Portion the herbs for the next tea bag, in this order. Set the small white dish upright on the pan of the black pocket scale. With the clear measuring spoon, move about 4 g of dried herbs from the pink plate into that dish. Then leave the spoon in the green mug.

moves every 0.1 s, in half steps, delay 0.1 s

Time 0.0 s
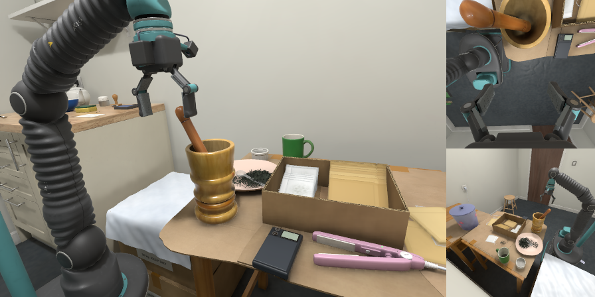C519 R474522361500600500588500452096e395512390

hold
R520502508502504498500
R550508520502512496500
R578512534502518496500
R590510546504520496500
R592512558504518496500
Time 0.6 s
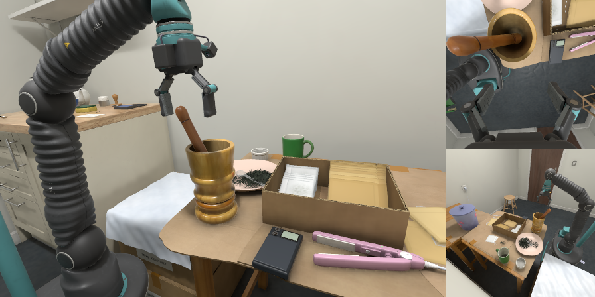C519 R485524366502600501583499444096e401513389

R586516568502514496500
R572524580502512496500
R560534586502510498500
R548538592502508498500
R540544594502506498500
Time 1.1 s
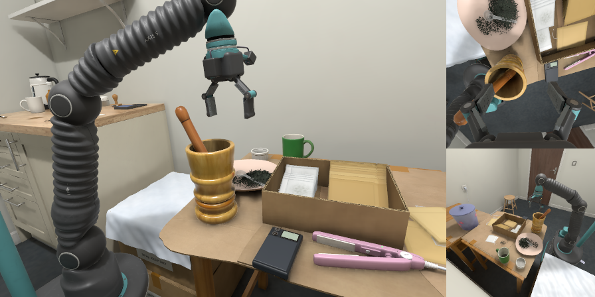C519 R505530386504600502575498434096e415515390

R532546596500506498500
R528548596500506498500
R526548596502508500500
R524548596502508500500
R524548598502508500500
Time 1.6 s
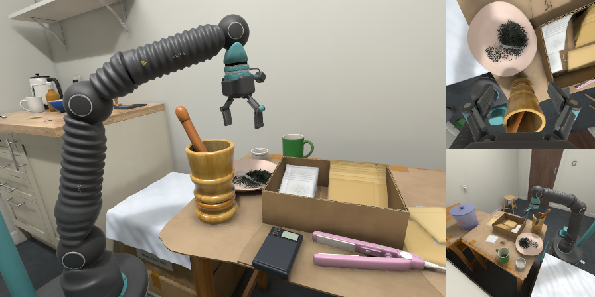C519 R513542411505600502571498430096e420516396

R524546598500506500500
R526546598500506502500
R526546598502508502500
R528544598502508502500
R530542598500508502500
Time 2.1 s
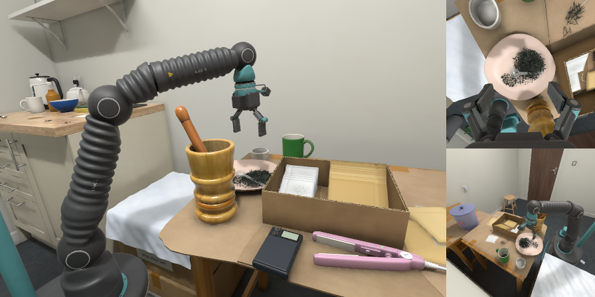C519 R520555437504600501566498425096e428520404

R534542598500510502500
R534542596500510502500
R536542596500510502500
R538542594500510502500
R536542580502508502500
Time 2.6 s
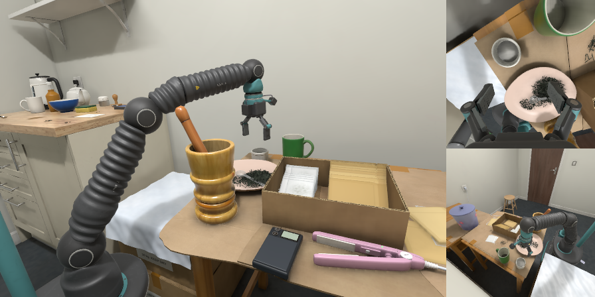C519 R529566462501600499559499419096e443530418

R526542558502506502500
R516530532
hold
hold
R498498500
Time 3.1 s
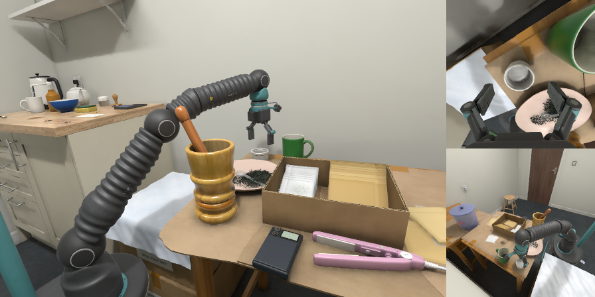C519 R534573473500600500556500417096e453540427

hold
hold
R500504500
R498520498
R496536496
R496544496
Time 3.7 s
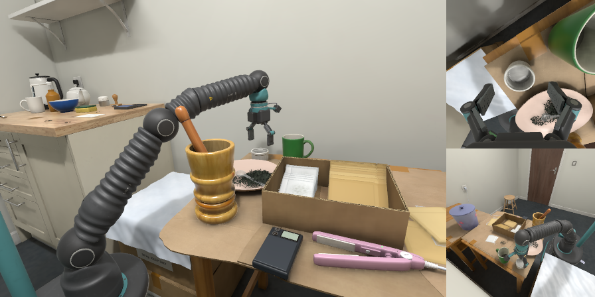C519 R533575473500600500556500417096e452539427

R498546498
R500544498
R500540498
R500524500
hold
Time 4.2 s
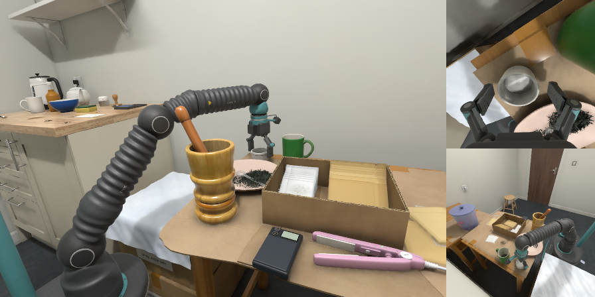C519 R533586472500600500556500417096e449536425

hold
hold
R500498500500500500460
hold
hold
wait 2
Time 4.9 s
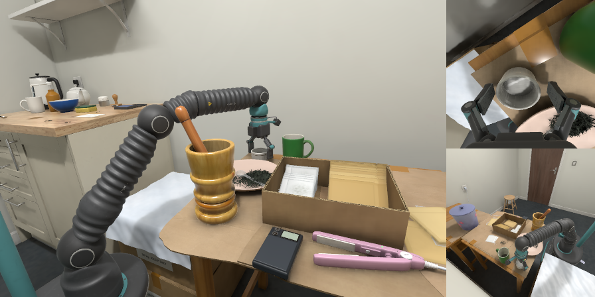C519 R533587473500600500556500417090e449536425

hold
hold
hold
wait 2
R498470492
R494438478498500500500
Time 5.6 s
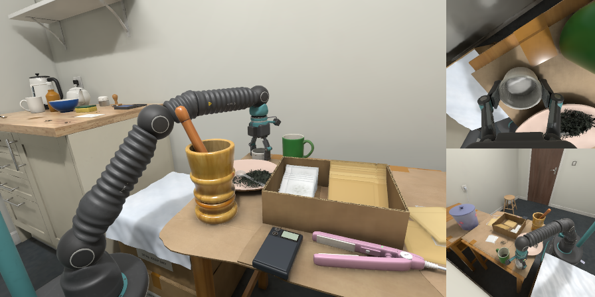C519 R533587473500600500556500417067e449536425

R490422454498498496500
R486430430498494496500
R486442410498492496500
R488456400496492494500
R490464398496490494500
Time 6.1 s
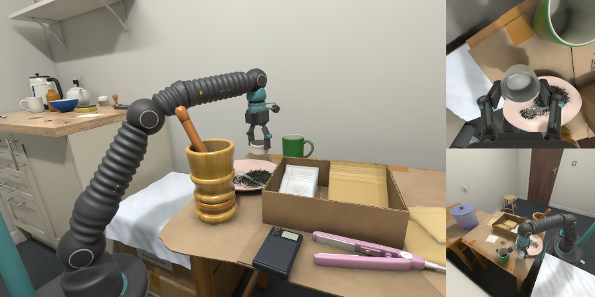C519 R531571459503600499559498419069e443530417

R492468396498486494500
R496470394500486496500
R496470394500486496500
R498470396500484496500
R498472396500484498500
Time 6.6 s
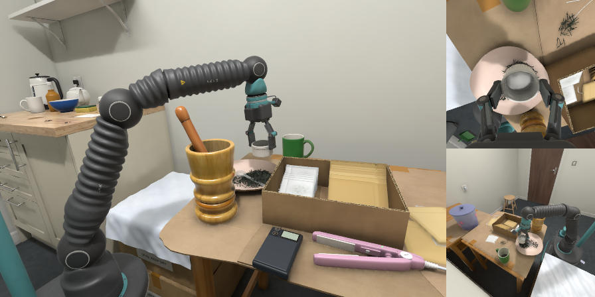C519 R529563431508600499568494427069e433522404

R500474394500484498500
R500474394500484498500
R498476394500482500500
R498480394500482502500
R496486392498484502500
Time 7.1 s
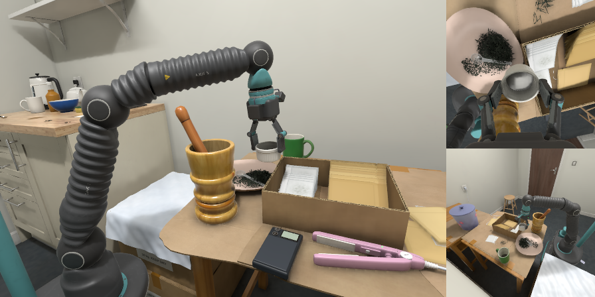C519 R529556403509600502578494438068e429520395

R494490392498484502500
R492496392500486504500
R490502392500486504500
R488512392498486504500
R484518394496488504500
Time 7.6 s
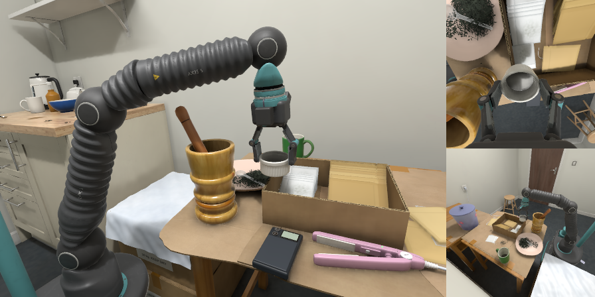C519 R527554375506600504586496450068e431520386

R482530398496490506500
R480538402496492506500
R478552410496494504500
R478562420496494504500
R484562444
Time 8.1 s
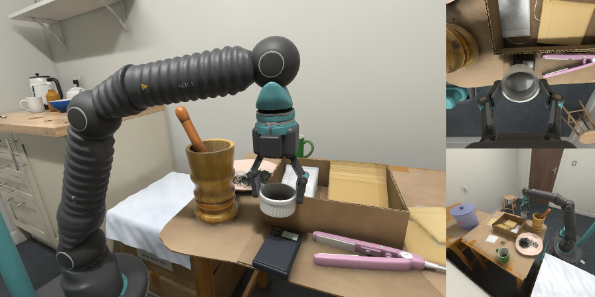C519 R522563349502600502591499458068e431521378

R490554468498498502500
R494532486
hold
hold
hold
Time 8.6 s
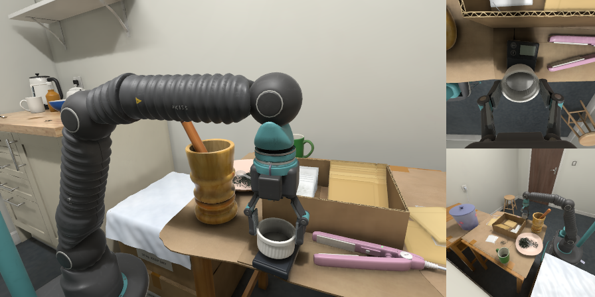C519 R520574340500600500592500460068e430521376

hold
R500506502
R502514502
R502516502
R500514500
R498510500
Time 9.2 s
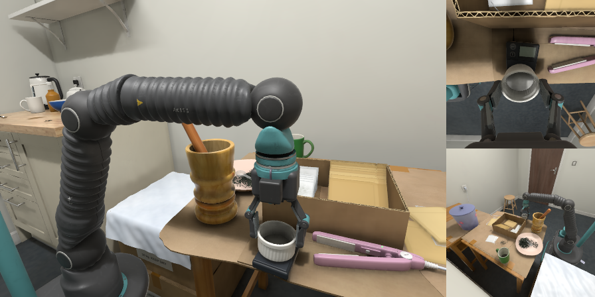C519 R520576340500600500592500460068e430521376

hold
hold
R500506500500500502513
hold
hold
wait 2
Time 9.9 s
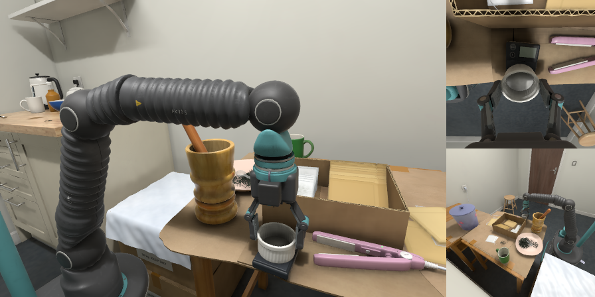C519 R520577340501600500592499460068e430521376

R500500500500500502500
hold
hold
hold
R500466504500504500500
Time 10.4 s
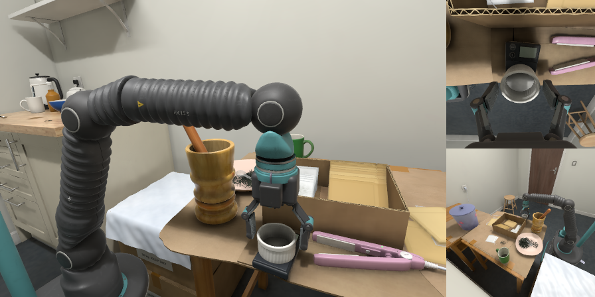C519 R520578340500600500592500460081e430521376

R502436512500512500500
R508428530502530498500
R512440548502548498500
R512452566502556496500
R510464576502558496500
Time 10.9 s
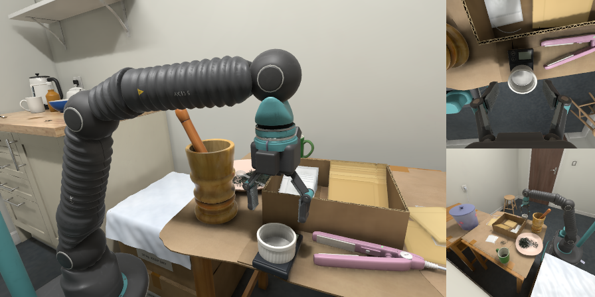C519 R521565346501600501582499442081e431521378

R508474584504558494500
R506480590504558494500
R504486596502558496500
R502492600502558496500
R502498606502558494500
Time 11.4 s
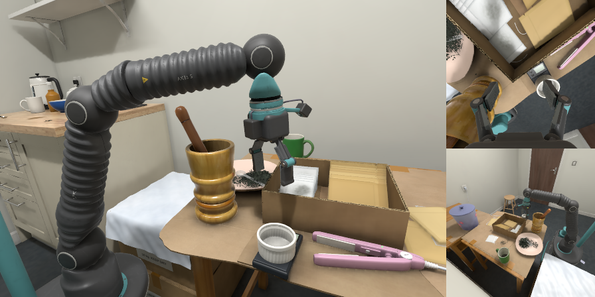C519 R523558368506600500541498409081e427519385

R500502608502558494500
R502508610502558494500
R502514610502558496500
R502518608502558496500
R502524604502558496500
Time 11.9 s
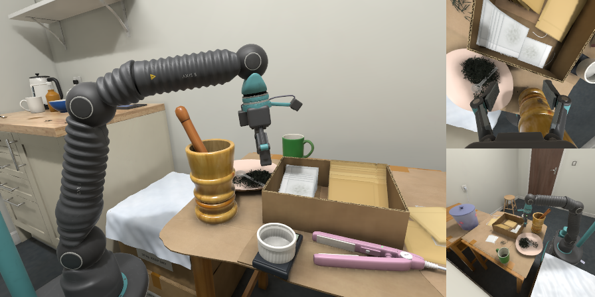C519 R524559397510599496490497401081e423517394

R504526600500558494500
R508530596500558494500
R508538590502558496500
R510544580502556496500
R510548562500546496500
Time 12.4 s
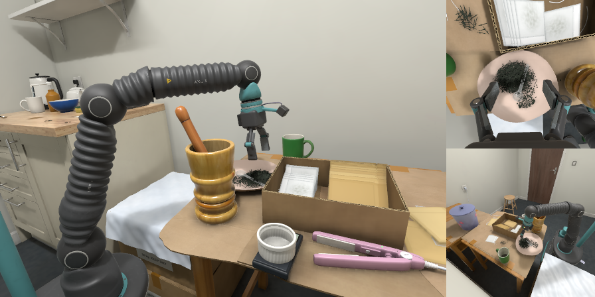C519 R525567423511599490441498419081e426519402

R508546540500534498500
R502528518502518498500
R500510506
hold
hold
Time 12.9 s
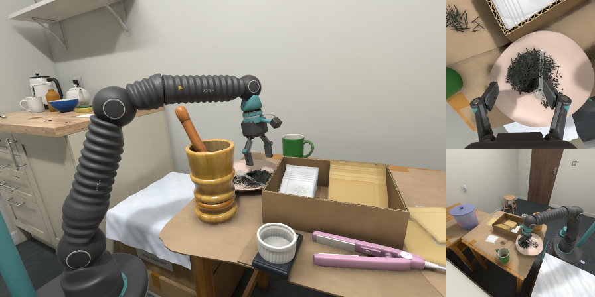C519 R527575432510599488422500437081e430521406

hold
R500512502500502500478
R500524502
R500530504500502502500
R498528502500502500500
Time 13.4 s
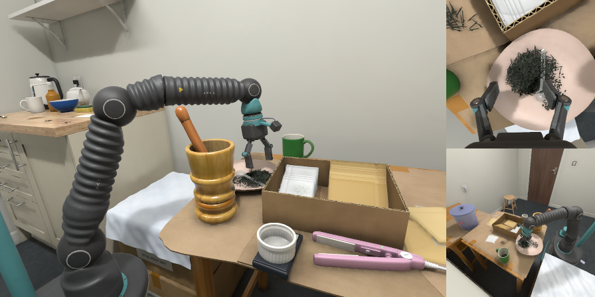C519 R527579433510599488422500438081e430521406

R498526502500502500500
R500520500
R500518500
R500516500
hold
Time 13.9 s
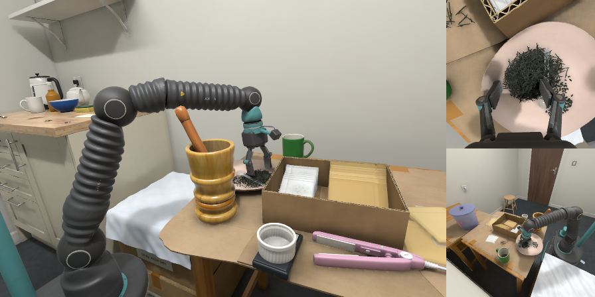C519 R526585433509599488421500438063e431521406

hold
hold
hold
hold
R500500500500500500460
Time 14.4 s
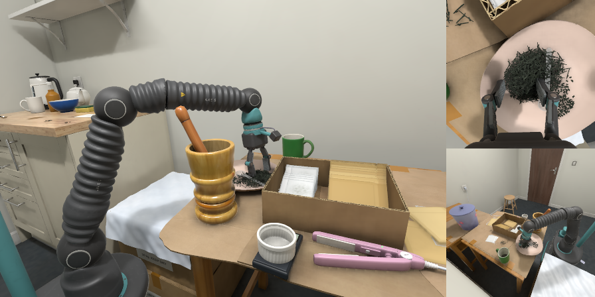C519 R526585433510599488421500438059e431521407

R500500500500500500460
R500500500500500500460
hold
hold
R500500500500500500460
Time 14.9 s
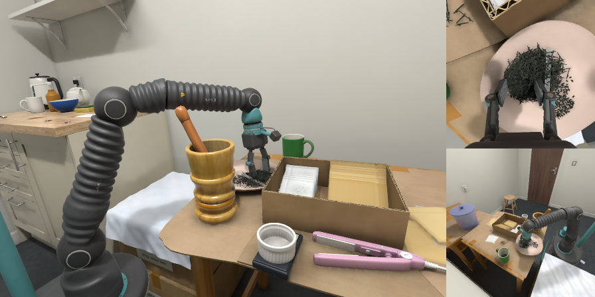C519 R526585433509599488421500438044e431521407

hold
hold
hold
hold
R500480500
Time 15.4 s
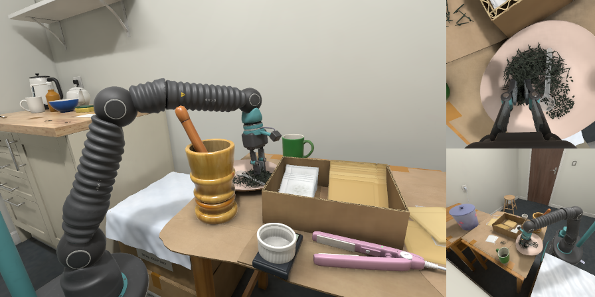C519 R526585433509599488421500438012e431521407

R496460500
R486456500
R472468502
R458482502
R450494502
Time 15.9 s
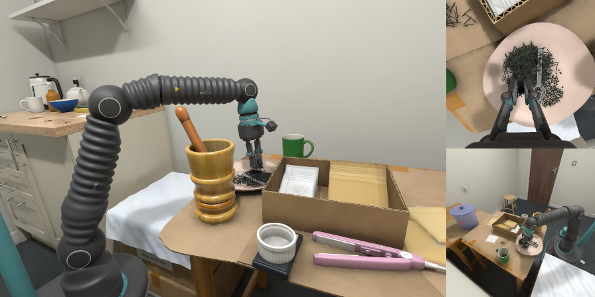C519 R522577433510599488421500438012e428520406

R448500502
R450504502
R462516502
R476528502
R488522502
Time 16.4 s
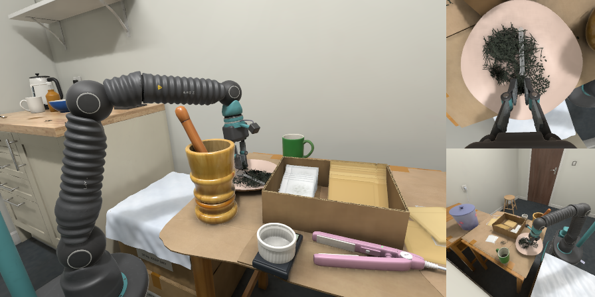C519 R511579433510599488421500438012e417516403

R496508500
hold
hold
R500500500500500500515
hold
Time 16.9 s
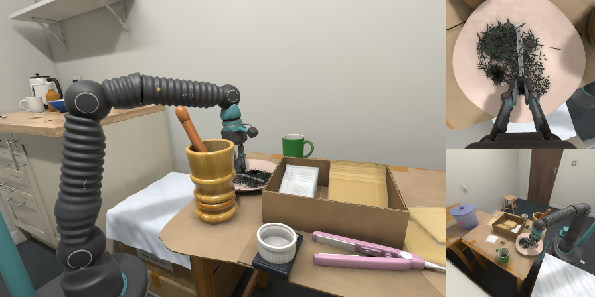C519 R510581434510599488421500438012e416516403

hold
hold
hold
hold
hold
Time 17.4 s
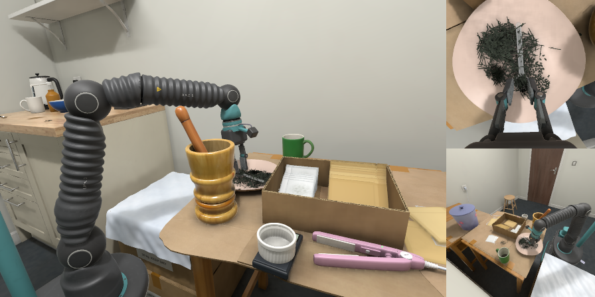C519 R510582434510599488421500438027e416516403

hold
R502478498
R504458494
R514460482
R526478468
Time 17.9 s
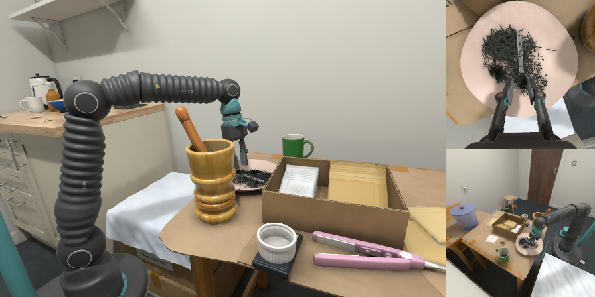C519 R510576433510599488421500438027e416516402

R534492458
R534500456
R532504458
R528504462
R518502476
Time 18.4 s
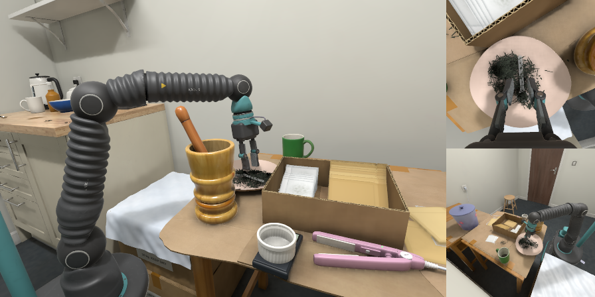C519 R519575422509599488421500438027e420517401

hold
hold
hold
hold
R500500504500500500518
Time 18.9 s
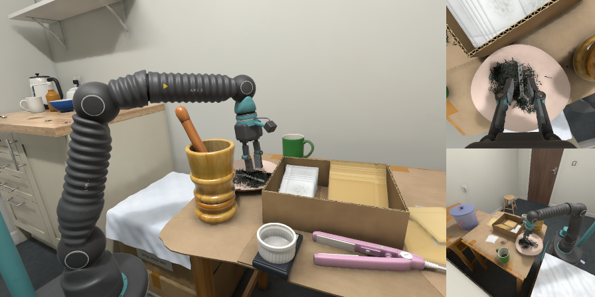C519 R520575420510599488421500438027e422517401

R502504526
R504508550
R506510564
R506510566
R506518558
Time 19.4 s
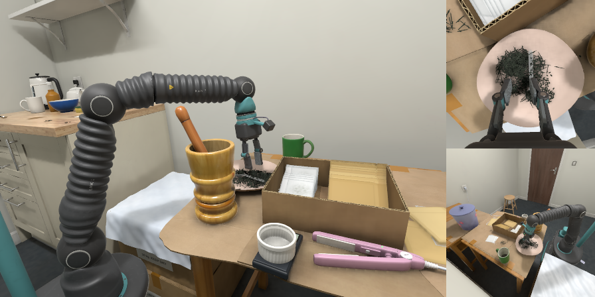C519 R521576430509599488421500438042e425518404

R504526548
R502530530
R500530514
R500528502
R500522500
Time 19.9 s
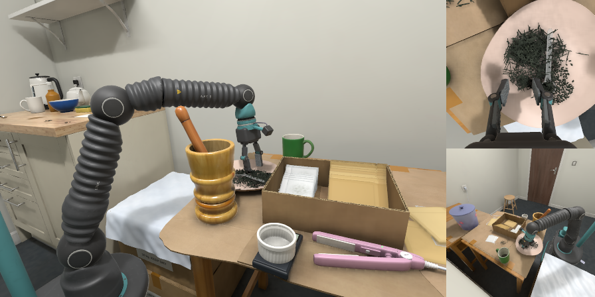C519 R522583439509599488421500438045e428520408

R500512500
R500504500
hold
hold
R500500500500500500465
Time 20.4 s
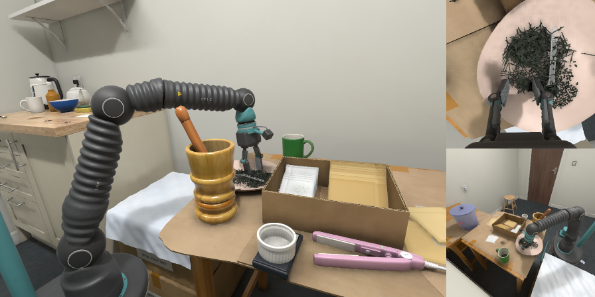C519 R522586439510599488421500438045e428520408

hold
hold
hold
hold
hold
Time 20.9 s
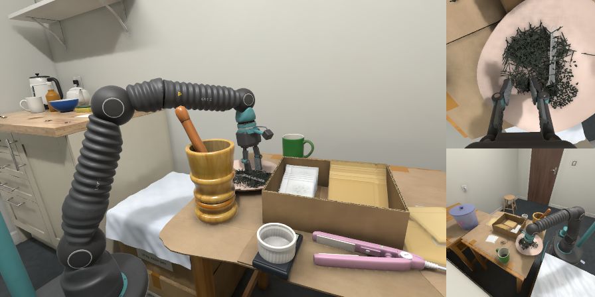C519 R522586439510599488421500438027e428520408

hold
hold
hold
hold
R500480500
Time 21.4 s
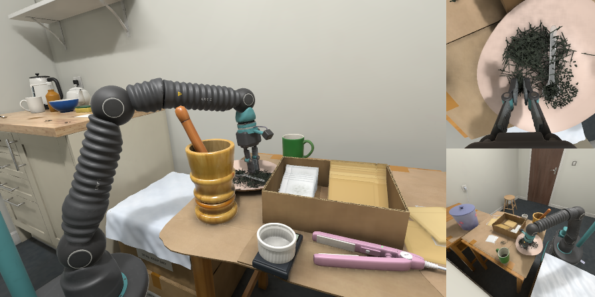C519 R522586439510599488421500438010e428520408

R498460500
R492452496
R484460494
R472476488500498500500
R462490484500496500500
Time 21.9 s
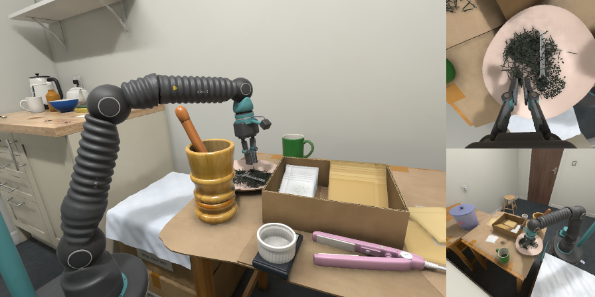C519 R520577438510599488421500438010e426519407

R456498480500494500500
R458502480
R466514484500496500500
R476526490
R488520494
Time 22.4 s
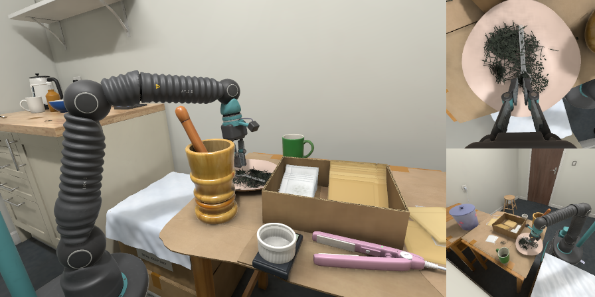C519 R510578434510599488424500435010e416516403

R496508498
R500500500
hold
hold
R500500500500500500520
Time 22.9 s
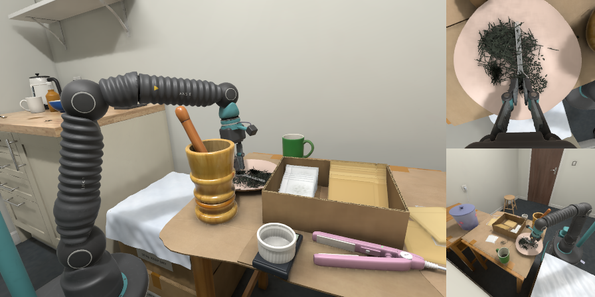C519 R509580433510599488424500435010e414515402

hold
hold
hold
hold
hold
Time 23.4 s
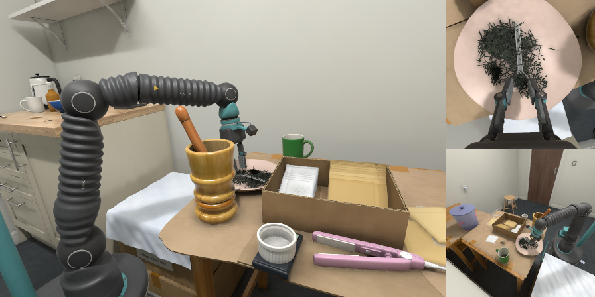C519 R509580433510599488424500435030e414515402

hold
hold
R516488508502498502508
R534476516504496506500
R550482520508496508500
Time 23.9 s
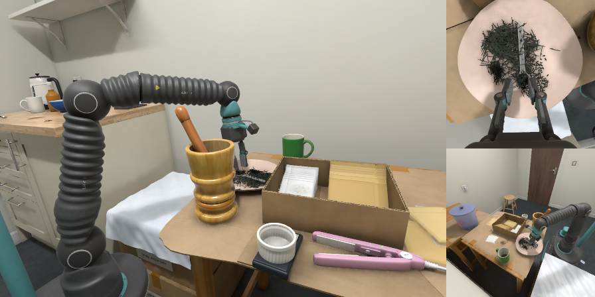C519 R511578434509599489425500434030e416516402

R554496522510496508500
R546516518508496506500
R532528514506496504500
R516532508
R506532504
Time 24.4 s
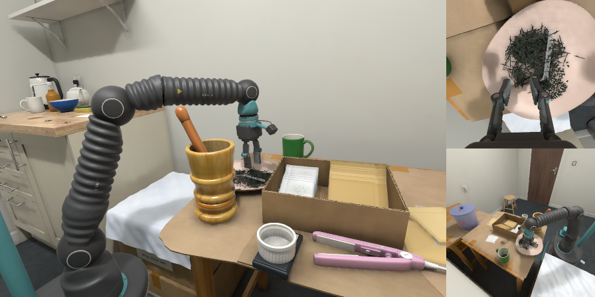C519 R522580439504600496427500432038e429520407

R500526500500500500500
R498522500
R500512500
hold
hold
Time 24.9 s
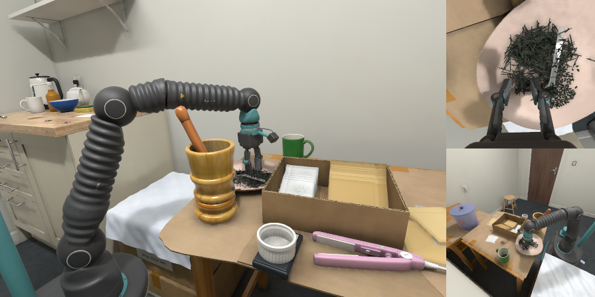C519 R522586439503600496427500432038e430521407

hold
R500500500500500500469
hold
hold
hold
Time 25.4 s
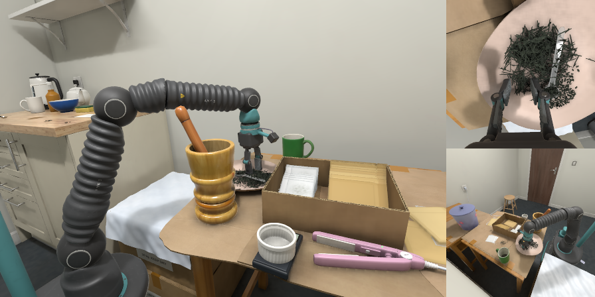C519 R522586439503600496427500432037e430521407

hold
hold
hold
hold
hold
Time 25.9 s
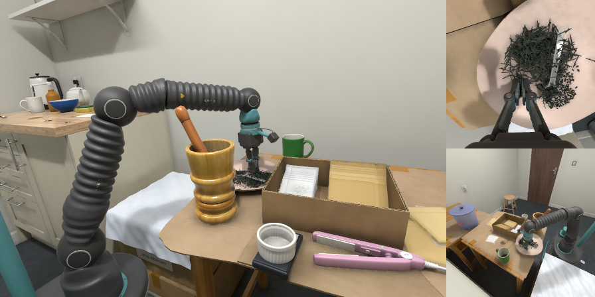C519 R522586439503600496427500432003e430521407

hold
R498480500
R498460498
R492452496498500498500
R484462492496502498500
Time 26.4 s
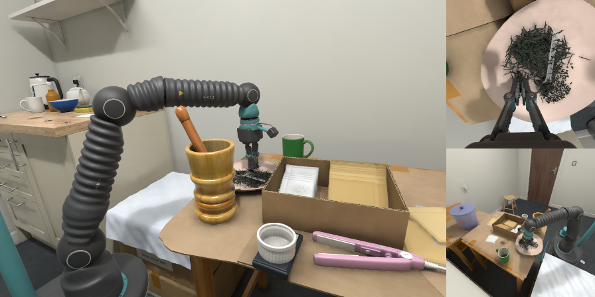C519 R522581439504600496427500432003e430521407

R470476488496502496500
R460492484494504494500
R454498482492504494500
R456502482492504494500
R464514484494504494500
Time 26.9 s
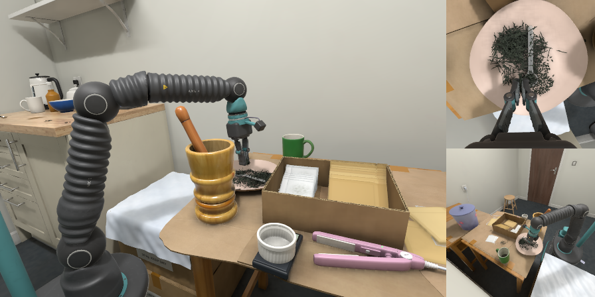C519 R513577435508599491425500434003e420517404

R476526490
R488522494
hold
hold
hold
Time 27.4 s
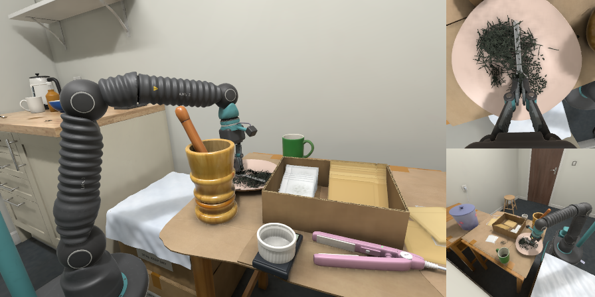C519 R508580433510599489424500435003e414515402

R500500500498500500523
hold
R500500500500500500500
hold
hold
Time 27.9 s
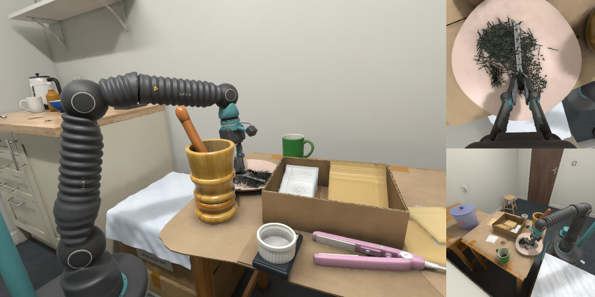C519 R508581433510599488424500435021e414515402

hold
hold
hold
R502480498
R506464492
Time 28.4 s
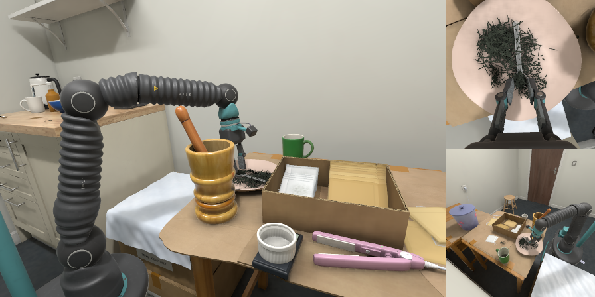C519 R508580433510599488424500435026e414515402

R518468478
R528488468
R534498462
R534502460
R532504462
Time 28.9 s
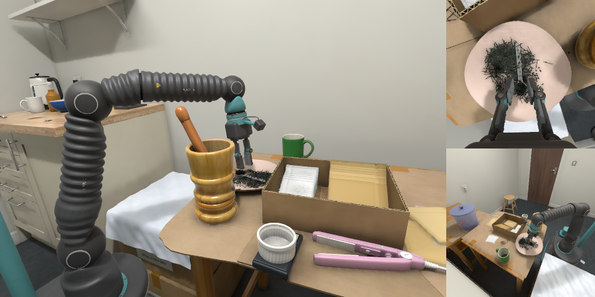C519 R514575426510599488424500435026e417516401

R528504468
R518500480
hold
hold
hold
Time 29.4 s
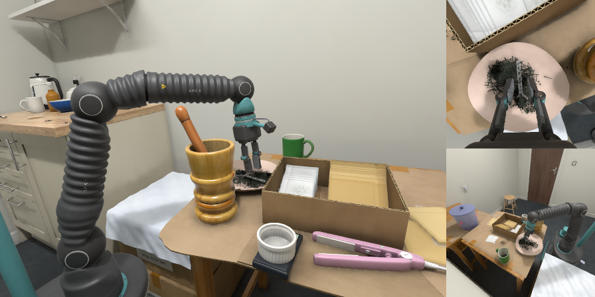C519 R519576421510599488424500435026e421517400

R502514500500498500500
R506528498
R506534496500498500500
R504528498500498500500
R500524500500498500500
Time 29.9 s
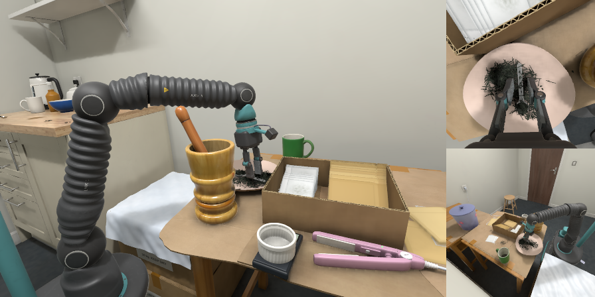C519 R520581420510599488425500434026e422517401

R500520500
R498512500
hold
R500500500
hold
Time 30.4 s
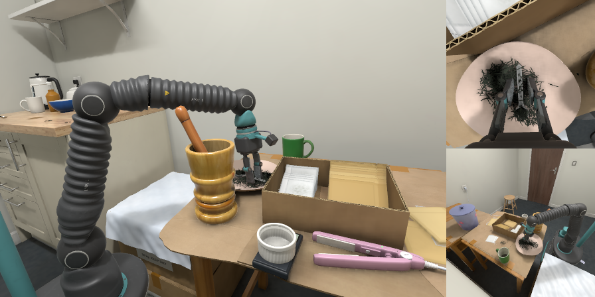C519 R520585420510599488426500433026e422517401

hold
R500500500500500500481
hold
hold
hold
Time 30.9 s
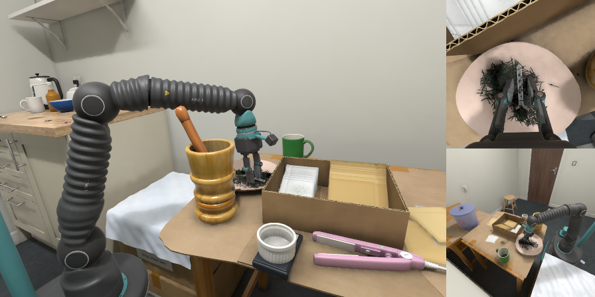C519 R520585420510599488426500433026e422517401

hold
hold
hold
hold
hold
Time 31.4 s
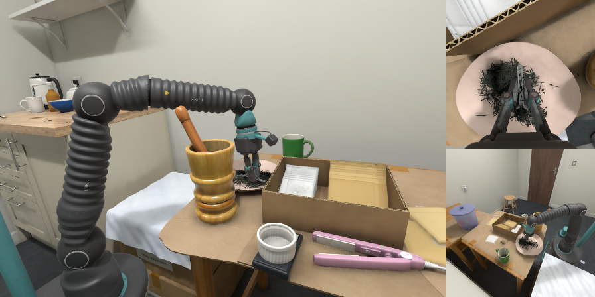C519 R520585420510599488426500433010e422517401

hold
R500482500
R500466500
R500456500
R500462500
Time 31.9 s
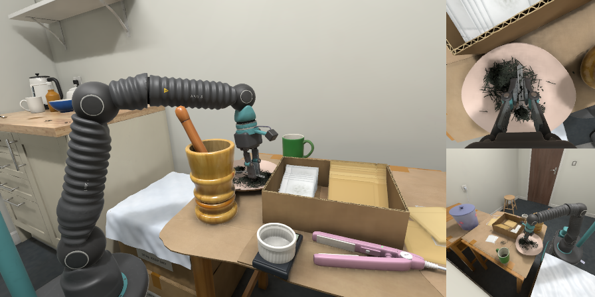C519 R520580420510599489426500433010e422517401

R500476500
hold
hold
hold
hold
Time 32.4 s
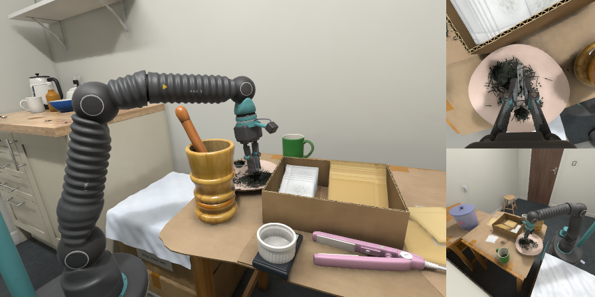C519 R520576420510599488426500433010e422517401

R496478478
R492456454
R494444434
R500448428
R504450424
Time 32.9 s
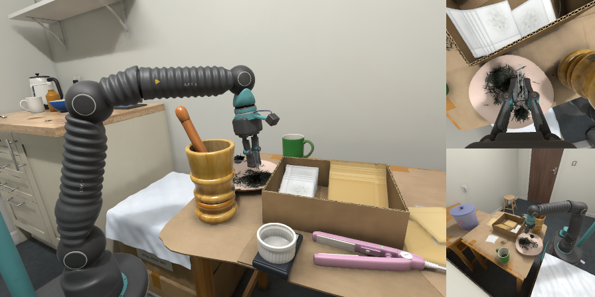C519 R519567410510599489426500433010e419516398

R510454422
R518462418
R522470416
R522478416498498500500
R522486414
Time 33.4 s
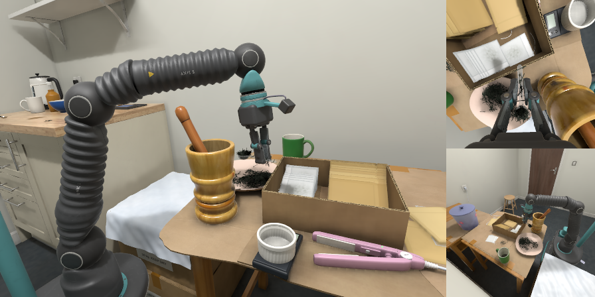C519 R523557389510599489426500433010e422517393

R522492412498498500500
R522496410500498500500
R520502410500496500500
R516506410498494500500
R514510412498494500500
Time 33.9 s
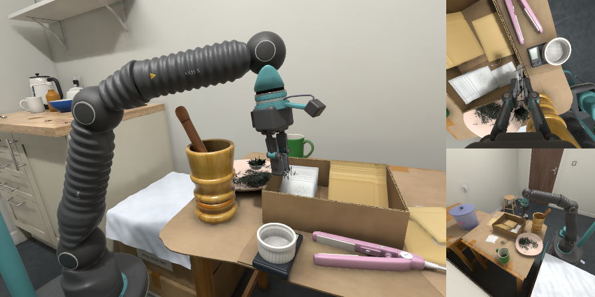C519 R529556366510599489428500431010e429520387

R514512412498494500500
R512516410500494500500
R508520412500494498500
R506526414498494498500
R506532418498494500500
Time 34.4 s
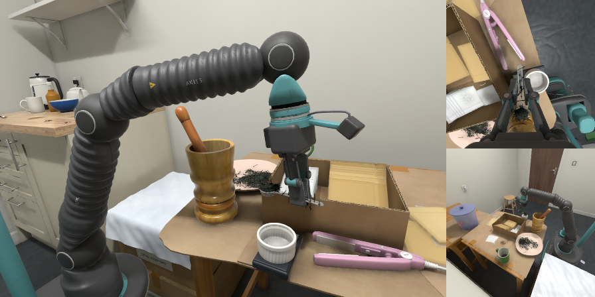C519 R532560342511599490432500427010e435523378

R504538434498494500500
R502538454
R500524476
hold
R498500500500498500500
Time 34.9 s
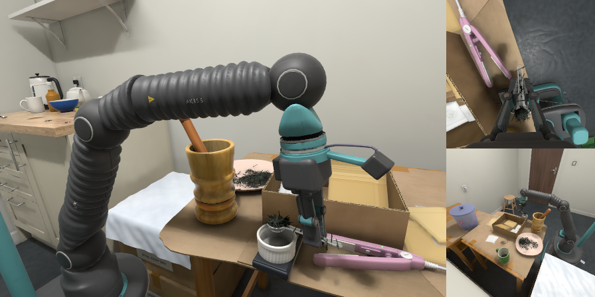C519 R533568329512599490434500425010e438525372

hold
R500500500500500500500
R498498502494502492500
R496498504482500480500
R494492506474498466500
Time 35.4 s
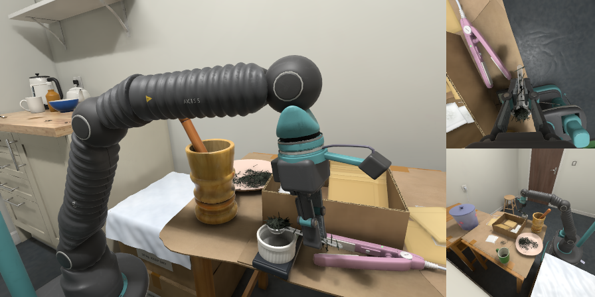C519 R532568329515598487434500424010e436524373

R496488506474498458500
R494484506482496454500
R494484506492490452500
R494486506500484450500
R494486506506482452500
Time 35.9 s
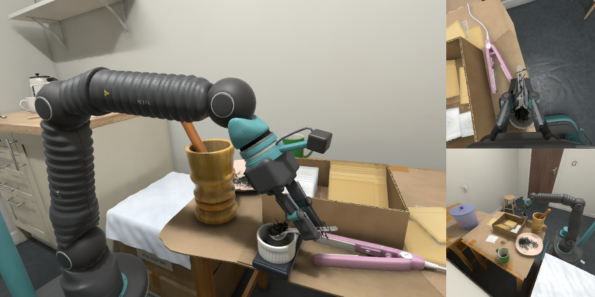C519 R531565331552582475441513420010e414515382

R494488504506482458500
R494490504504482464500
R496490504504484470500
R496492504504486474500
R496494504504486476500
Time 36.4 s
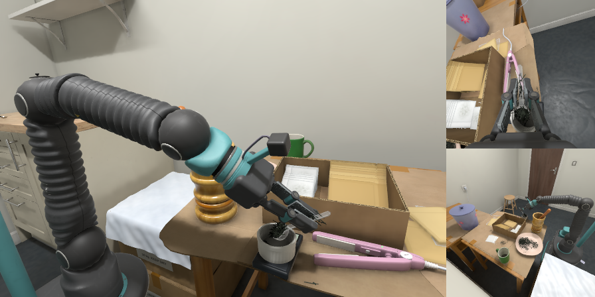C519 R530562332579560488461533414010e401513386

R496496504506484478500
R498496502510478478500
R500498502516472474500
R500498502520468472500
R500498502524466472500
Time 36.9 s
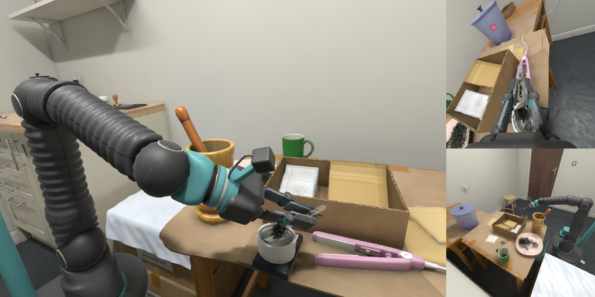C519 R529562333590542509486548413010e401513384

R500500502528464474500
R502502500528462474500
R500502500528460474500
R500502502530460474500
R500502502530460476500
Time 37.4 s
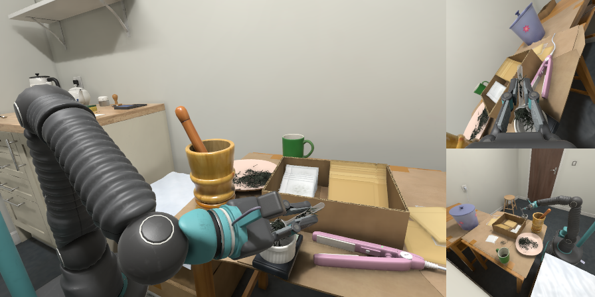C519 R529562333588514546527566429010e413517371

R500502502530462476500
R500504502528462476500
R500504502528460474500
R500504502528462476500
R500504502524468480500
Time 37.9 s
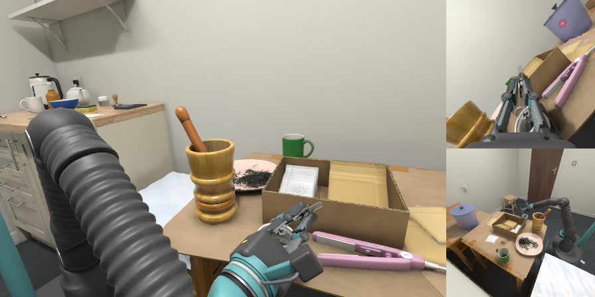C519 R529562333567481572561570462010e428527354

R500502504516478486500
R502502502508488494500
R500500502502496498500
hold
hold
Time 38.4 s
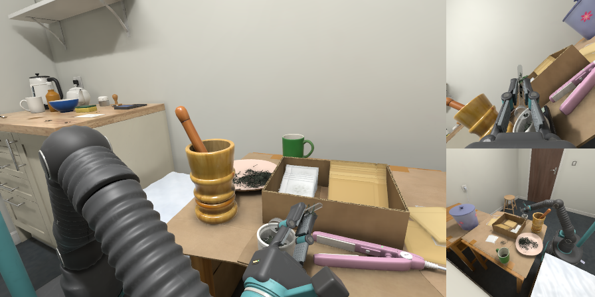C519 R529563333554469578570567478010e437534347

hold
hold
R500496500500502502500
R500480498494512514500
R502462500486524528500
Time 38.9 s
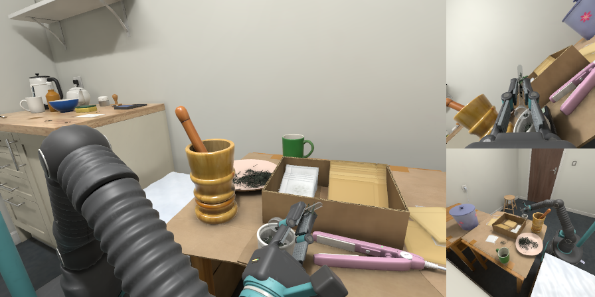C519 R529562333556470577569568477010e436534347

R502452518480524538500
R508452542478518546500
R514452572476506550500
R518454594474496550500
R522458606470490550500
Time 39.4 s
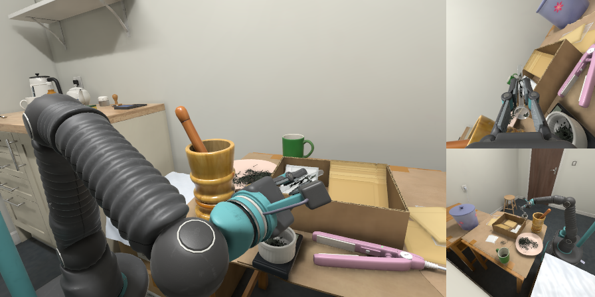C519 R531550344570509571536582455010e422521363

R520460608466488548500
R516468610462488546500
R510478610460490542500
R502492612458492538500
R494506614456492534500
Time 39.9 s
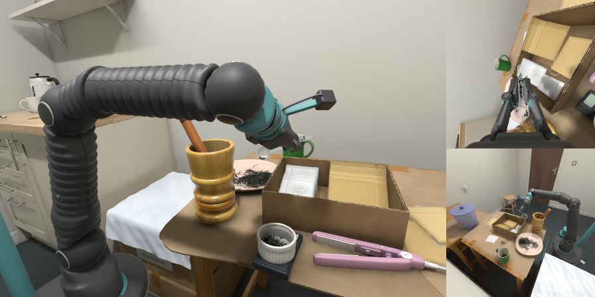C519 R535542373550557565509572431010e420517376

R486520614456494530500
R482532610458496526500
R478540606462496522500
R476546604464496520500
R474550600466498516500
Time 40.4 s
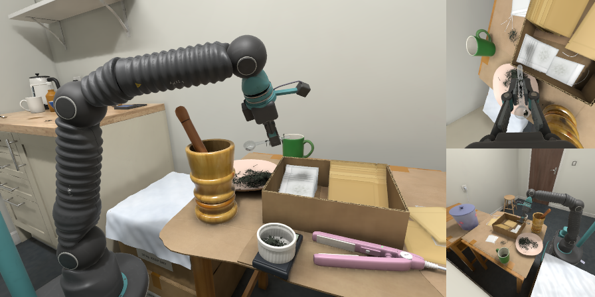C519 R531550402530587539499542409010e419516388

R474556598468500514500
R474560596470500514500
R476564596470498514500
R476566594472498512500
R476568588476500510500
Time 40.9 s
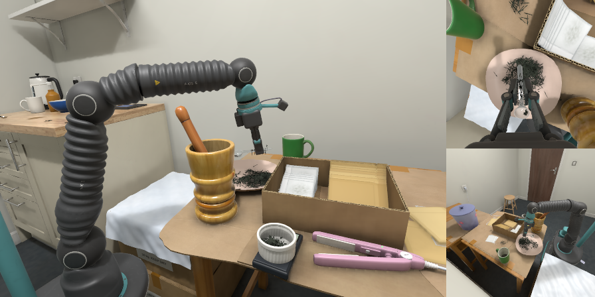C519 R525565428518598512496513401010e420516398

R480570572482500508500
R486568552486500506500
R492556528
R498542510498500502500
R500528500
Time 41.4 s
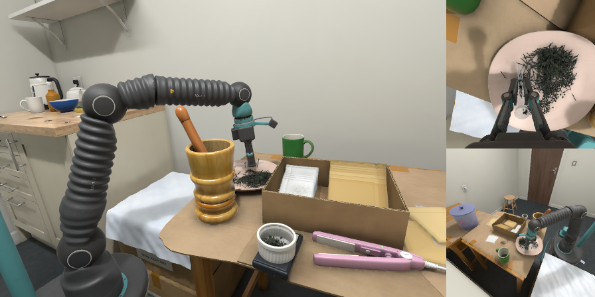C519 R521581442513599499495500400010e424518405

R500522500
hold
hold
hold
R502502500
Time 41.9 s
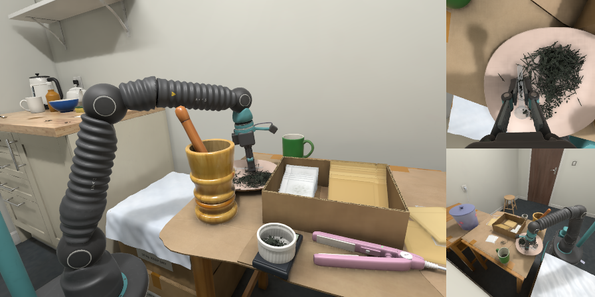C519 R521585442512599499495500400010e425519406

hold
R500502500500500500518
hold
hold
hold
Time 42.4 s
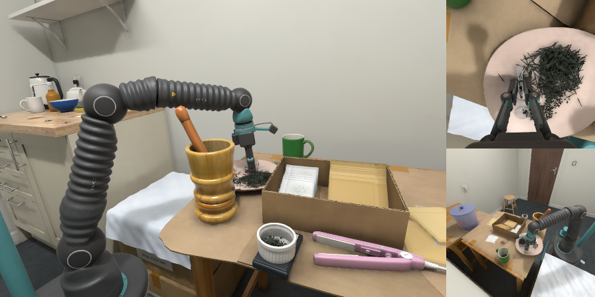C519 R521585442512599499495500400017e425519406

hold
hold
hold
hold
hold
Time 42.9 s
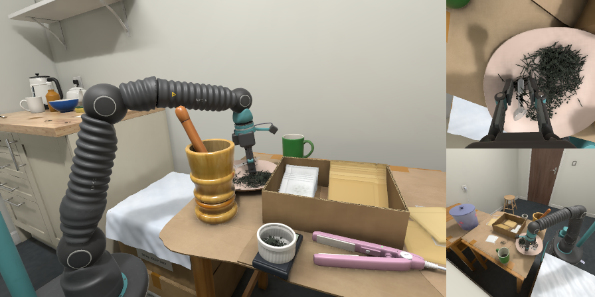C519 R521585442512599499495500400028e425519406

hold
hold
hold
hold
hold
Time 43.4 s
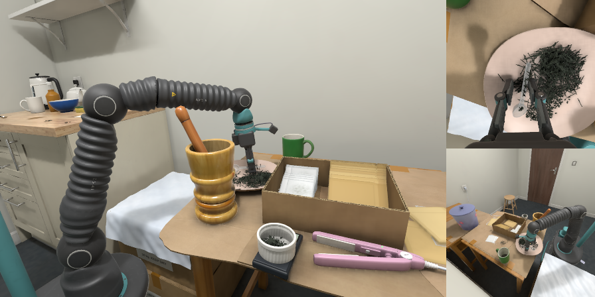C519 R521585442512599499495500400028e425519406

hold
hold
hold
hold
hold
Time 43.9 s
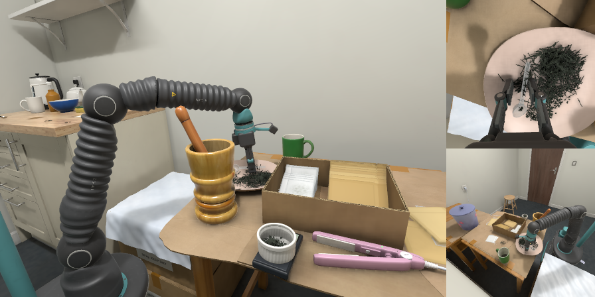C519 R521585442512599499495500400028e425519406

hold
hold
hold
hold
hold
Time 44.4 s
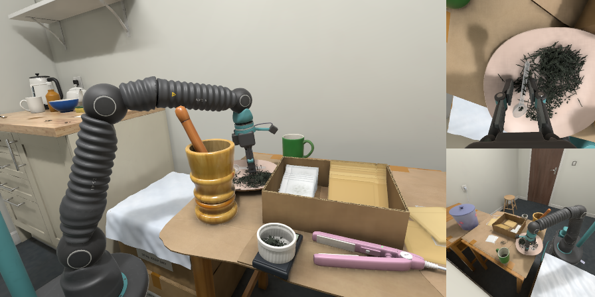C519 R521585442512599499495500400028e425519406

hold
hold
hold
hold
hold
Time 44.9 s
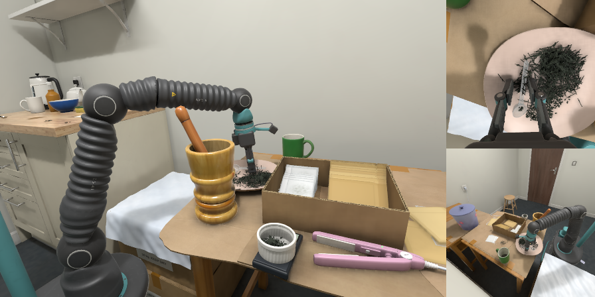C519 R521585442512599499495500400028e425519406

hold
hold
hold
hold
hold
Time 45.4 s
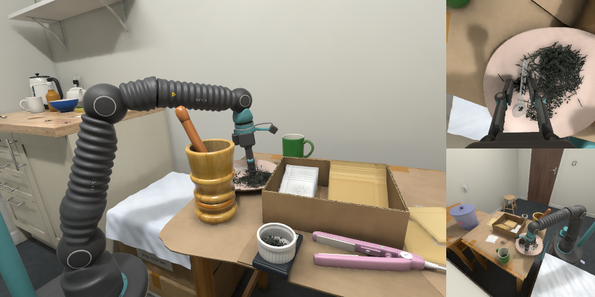C519 R521585442512599499495500400028e425519406

hold
hold
hold
hold
hold
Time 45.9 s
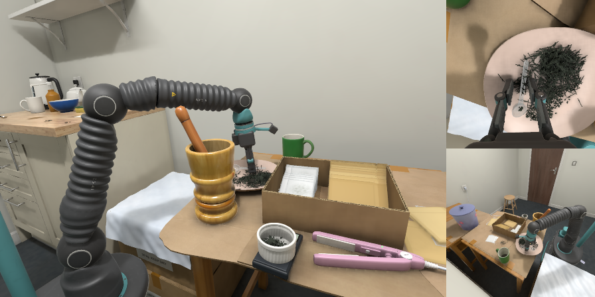C519 R521585442512599499495500400028e425519406

hold
hold
hold
hold
hold
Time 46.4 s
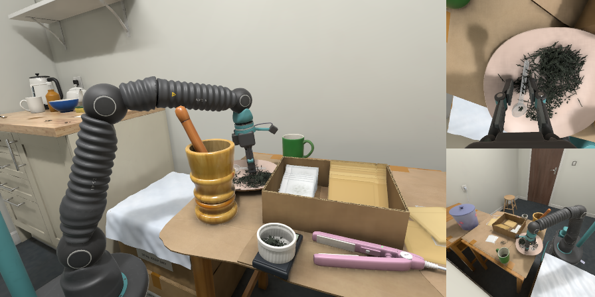C519 R521585442512599499495500400028e425519406

hold
hold
hold
hold
hold
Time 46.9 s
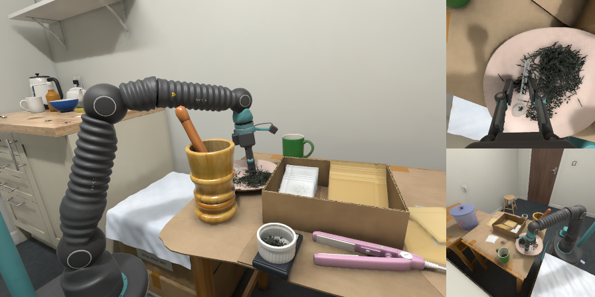C519 R521585442512599499495500400028e425519406

hold
hold
hold
hold
hold
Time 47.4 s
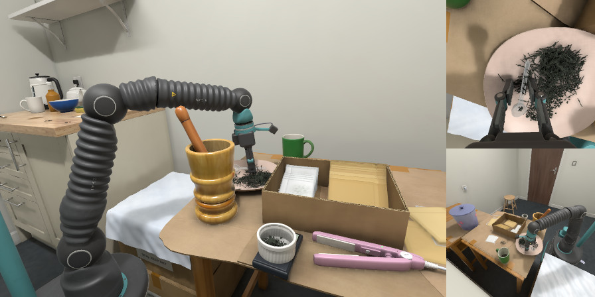C519 R521585442512599499495500400028e425519406

hold
hold
hold
hold
hold
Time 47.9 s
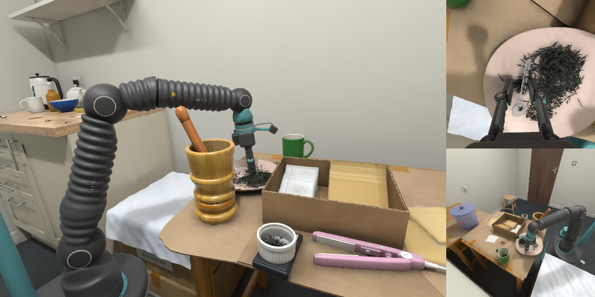C519 R521585442512599499495500400028e425519406

hold
hold
hold
hold
hold
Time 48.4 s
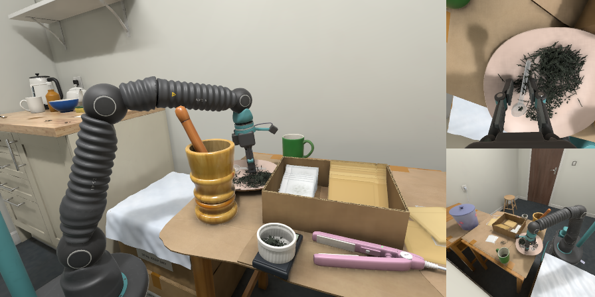C519 R521585442512599499495500400028e425519406

hold
hold
hold
hold
hold
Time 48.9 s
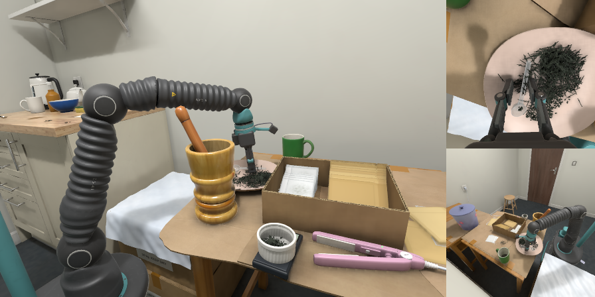C519 R521585442512599499495500400028e425519406

hold
hold
hold
hold
hold
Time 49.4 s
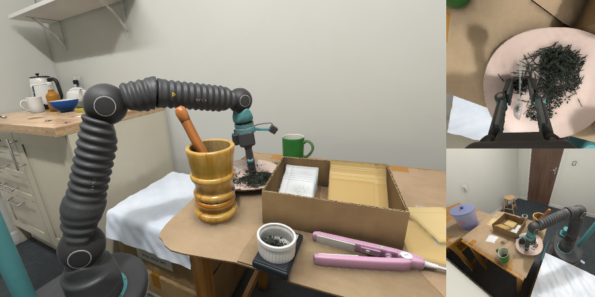C519 R521585442512599499495500400028e425519406

hold
hold
hold
hold
hold
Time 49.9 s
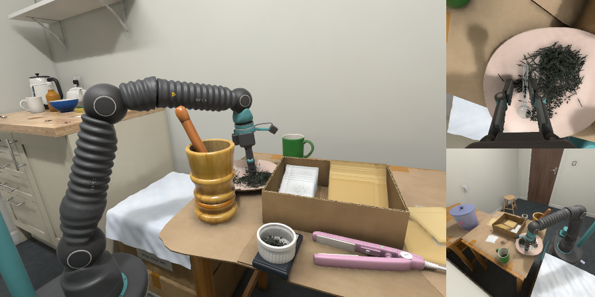C519 R521585442512599499495500400028e425519406

hold
hold
hold
hold
hold
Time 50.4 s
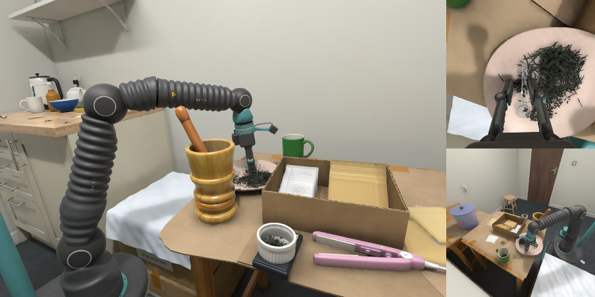C519 R521585442512599499495500400028e425519406

hold
hold
hold
hold
hold
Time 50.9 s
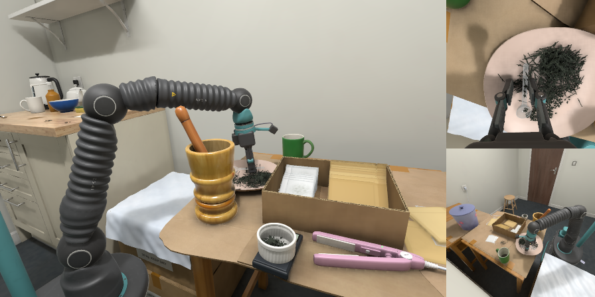C519 R521585442512599499495500400028e425519406

hold
hold
hold
hold
hold
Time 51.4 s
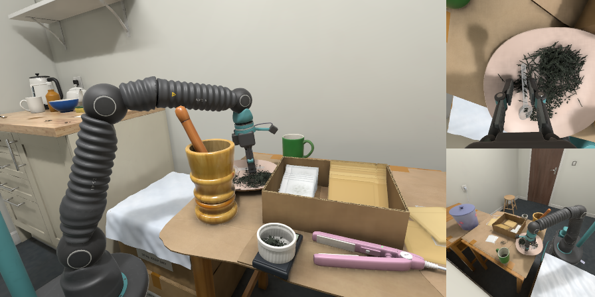C519 R521585442512599499495500400028e425519406

hold
hold
hold
hold
hold
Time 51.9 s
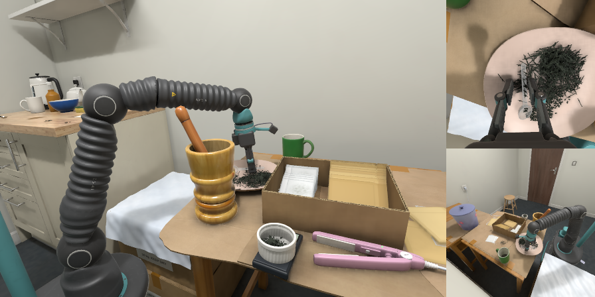C519 R521585442512599499495500400028e425519406

hold
hold
hold
hold
hold
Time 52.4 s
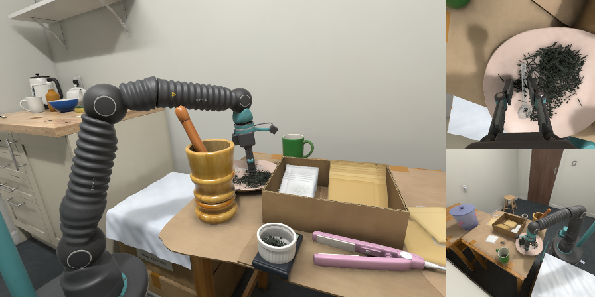C519 R521585442512599499495500400028e425519406

hold
hold
hold
hold
hold
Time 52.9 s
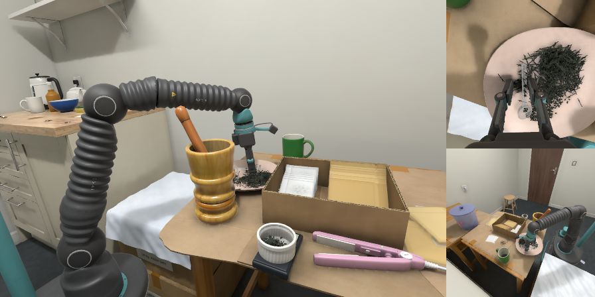C519 R521585442512599499495500400028e425519406

hold
hold
hold
hold
hold
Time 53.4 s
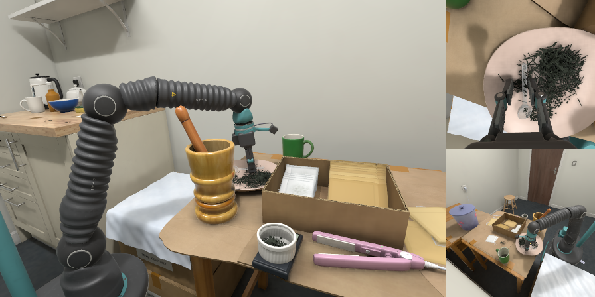C519 R521585442512599499495500400028e425519406

hold
hold
hold
hold
hold
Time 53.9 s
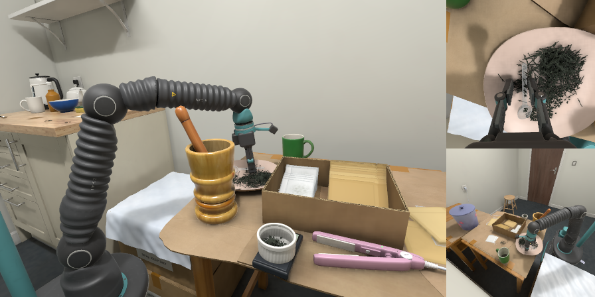C519 R521585442512599499495500400028e425519406

hold
hold
hold
hold
hold
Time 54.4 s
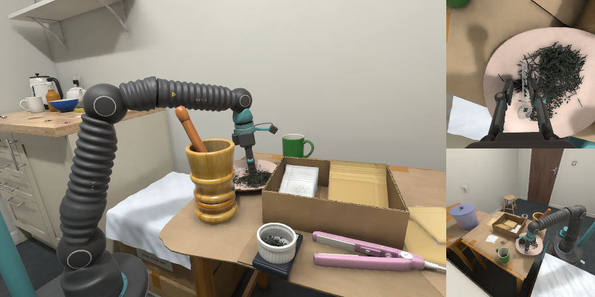C519 R521585442512599499495500400028e425519406

hold
hold
R500476498
R500454496500504500500
R504454482502520502500
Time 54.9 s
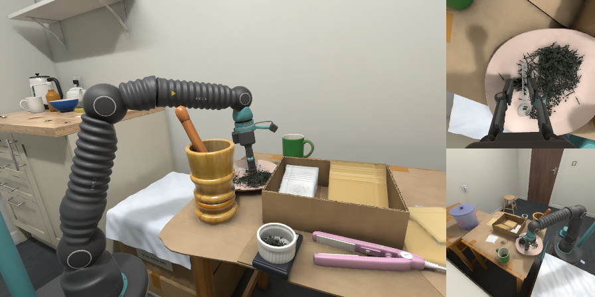C519 R521582442512599499495500400028e425519406

R508474468502538504500
R510488458502552504500
R510494456500556504500
R510498452500558504500
R510500454502556504500
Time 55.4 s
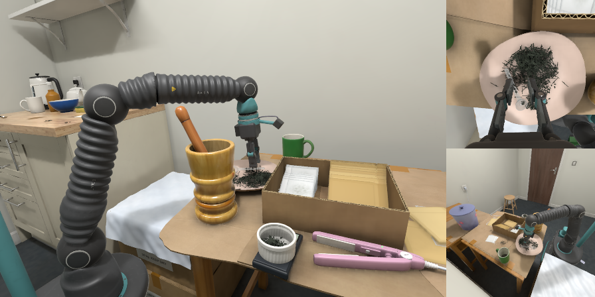C519 R523577432508600496457500410028e426519404

R508500460502548502500
R508500470500538502500
R504498482500522502500
hold
hold
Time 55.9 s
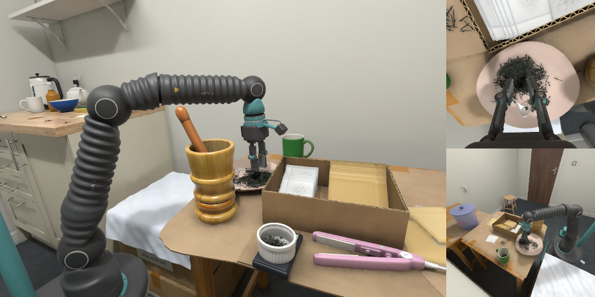C519 R525577424505600495430500429028e429520402

hold
R502508502500502500534
R502516502500506500500
R504522500500508500500
R502520500500506500500
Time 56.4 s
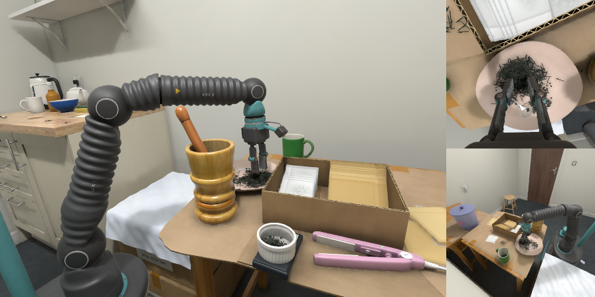C519 R525579425504600495428500431030e429520402

R502518500
R500516500500502500500
R500516500
R500516500
R500516500
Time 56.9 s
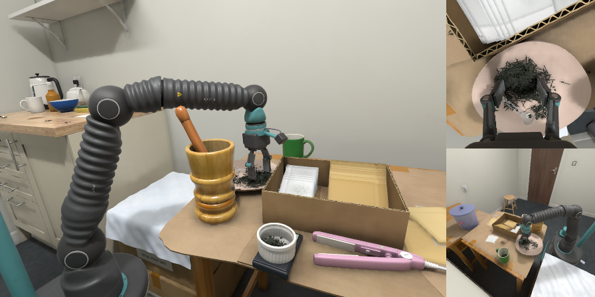C519 R525583425504600495426500433062e430520402

R500516500
hold
hold
R500500500
hold
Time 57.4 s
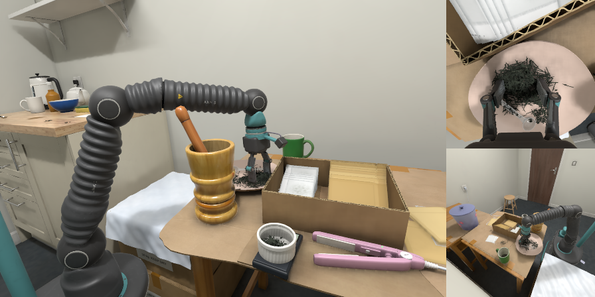C519 R525586425504600495426500433062e430520402

hold
R500500500500500500460
R500500500500500500460
R500500500500500500460
hold
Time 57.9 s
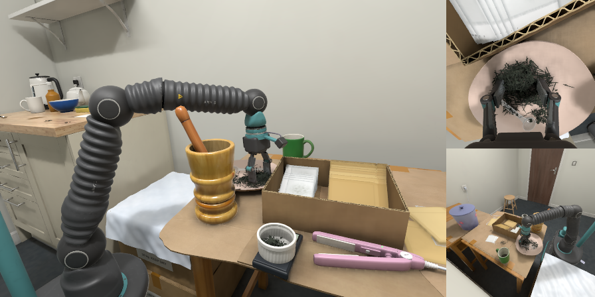C519 R525586425504600495426500433062e430520402

R500500500500500500460
R500500500500500500463
hold
hold
hold
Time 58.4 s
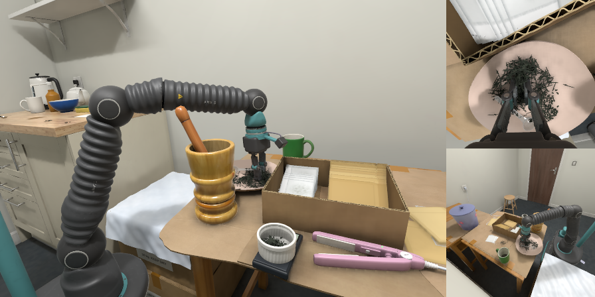C519 R525586425504600495426500433010e430520402

hold
R500482500
R500462500
R496452504500496500500
R488458510500488500500
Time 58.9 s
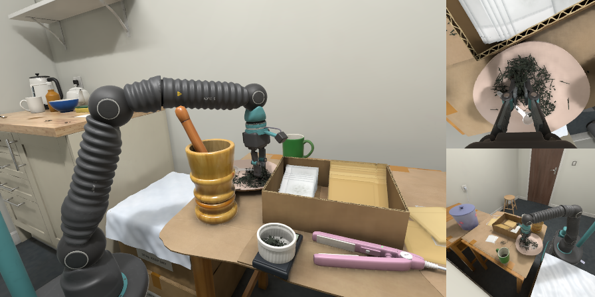C519 R525581425504600495426500433010e430520402

R474472522500474500500
R458488532500460502500
R450496540500452502500
R450500540500450502500
R450500540502448502500
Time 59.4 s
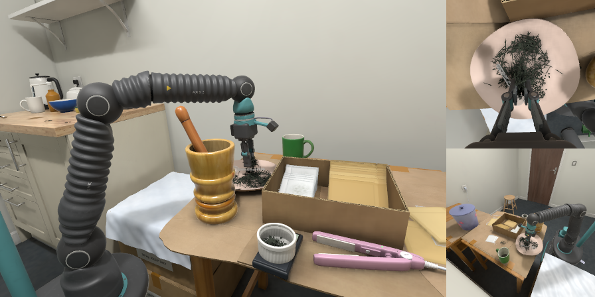C519 R516576432505600497450499413010e423518402

R450500540502450504500
R454504536502454504500
R462512532502462502500
R478522518500478500500
R490528508500490500500
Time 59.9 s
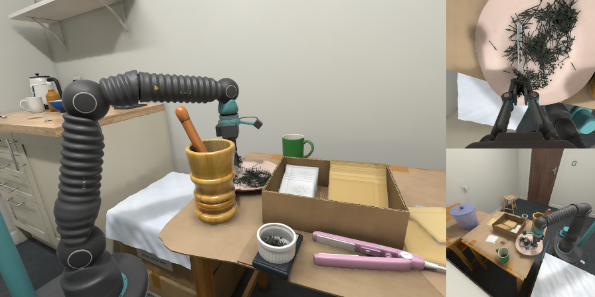C519 R505578441504600499488500401010e415515402

R498520500
hold
hold
R500500500
hold
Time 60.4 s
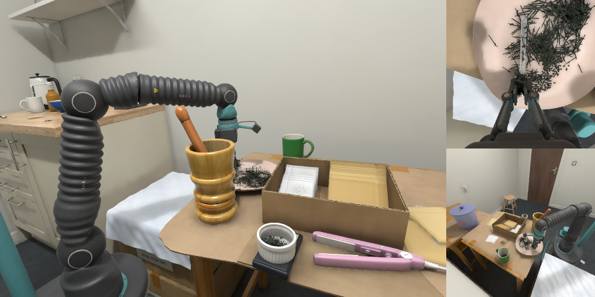C519 R504581441504600500490500400010e414515402

hold
R498502500
R498504500
R498504500
R498504500
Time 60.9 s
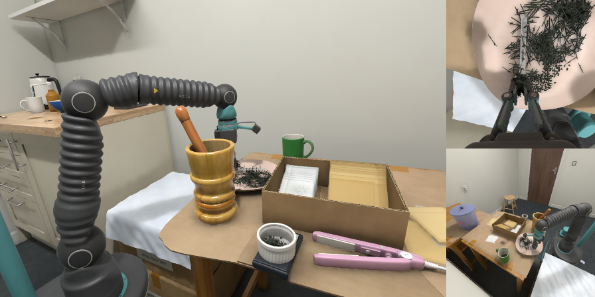C519 R504582441504600500490500400010e414515402

hold
hold
hold
R500500500500500500515
hold
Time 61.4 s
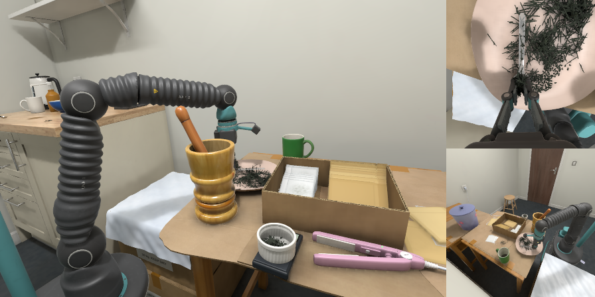C519 R504582441504600500490500400010e414515402

hold
hold
hold
hold
hold
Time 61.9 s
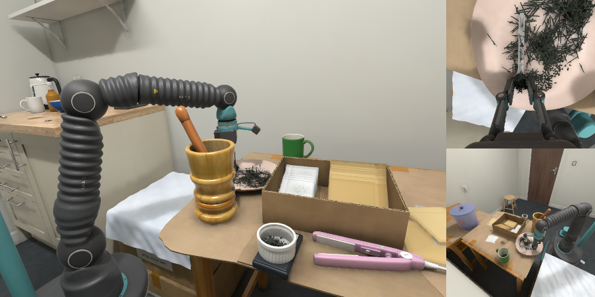C519 R504582441504600500490500400025e414515402

hold
R500492500
R500484500
R500476498
R504472498500500502500
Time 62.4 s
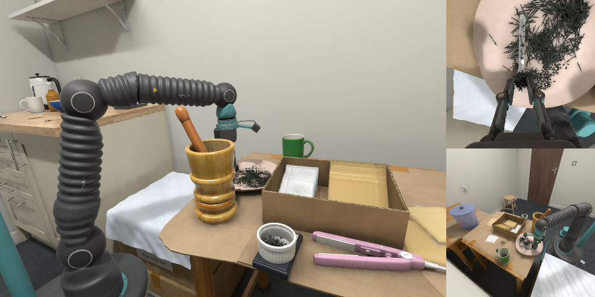C519 R504580441504600500490500400025e414515402

R520474498500500504500
R540482496500500506500
R556492494502500508500
R562500494502500510500
R564506494500500512500
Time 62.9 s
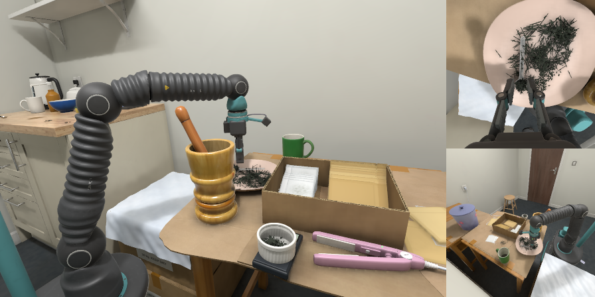C519 R513575440499600500490500400025e422518404

R564508494500500510500
R560508494502500510500
R552504494502500508500
R532504496
hold
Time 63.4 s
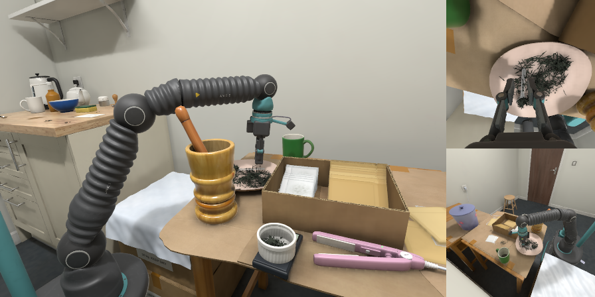C519 R528577439490599501490500401025e441526408

hold
hold
hold
hold
hold
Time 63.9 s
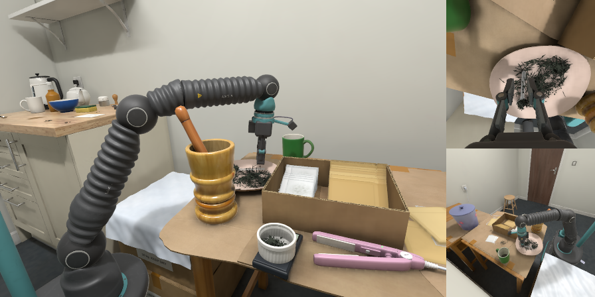C519 R528577439490599501490500400025e443527408

hold
hold
hold
hold
hold
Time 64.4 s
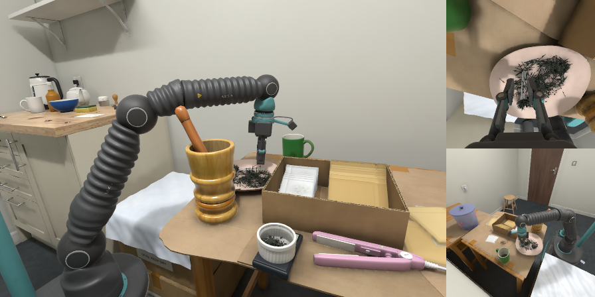C519 R528577439490599501490500400025e443527409

hold
hold
hold
hold
hold
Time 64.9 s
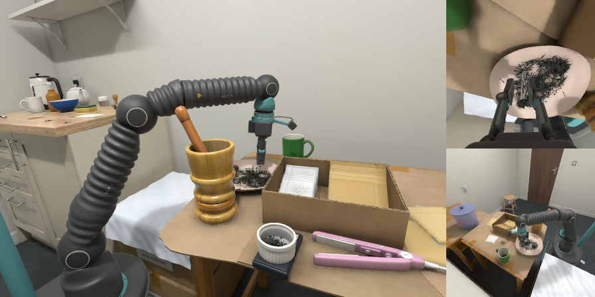C519 R528577439490599501490500400025e443527408

hold
hold
hold
hold
hold
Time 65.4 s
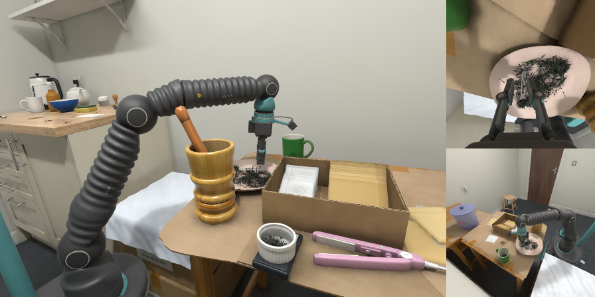C519 R528577439490599501490500400025e443527408

hold
hold
hold
hold
hold
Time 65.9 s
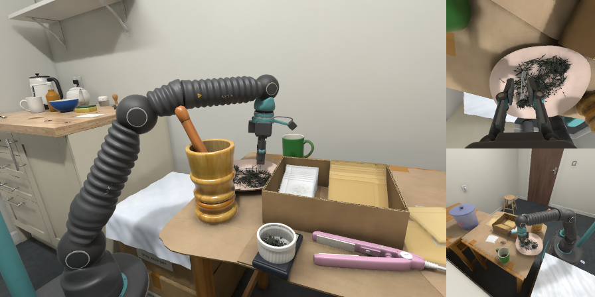C519 R528577439490599501490500400025e443527408

hold
hold
hold
hold
hold
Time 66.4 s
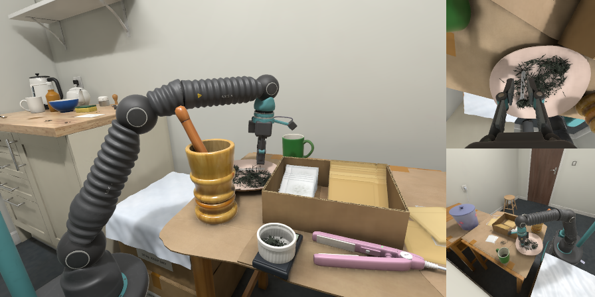C519 R528577439490599501490500400025e443527408

hold
hold
hold
hold
hold
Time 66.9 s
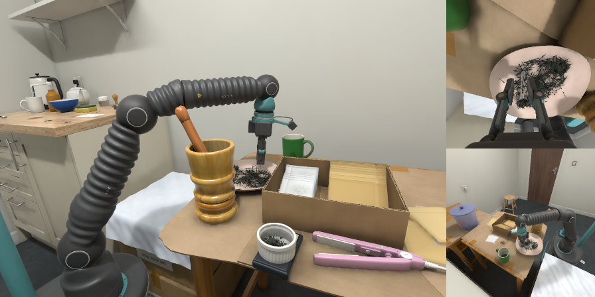C519 R528577439490599501490500400025e443527408

hold
hold
hold
hold
hold
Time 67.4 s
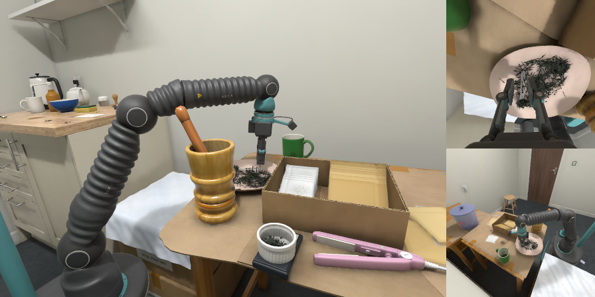C519 R528577439490599501490500400025e443527408

hold
hold
hold
R498510494500506500500
R498522490500512500500
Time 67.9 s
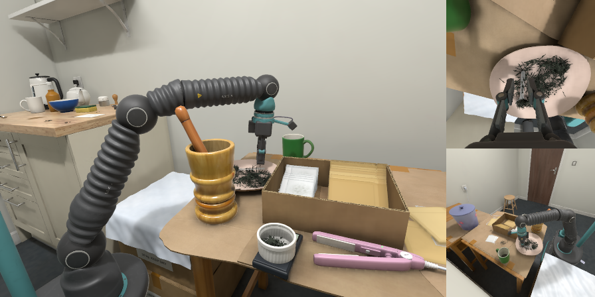C519 R528577439490599501490500401025e443527408

R498526490500512500500
R498524494
R498522498500502500500
R500520500
R500512500
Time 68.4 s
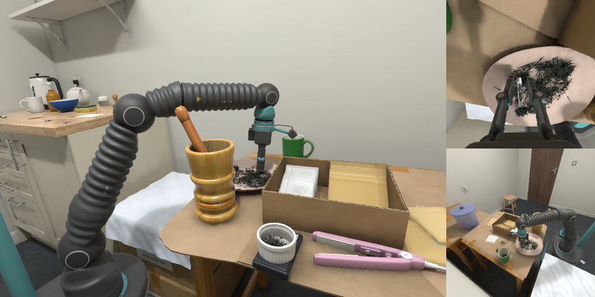C519 R528583437490599502483500401025e441526407

hold
R500500500
hold
hold
R500500500500500500483
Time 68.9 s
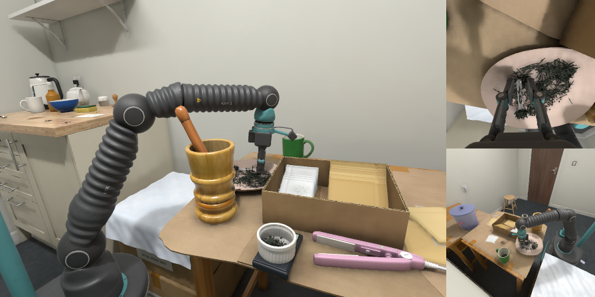C519 R528585437490599502483500401025e441526407

hold
hold
hold
hold
hold
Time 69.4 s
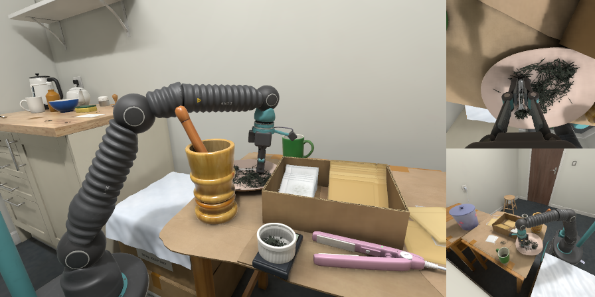C519 R528585437490599502483500401009e441526407

hold
hold
R500488500
R500476500
R500470500
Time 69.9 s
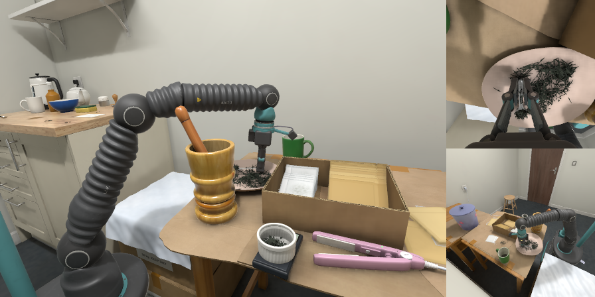C519 R528583437490599502483500401009e441526407

R500472500
R500472500
R500474500
R498484500
hold
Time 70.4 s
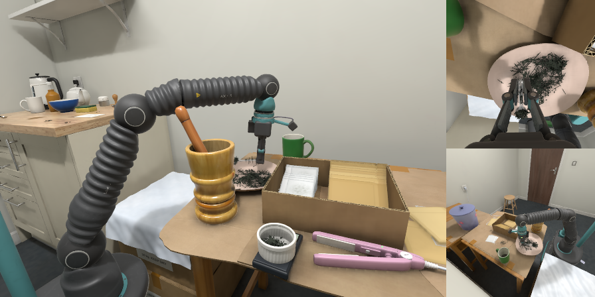C519 R528576437490599502483500401009e442527408

R500500500
hold
hold
hold
hold
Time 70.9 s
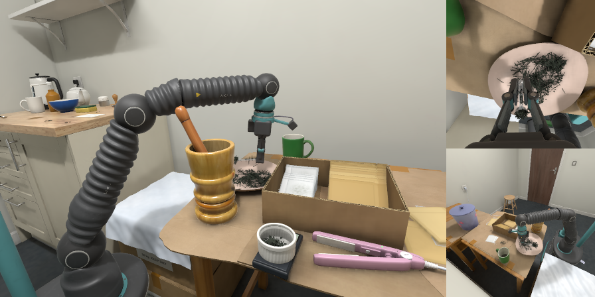C519 R528576437490599502483500401009e442527408

hold
hold
hold
hold
hold
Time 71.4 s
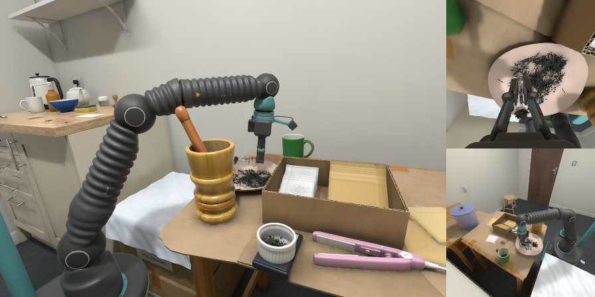C519 R528576437490599502483500401008e442527408

hold
hold
hold
hold
hold
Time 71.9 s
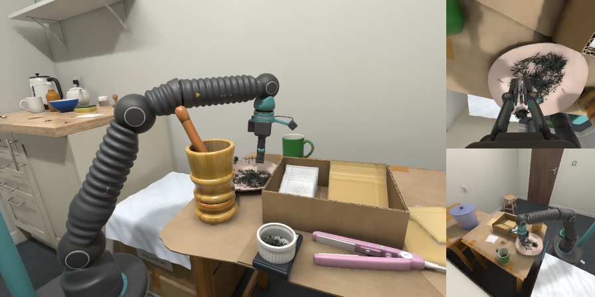C519 R528576437490599502483500401008e442527408

R496482474500510498500
R490466446502520496500
R486456428502526494500
R486458428500526496500
R484456424500526496500
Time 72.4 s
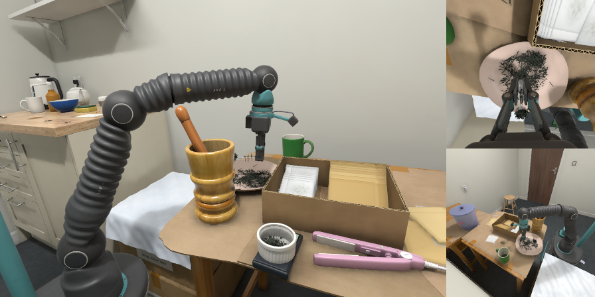C519 R526569426493600504469502405008e437524403

R486458422500526498500
R488458422500528498500
R492462422498528500500
R496462418498528500500
R504468418500528500500
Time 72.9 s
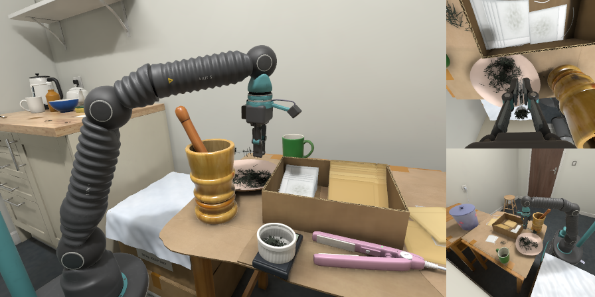C519 R523558406496600505447503415008e431520396

R510472418502528500500
R516476418502526502500
R522484416502526502500
R526490416502524500500
R526496414502520500500
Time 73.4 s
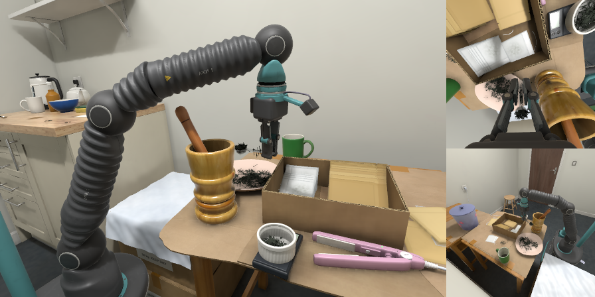C519 R527552384497600508428504431008e436522388

R526502414502516502500
R522508414502514502500
R518510414502512500500
R514512414500510500500
R512516414500508502500
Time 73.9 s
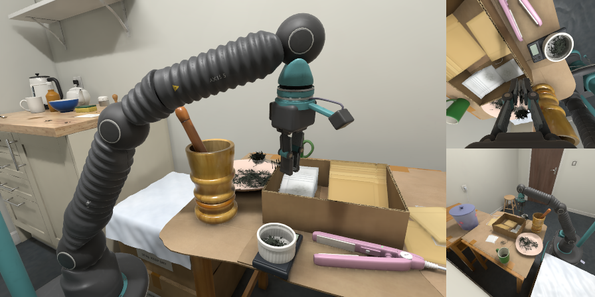C519 R533553361498599511419505441008e446529378

R508520414498506502500
R506520414498504502500
R502522414498502502500
R500526414498502502500
R494528416498502502500
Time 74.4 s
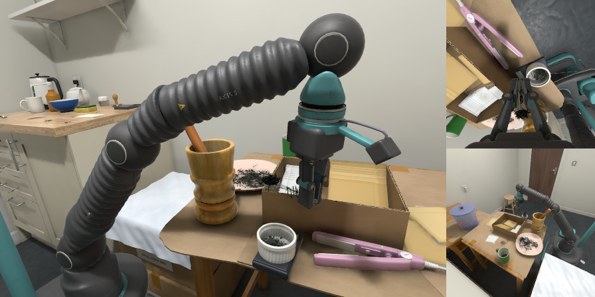C519 R534559338496599511417503445008e453536367

R494532420498500504500
R492536434496500504500
R494536452
R496520474
hold
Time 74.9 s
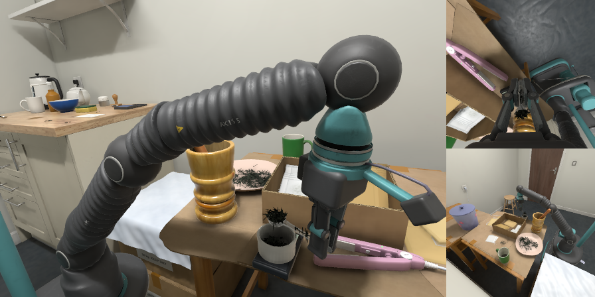C519 R533567321494599509416500445008e456542358

R500500500
hold
hold
R502498504486500490500
R502496508472500480500
R498486510474498466500
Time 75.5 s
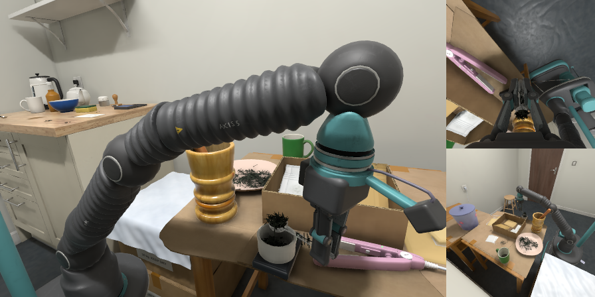C519 R533568320496600505416500445008e453539360

R498484506484494456500
R496480504492490450500
R496480506498486450500
R496482506500484450500
R496482508502482450500
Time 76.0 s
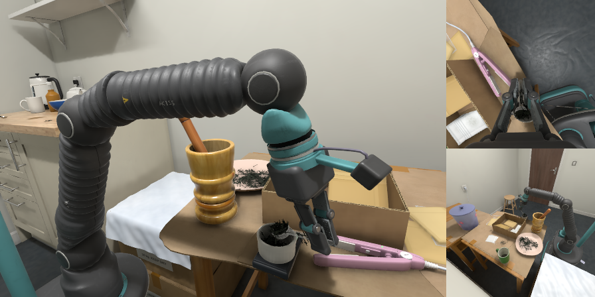C519 R533564322533594494424523439008e429522371

R494482510502478450500
R494482508500478452500
R494484508500478454500
R496488508504476458500
R496492506508474462500
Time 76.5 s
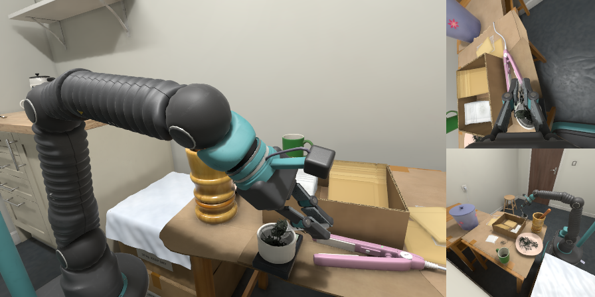C519 R532560325570572504452551428008e412515377

R498496504514472464500
R500500502518470464500
R500500500522468464500
R500500500522468464500
R500502500522468464500
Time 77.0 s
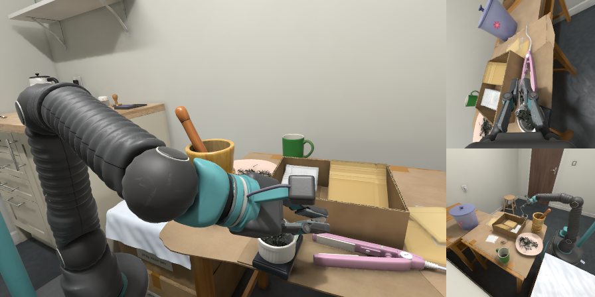C519 R531559326584543532491570429008e413516372

R500502502522466464500
R500502502524466464500
R500502502524466466500
R500502500522468466500
R500504500520472470500
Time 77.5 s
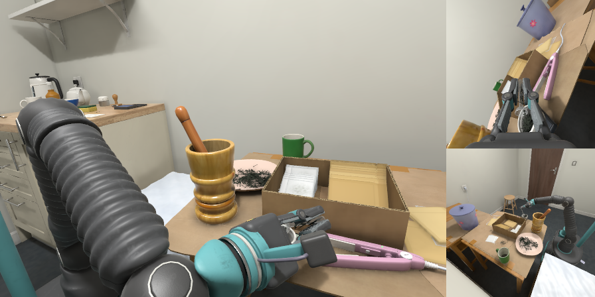C519 R531559326579507561533579448008e423523357

R500504502516476474500
R500502502510486484500
R500500502504494494500
hold
hold
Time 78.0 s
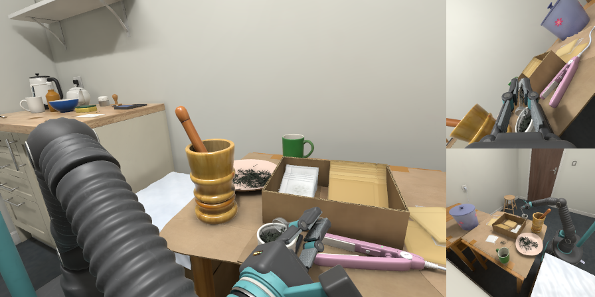C519 R531560326567486573555576464008e431531348

hold
hold
hold
hold
R498472500492508508500
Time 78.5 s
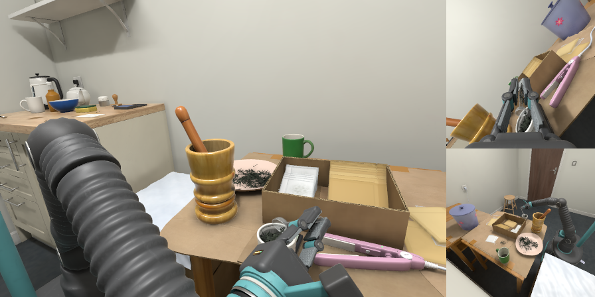C519 R531560326567486573555576465008e431531348

R498446504484518516500
R504430528474520524500
R520440552470520530500
R530440576466522532500
R534444586464524532500
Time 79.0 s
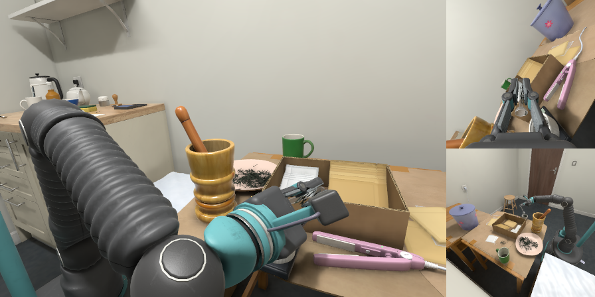C519 R533548331576508564537576446008e422522361

R534446594464526530500
R534452596466528528500
R532458600466528524500
R532468604468524520500
R532474608472520514500
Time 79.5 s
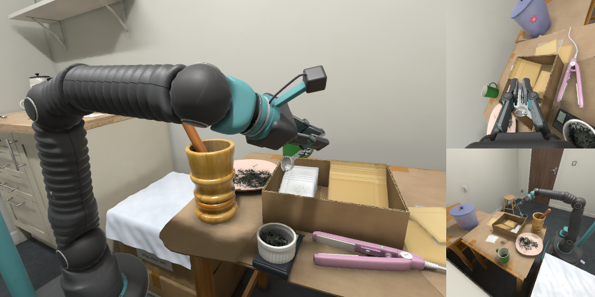C519 R542535355581545537503560420008e411515381

R530482608474518510500
R528486610476514506500
R528490610476512504500
R526494610478512502500
R524496610478510500500
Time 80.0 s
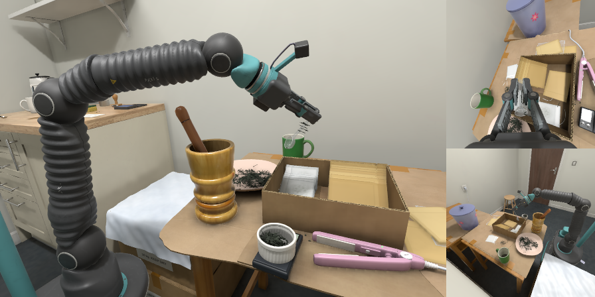C519 R550530384580558512486539409008e409514389

R524498610478510498500
R522498610478510494500
R522498612480510492500
R522500612480510492500
R522502612478512490500
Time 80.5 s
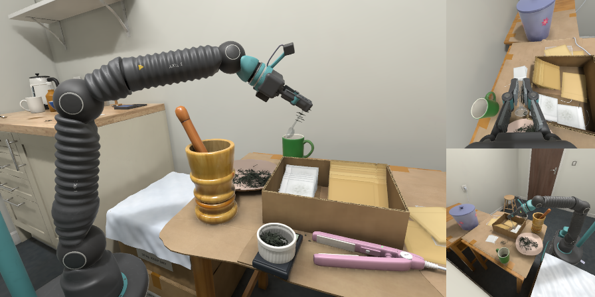C519 R556530413582556493478521405008e415515397

R518500612478512486500
R518502614480512484500
R518504614480514482500
R518510612480514480500
R514512606482514480500
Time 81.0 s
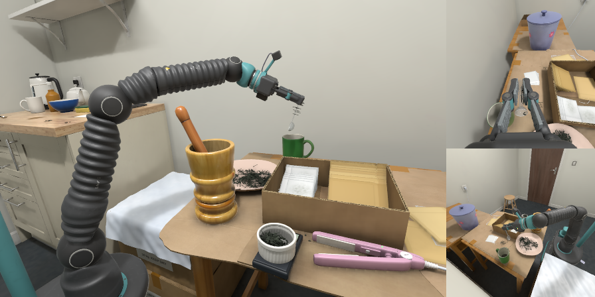C519 R560530443586543474468506405008e427521412

R510520584486512482500
R508526558490510486500
R504518528494506492500
hold
hold
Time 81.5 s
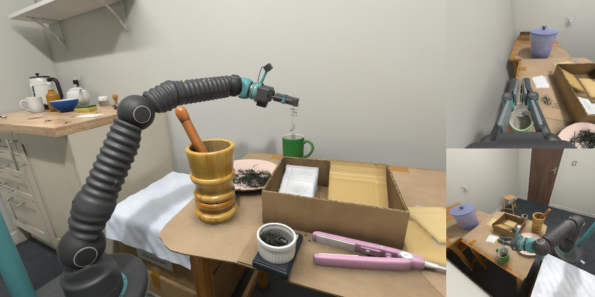C519 R563535463588528461460500409008e436529426

hold
hold
hold
R504524498502500504500
R506546496504500508500
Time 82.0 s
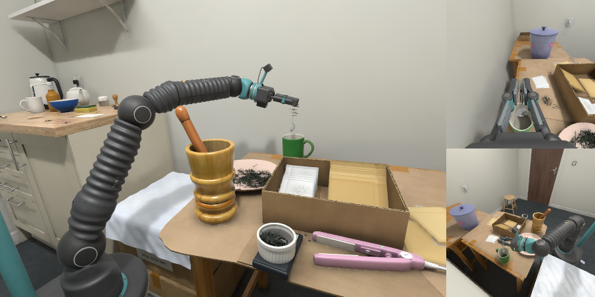C519 R563535463588528461460500409008e436529426

R506558496504500510500
R504554496504500510500
R506556498504500512500
R506554498506500512500
R504552498506500512500
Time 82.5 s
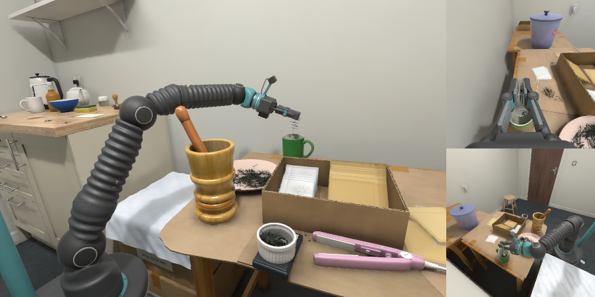C519 R564548462585536462459500409008e437529426

R504548498504500512500
R504540498504500510500
R504530498504500506500
R502522498502500504500
R502518500502500504500
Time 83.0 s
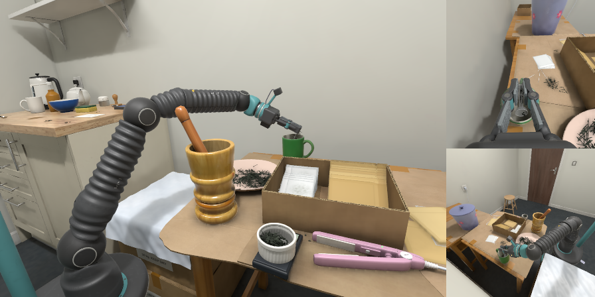C519 R565560461582545464459500409008e439531426

R502510500
hold
hold
hold
R500500498500500502516
hold
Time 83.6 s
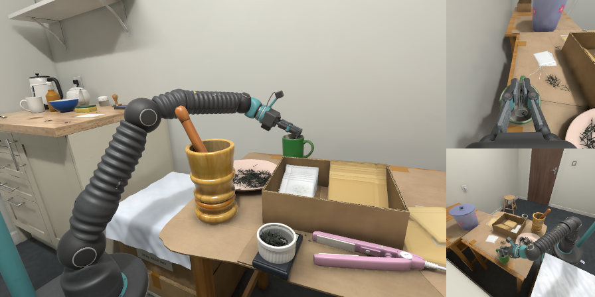C519 R566562461581547464459500409008e440531426

R500500500500500500500
hold
hold
hold
hold
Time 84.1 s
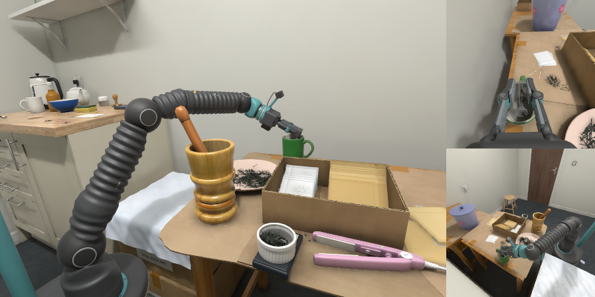C519 R566562461581547464459500409025e440531426

hold
hold
hold
R484480506500500500540
R468460514500500500540
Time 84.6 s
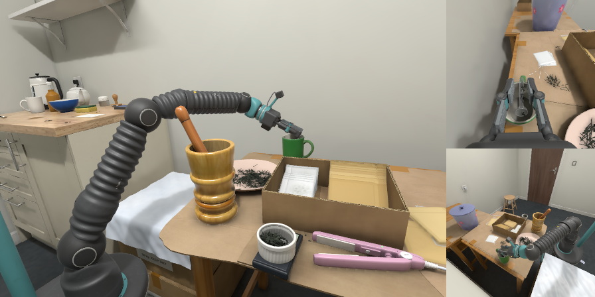C519 R566562461581547464459500409025e440531426

R456444518500500500540
R456444520500500500540
R454436520500500500540
R454432522500500500539
R458436518
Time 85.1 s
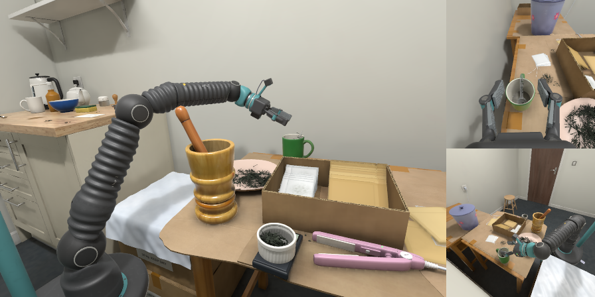C519 R556549466581547464460500409066e433528426

R466450514
R482470508
R494490504
hold
hold
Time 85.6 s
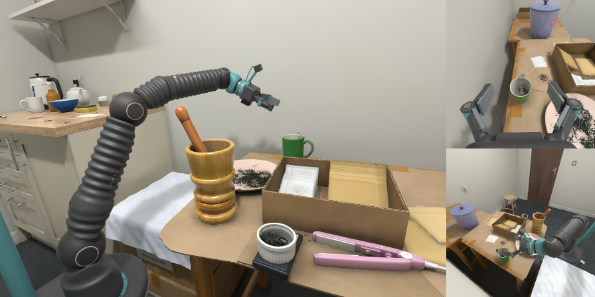C519 R549538469581547464460500409096e430526426

hold
hold
hold
hold
hold
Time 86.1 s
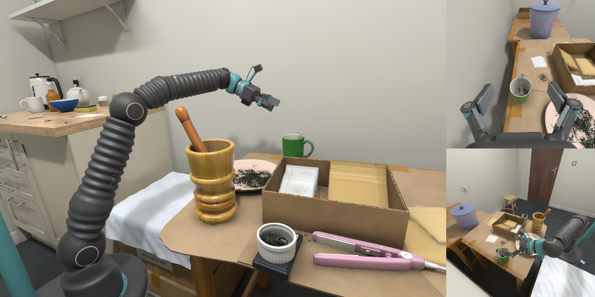C519 R549538469581547464459500409096e430526426

hold
hold
hold
hold
hold
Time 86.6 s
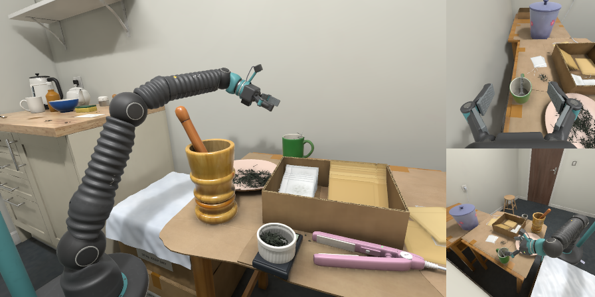C519 R549538469581547464459500409096e430526426

hold
hold
hold
hold
hold
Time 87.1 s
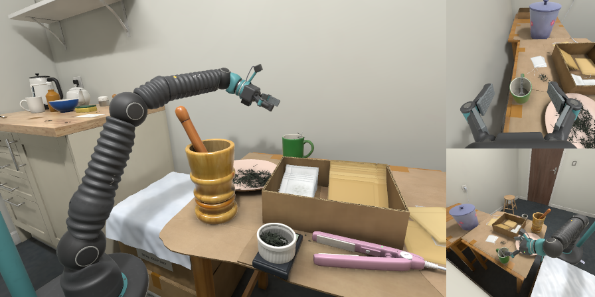C519 R549538469581547464459500409096e430526426

done
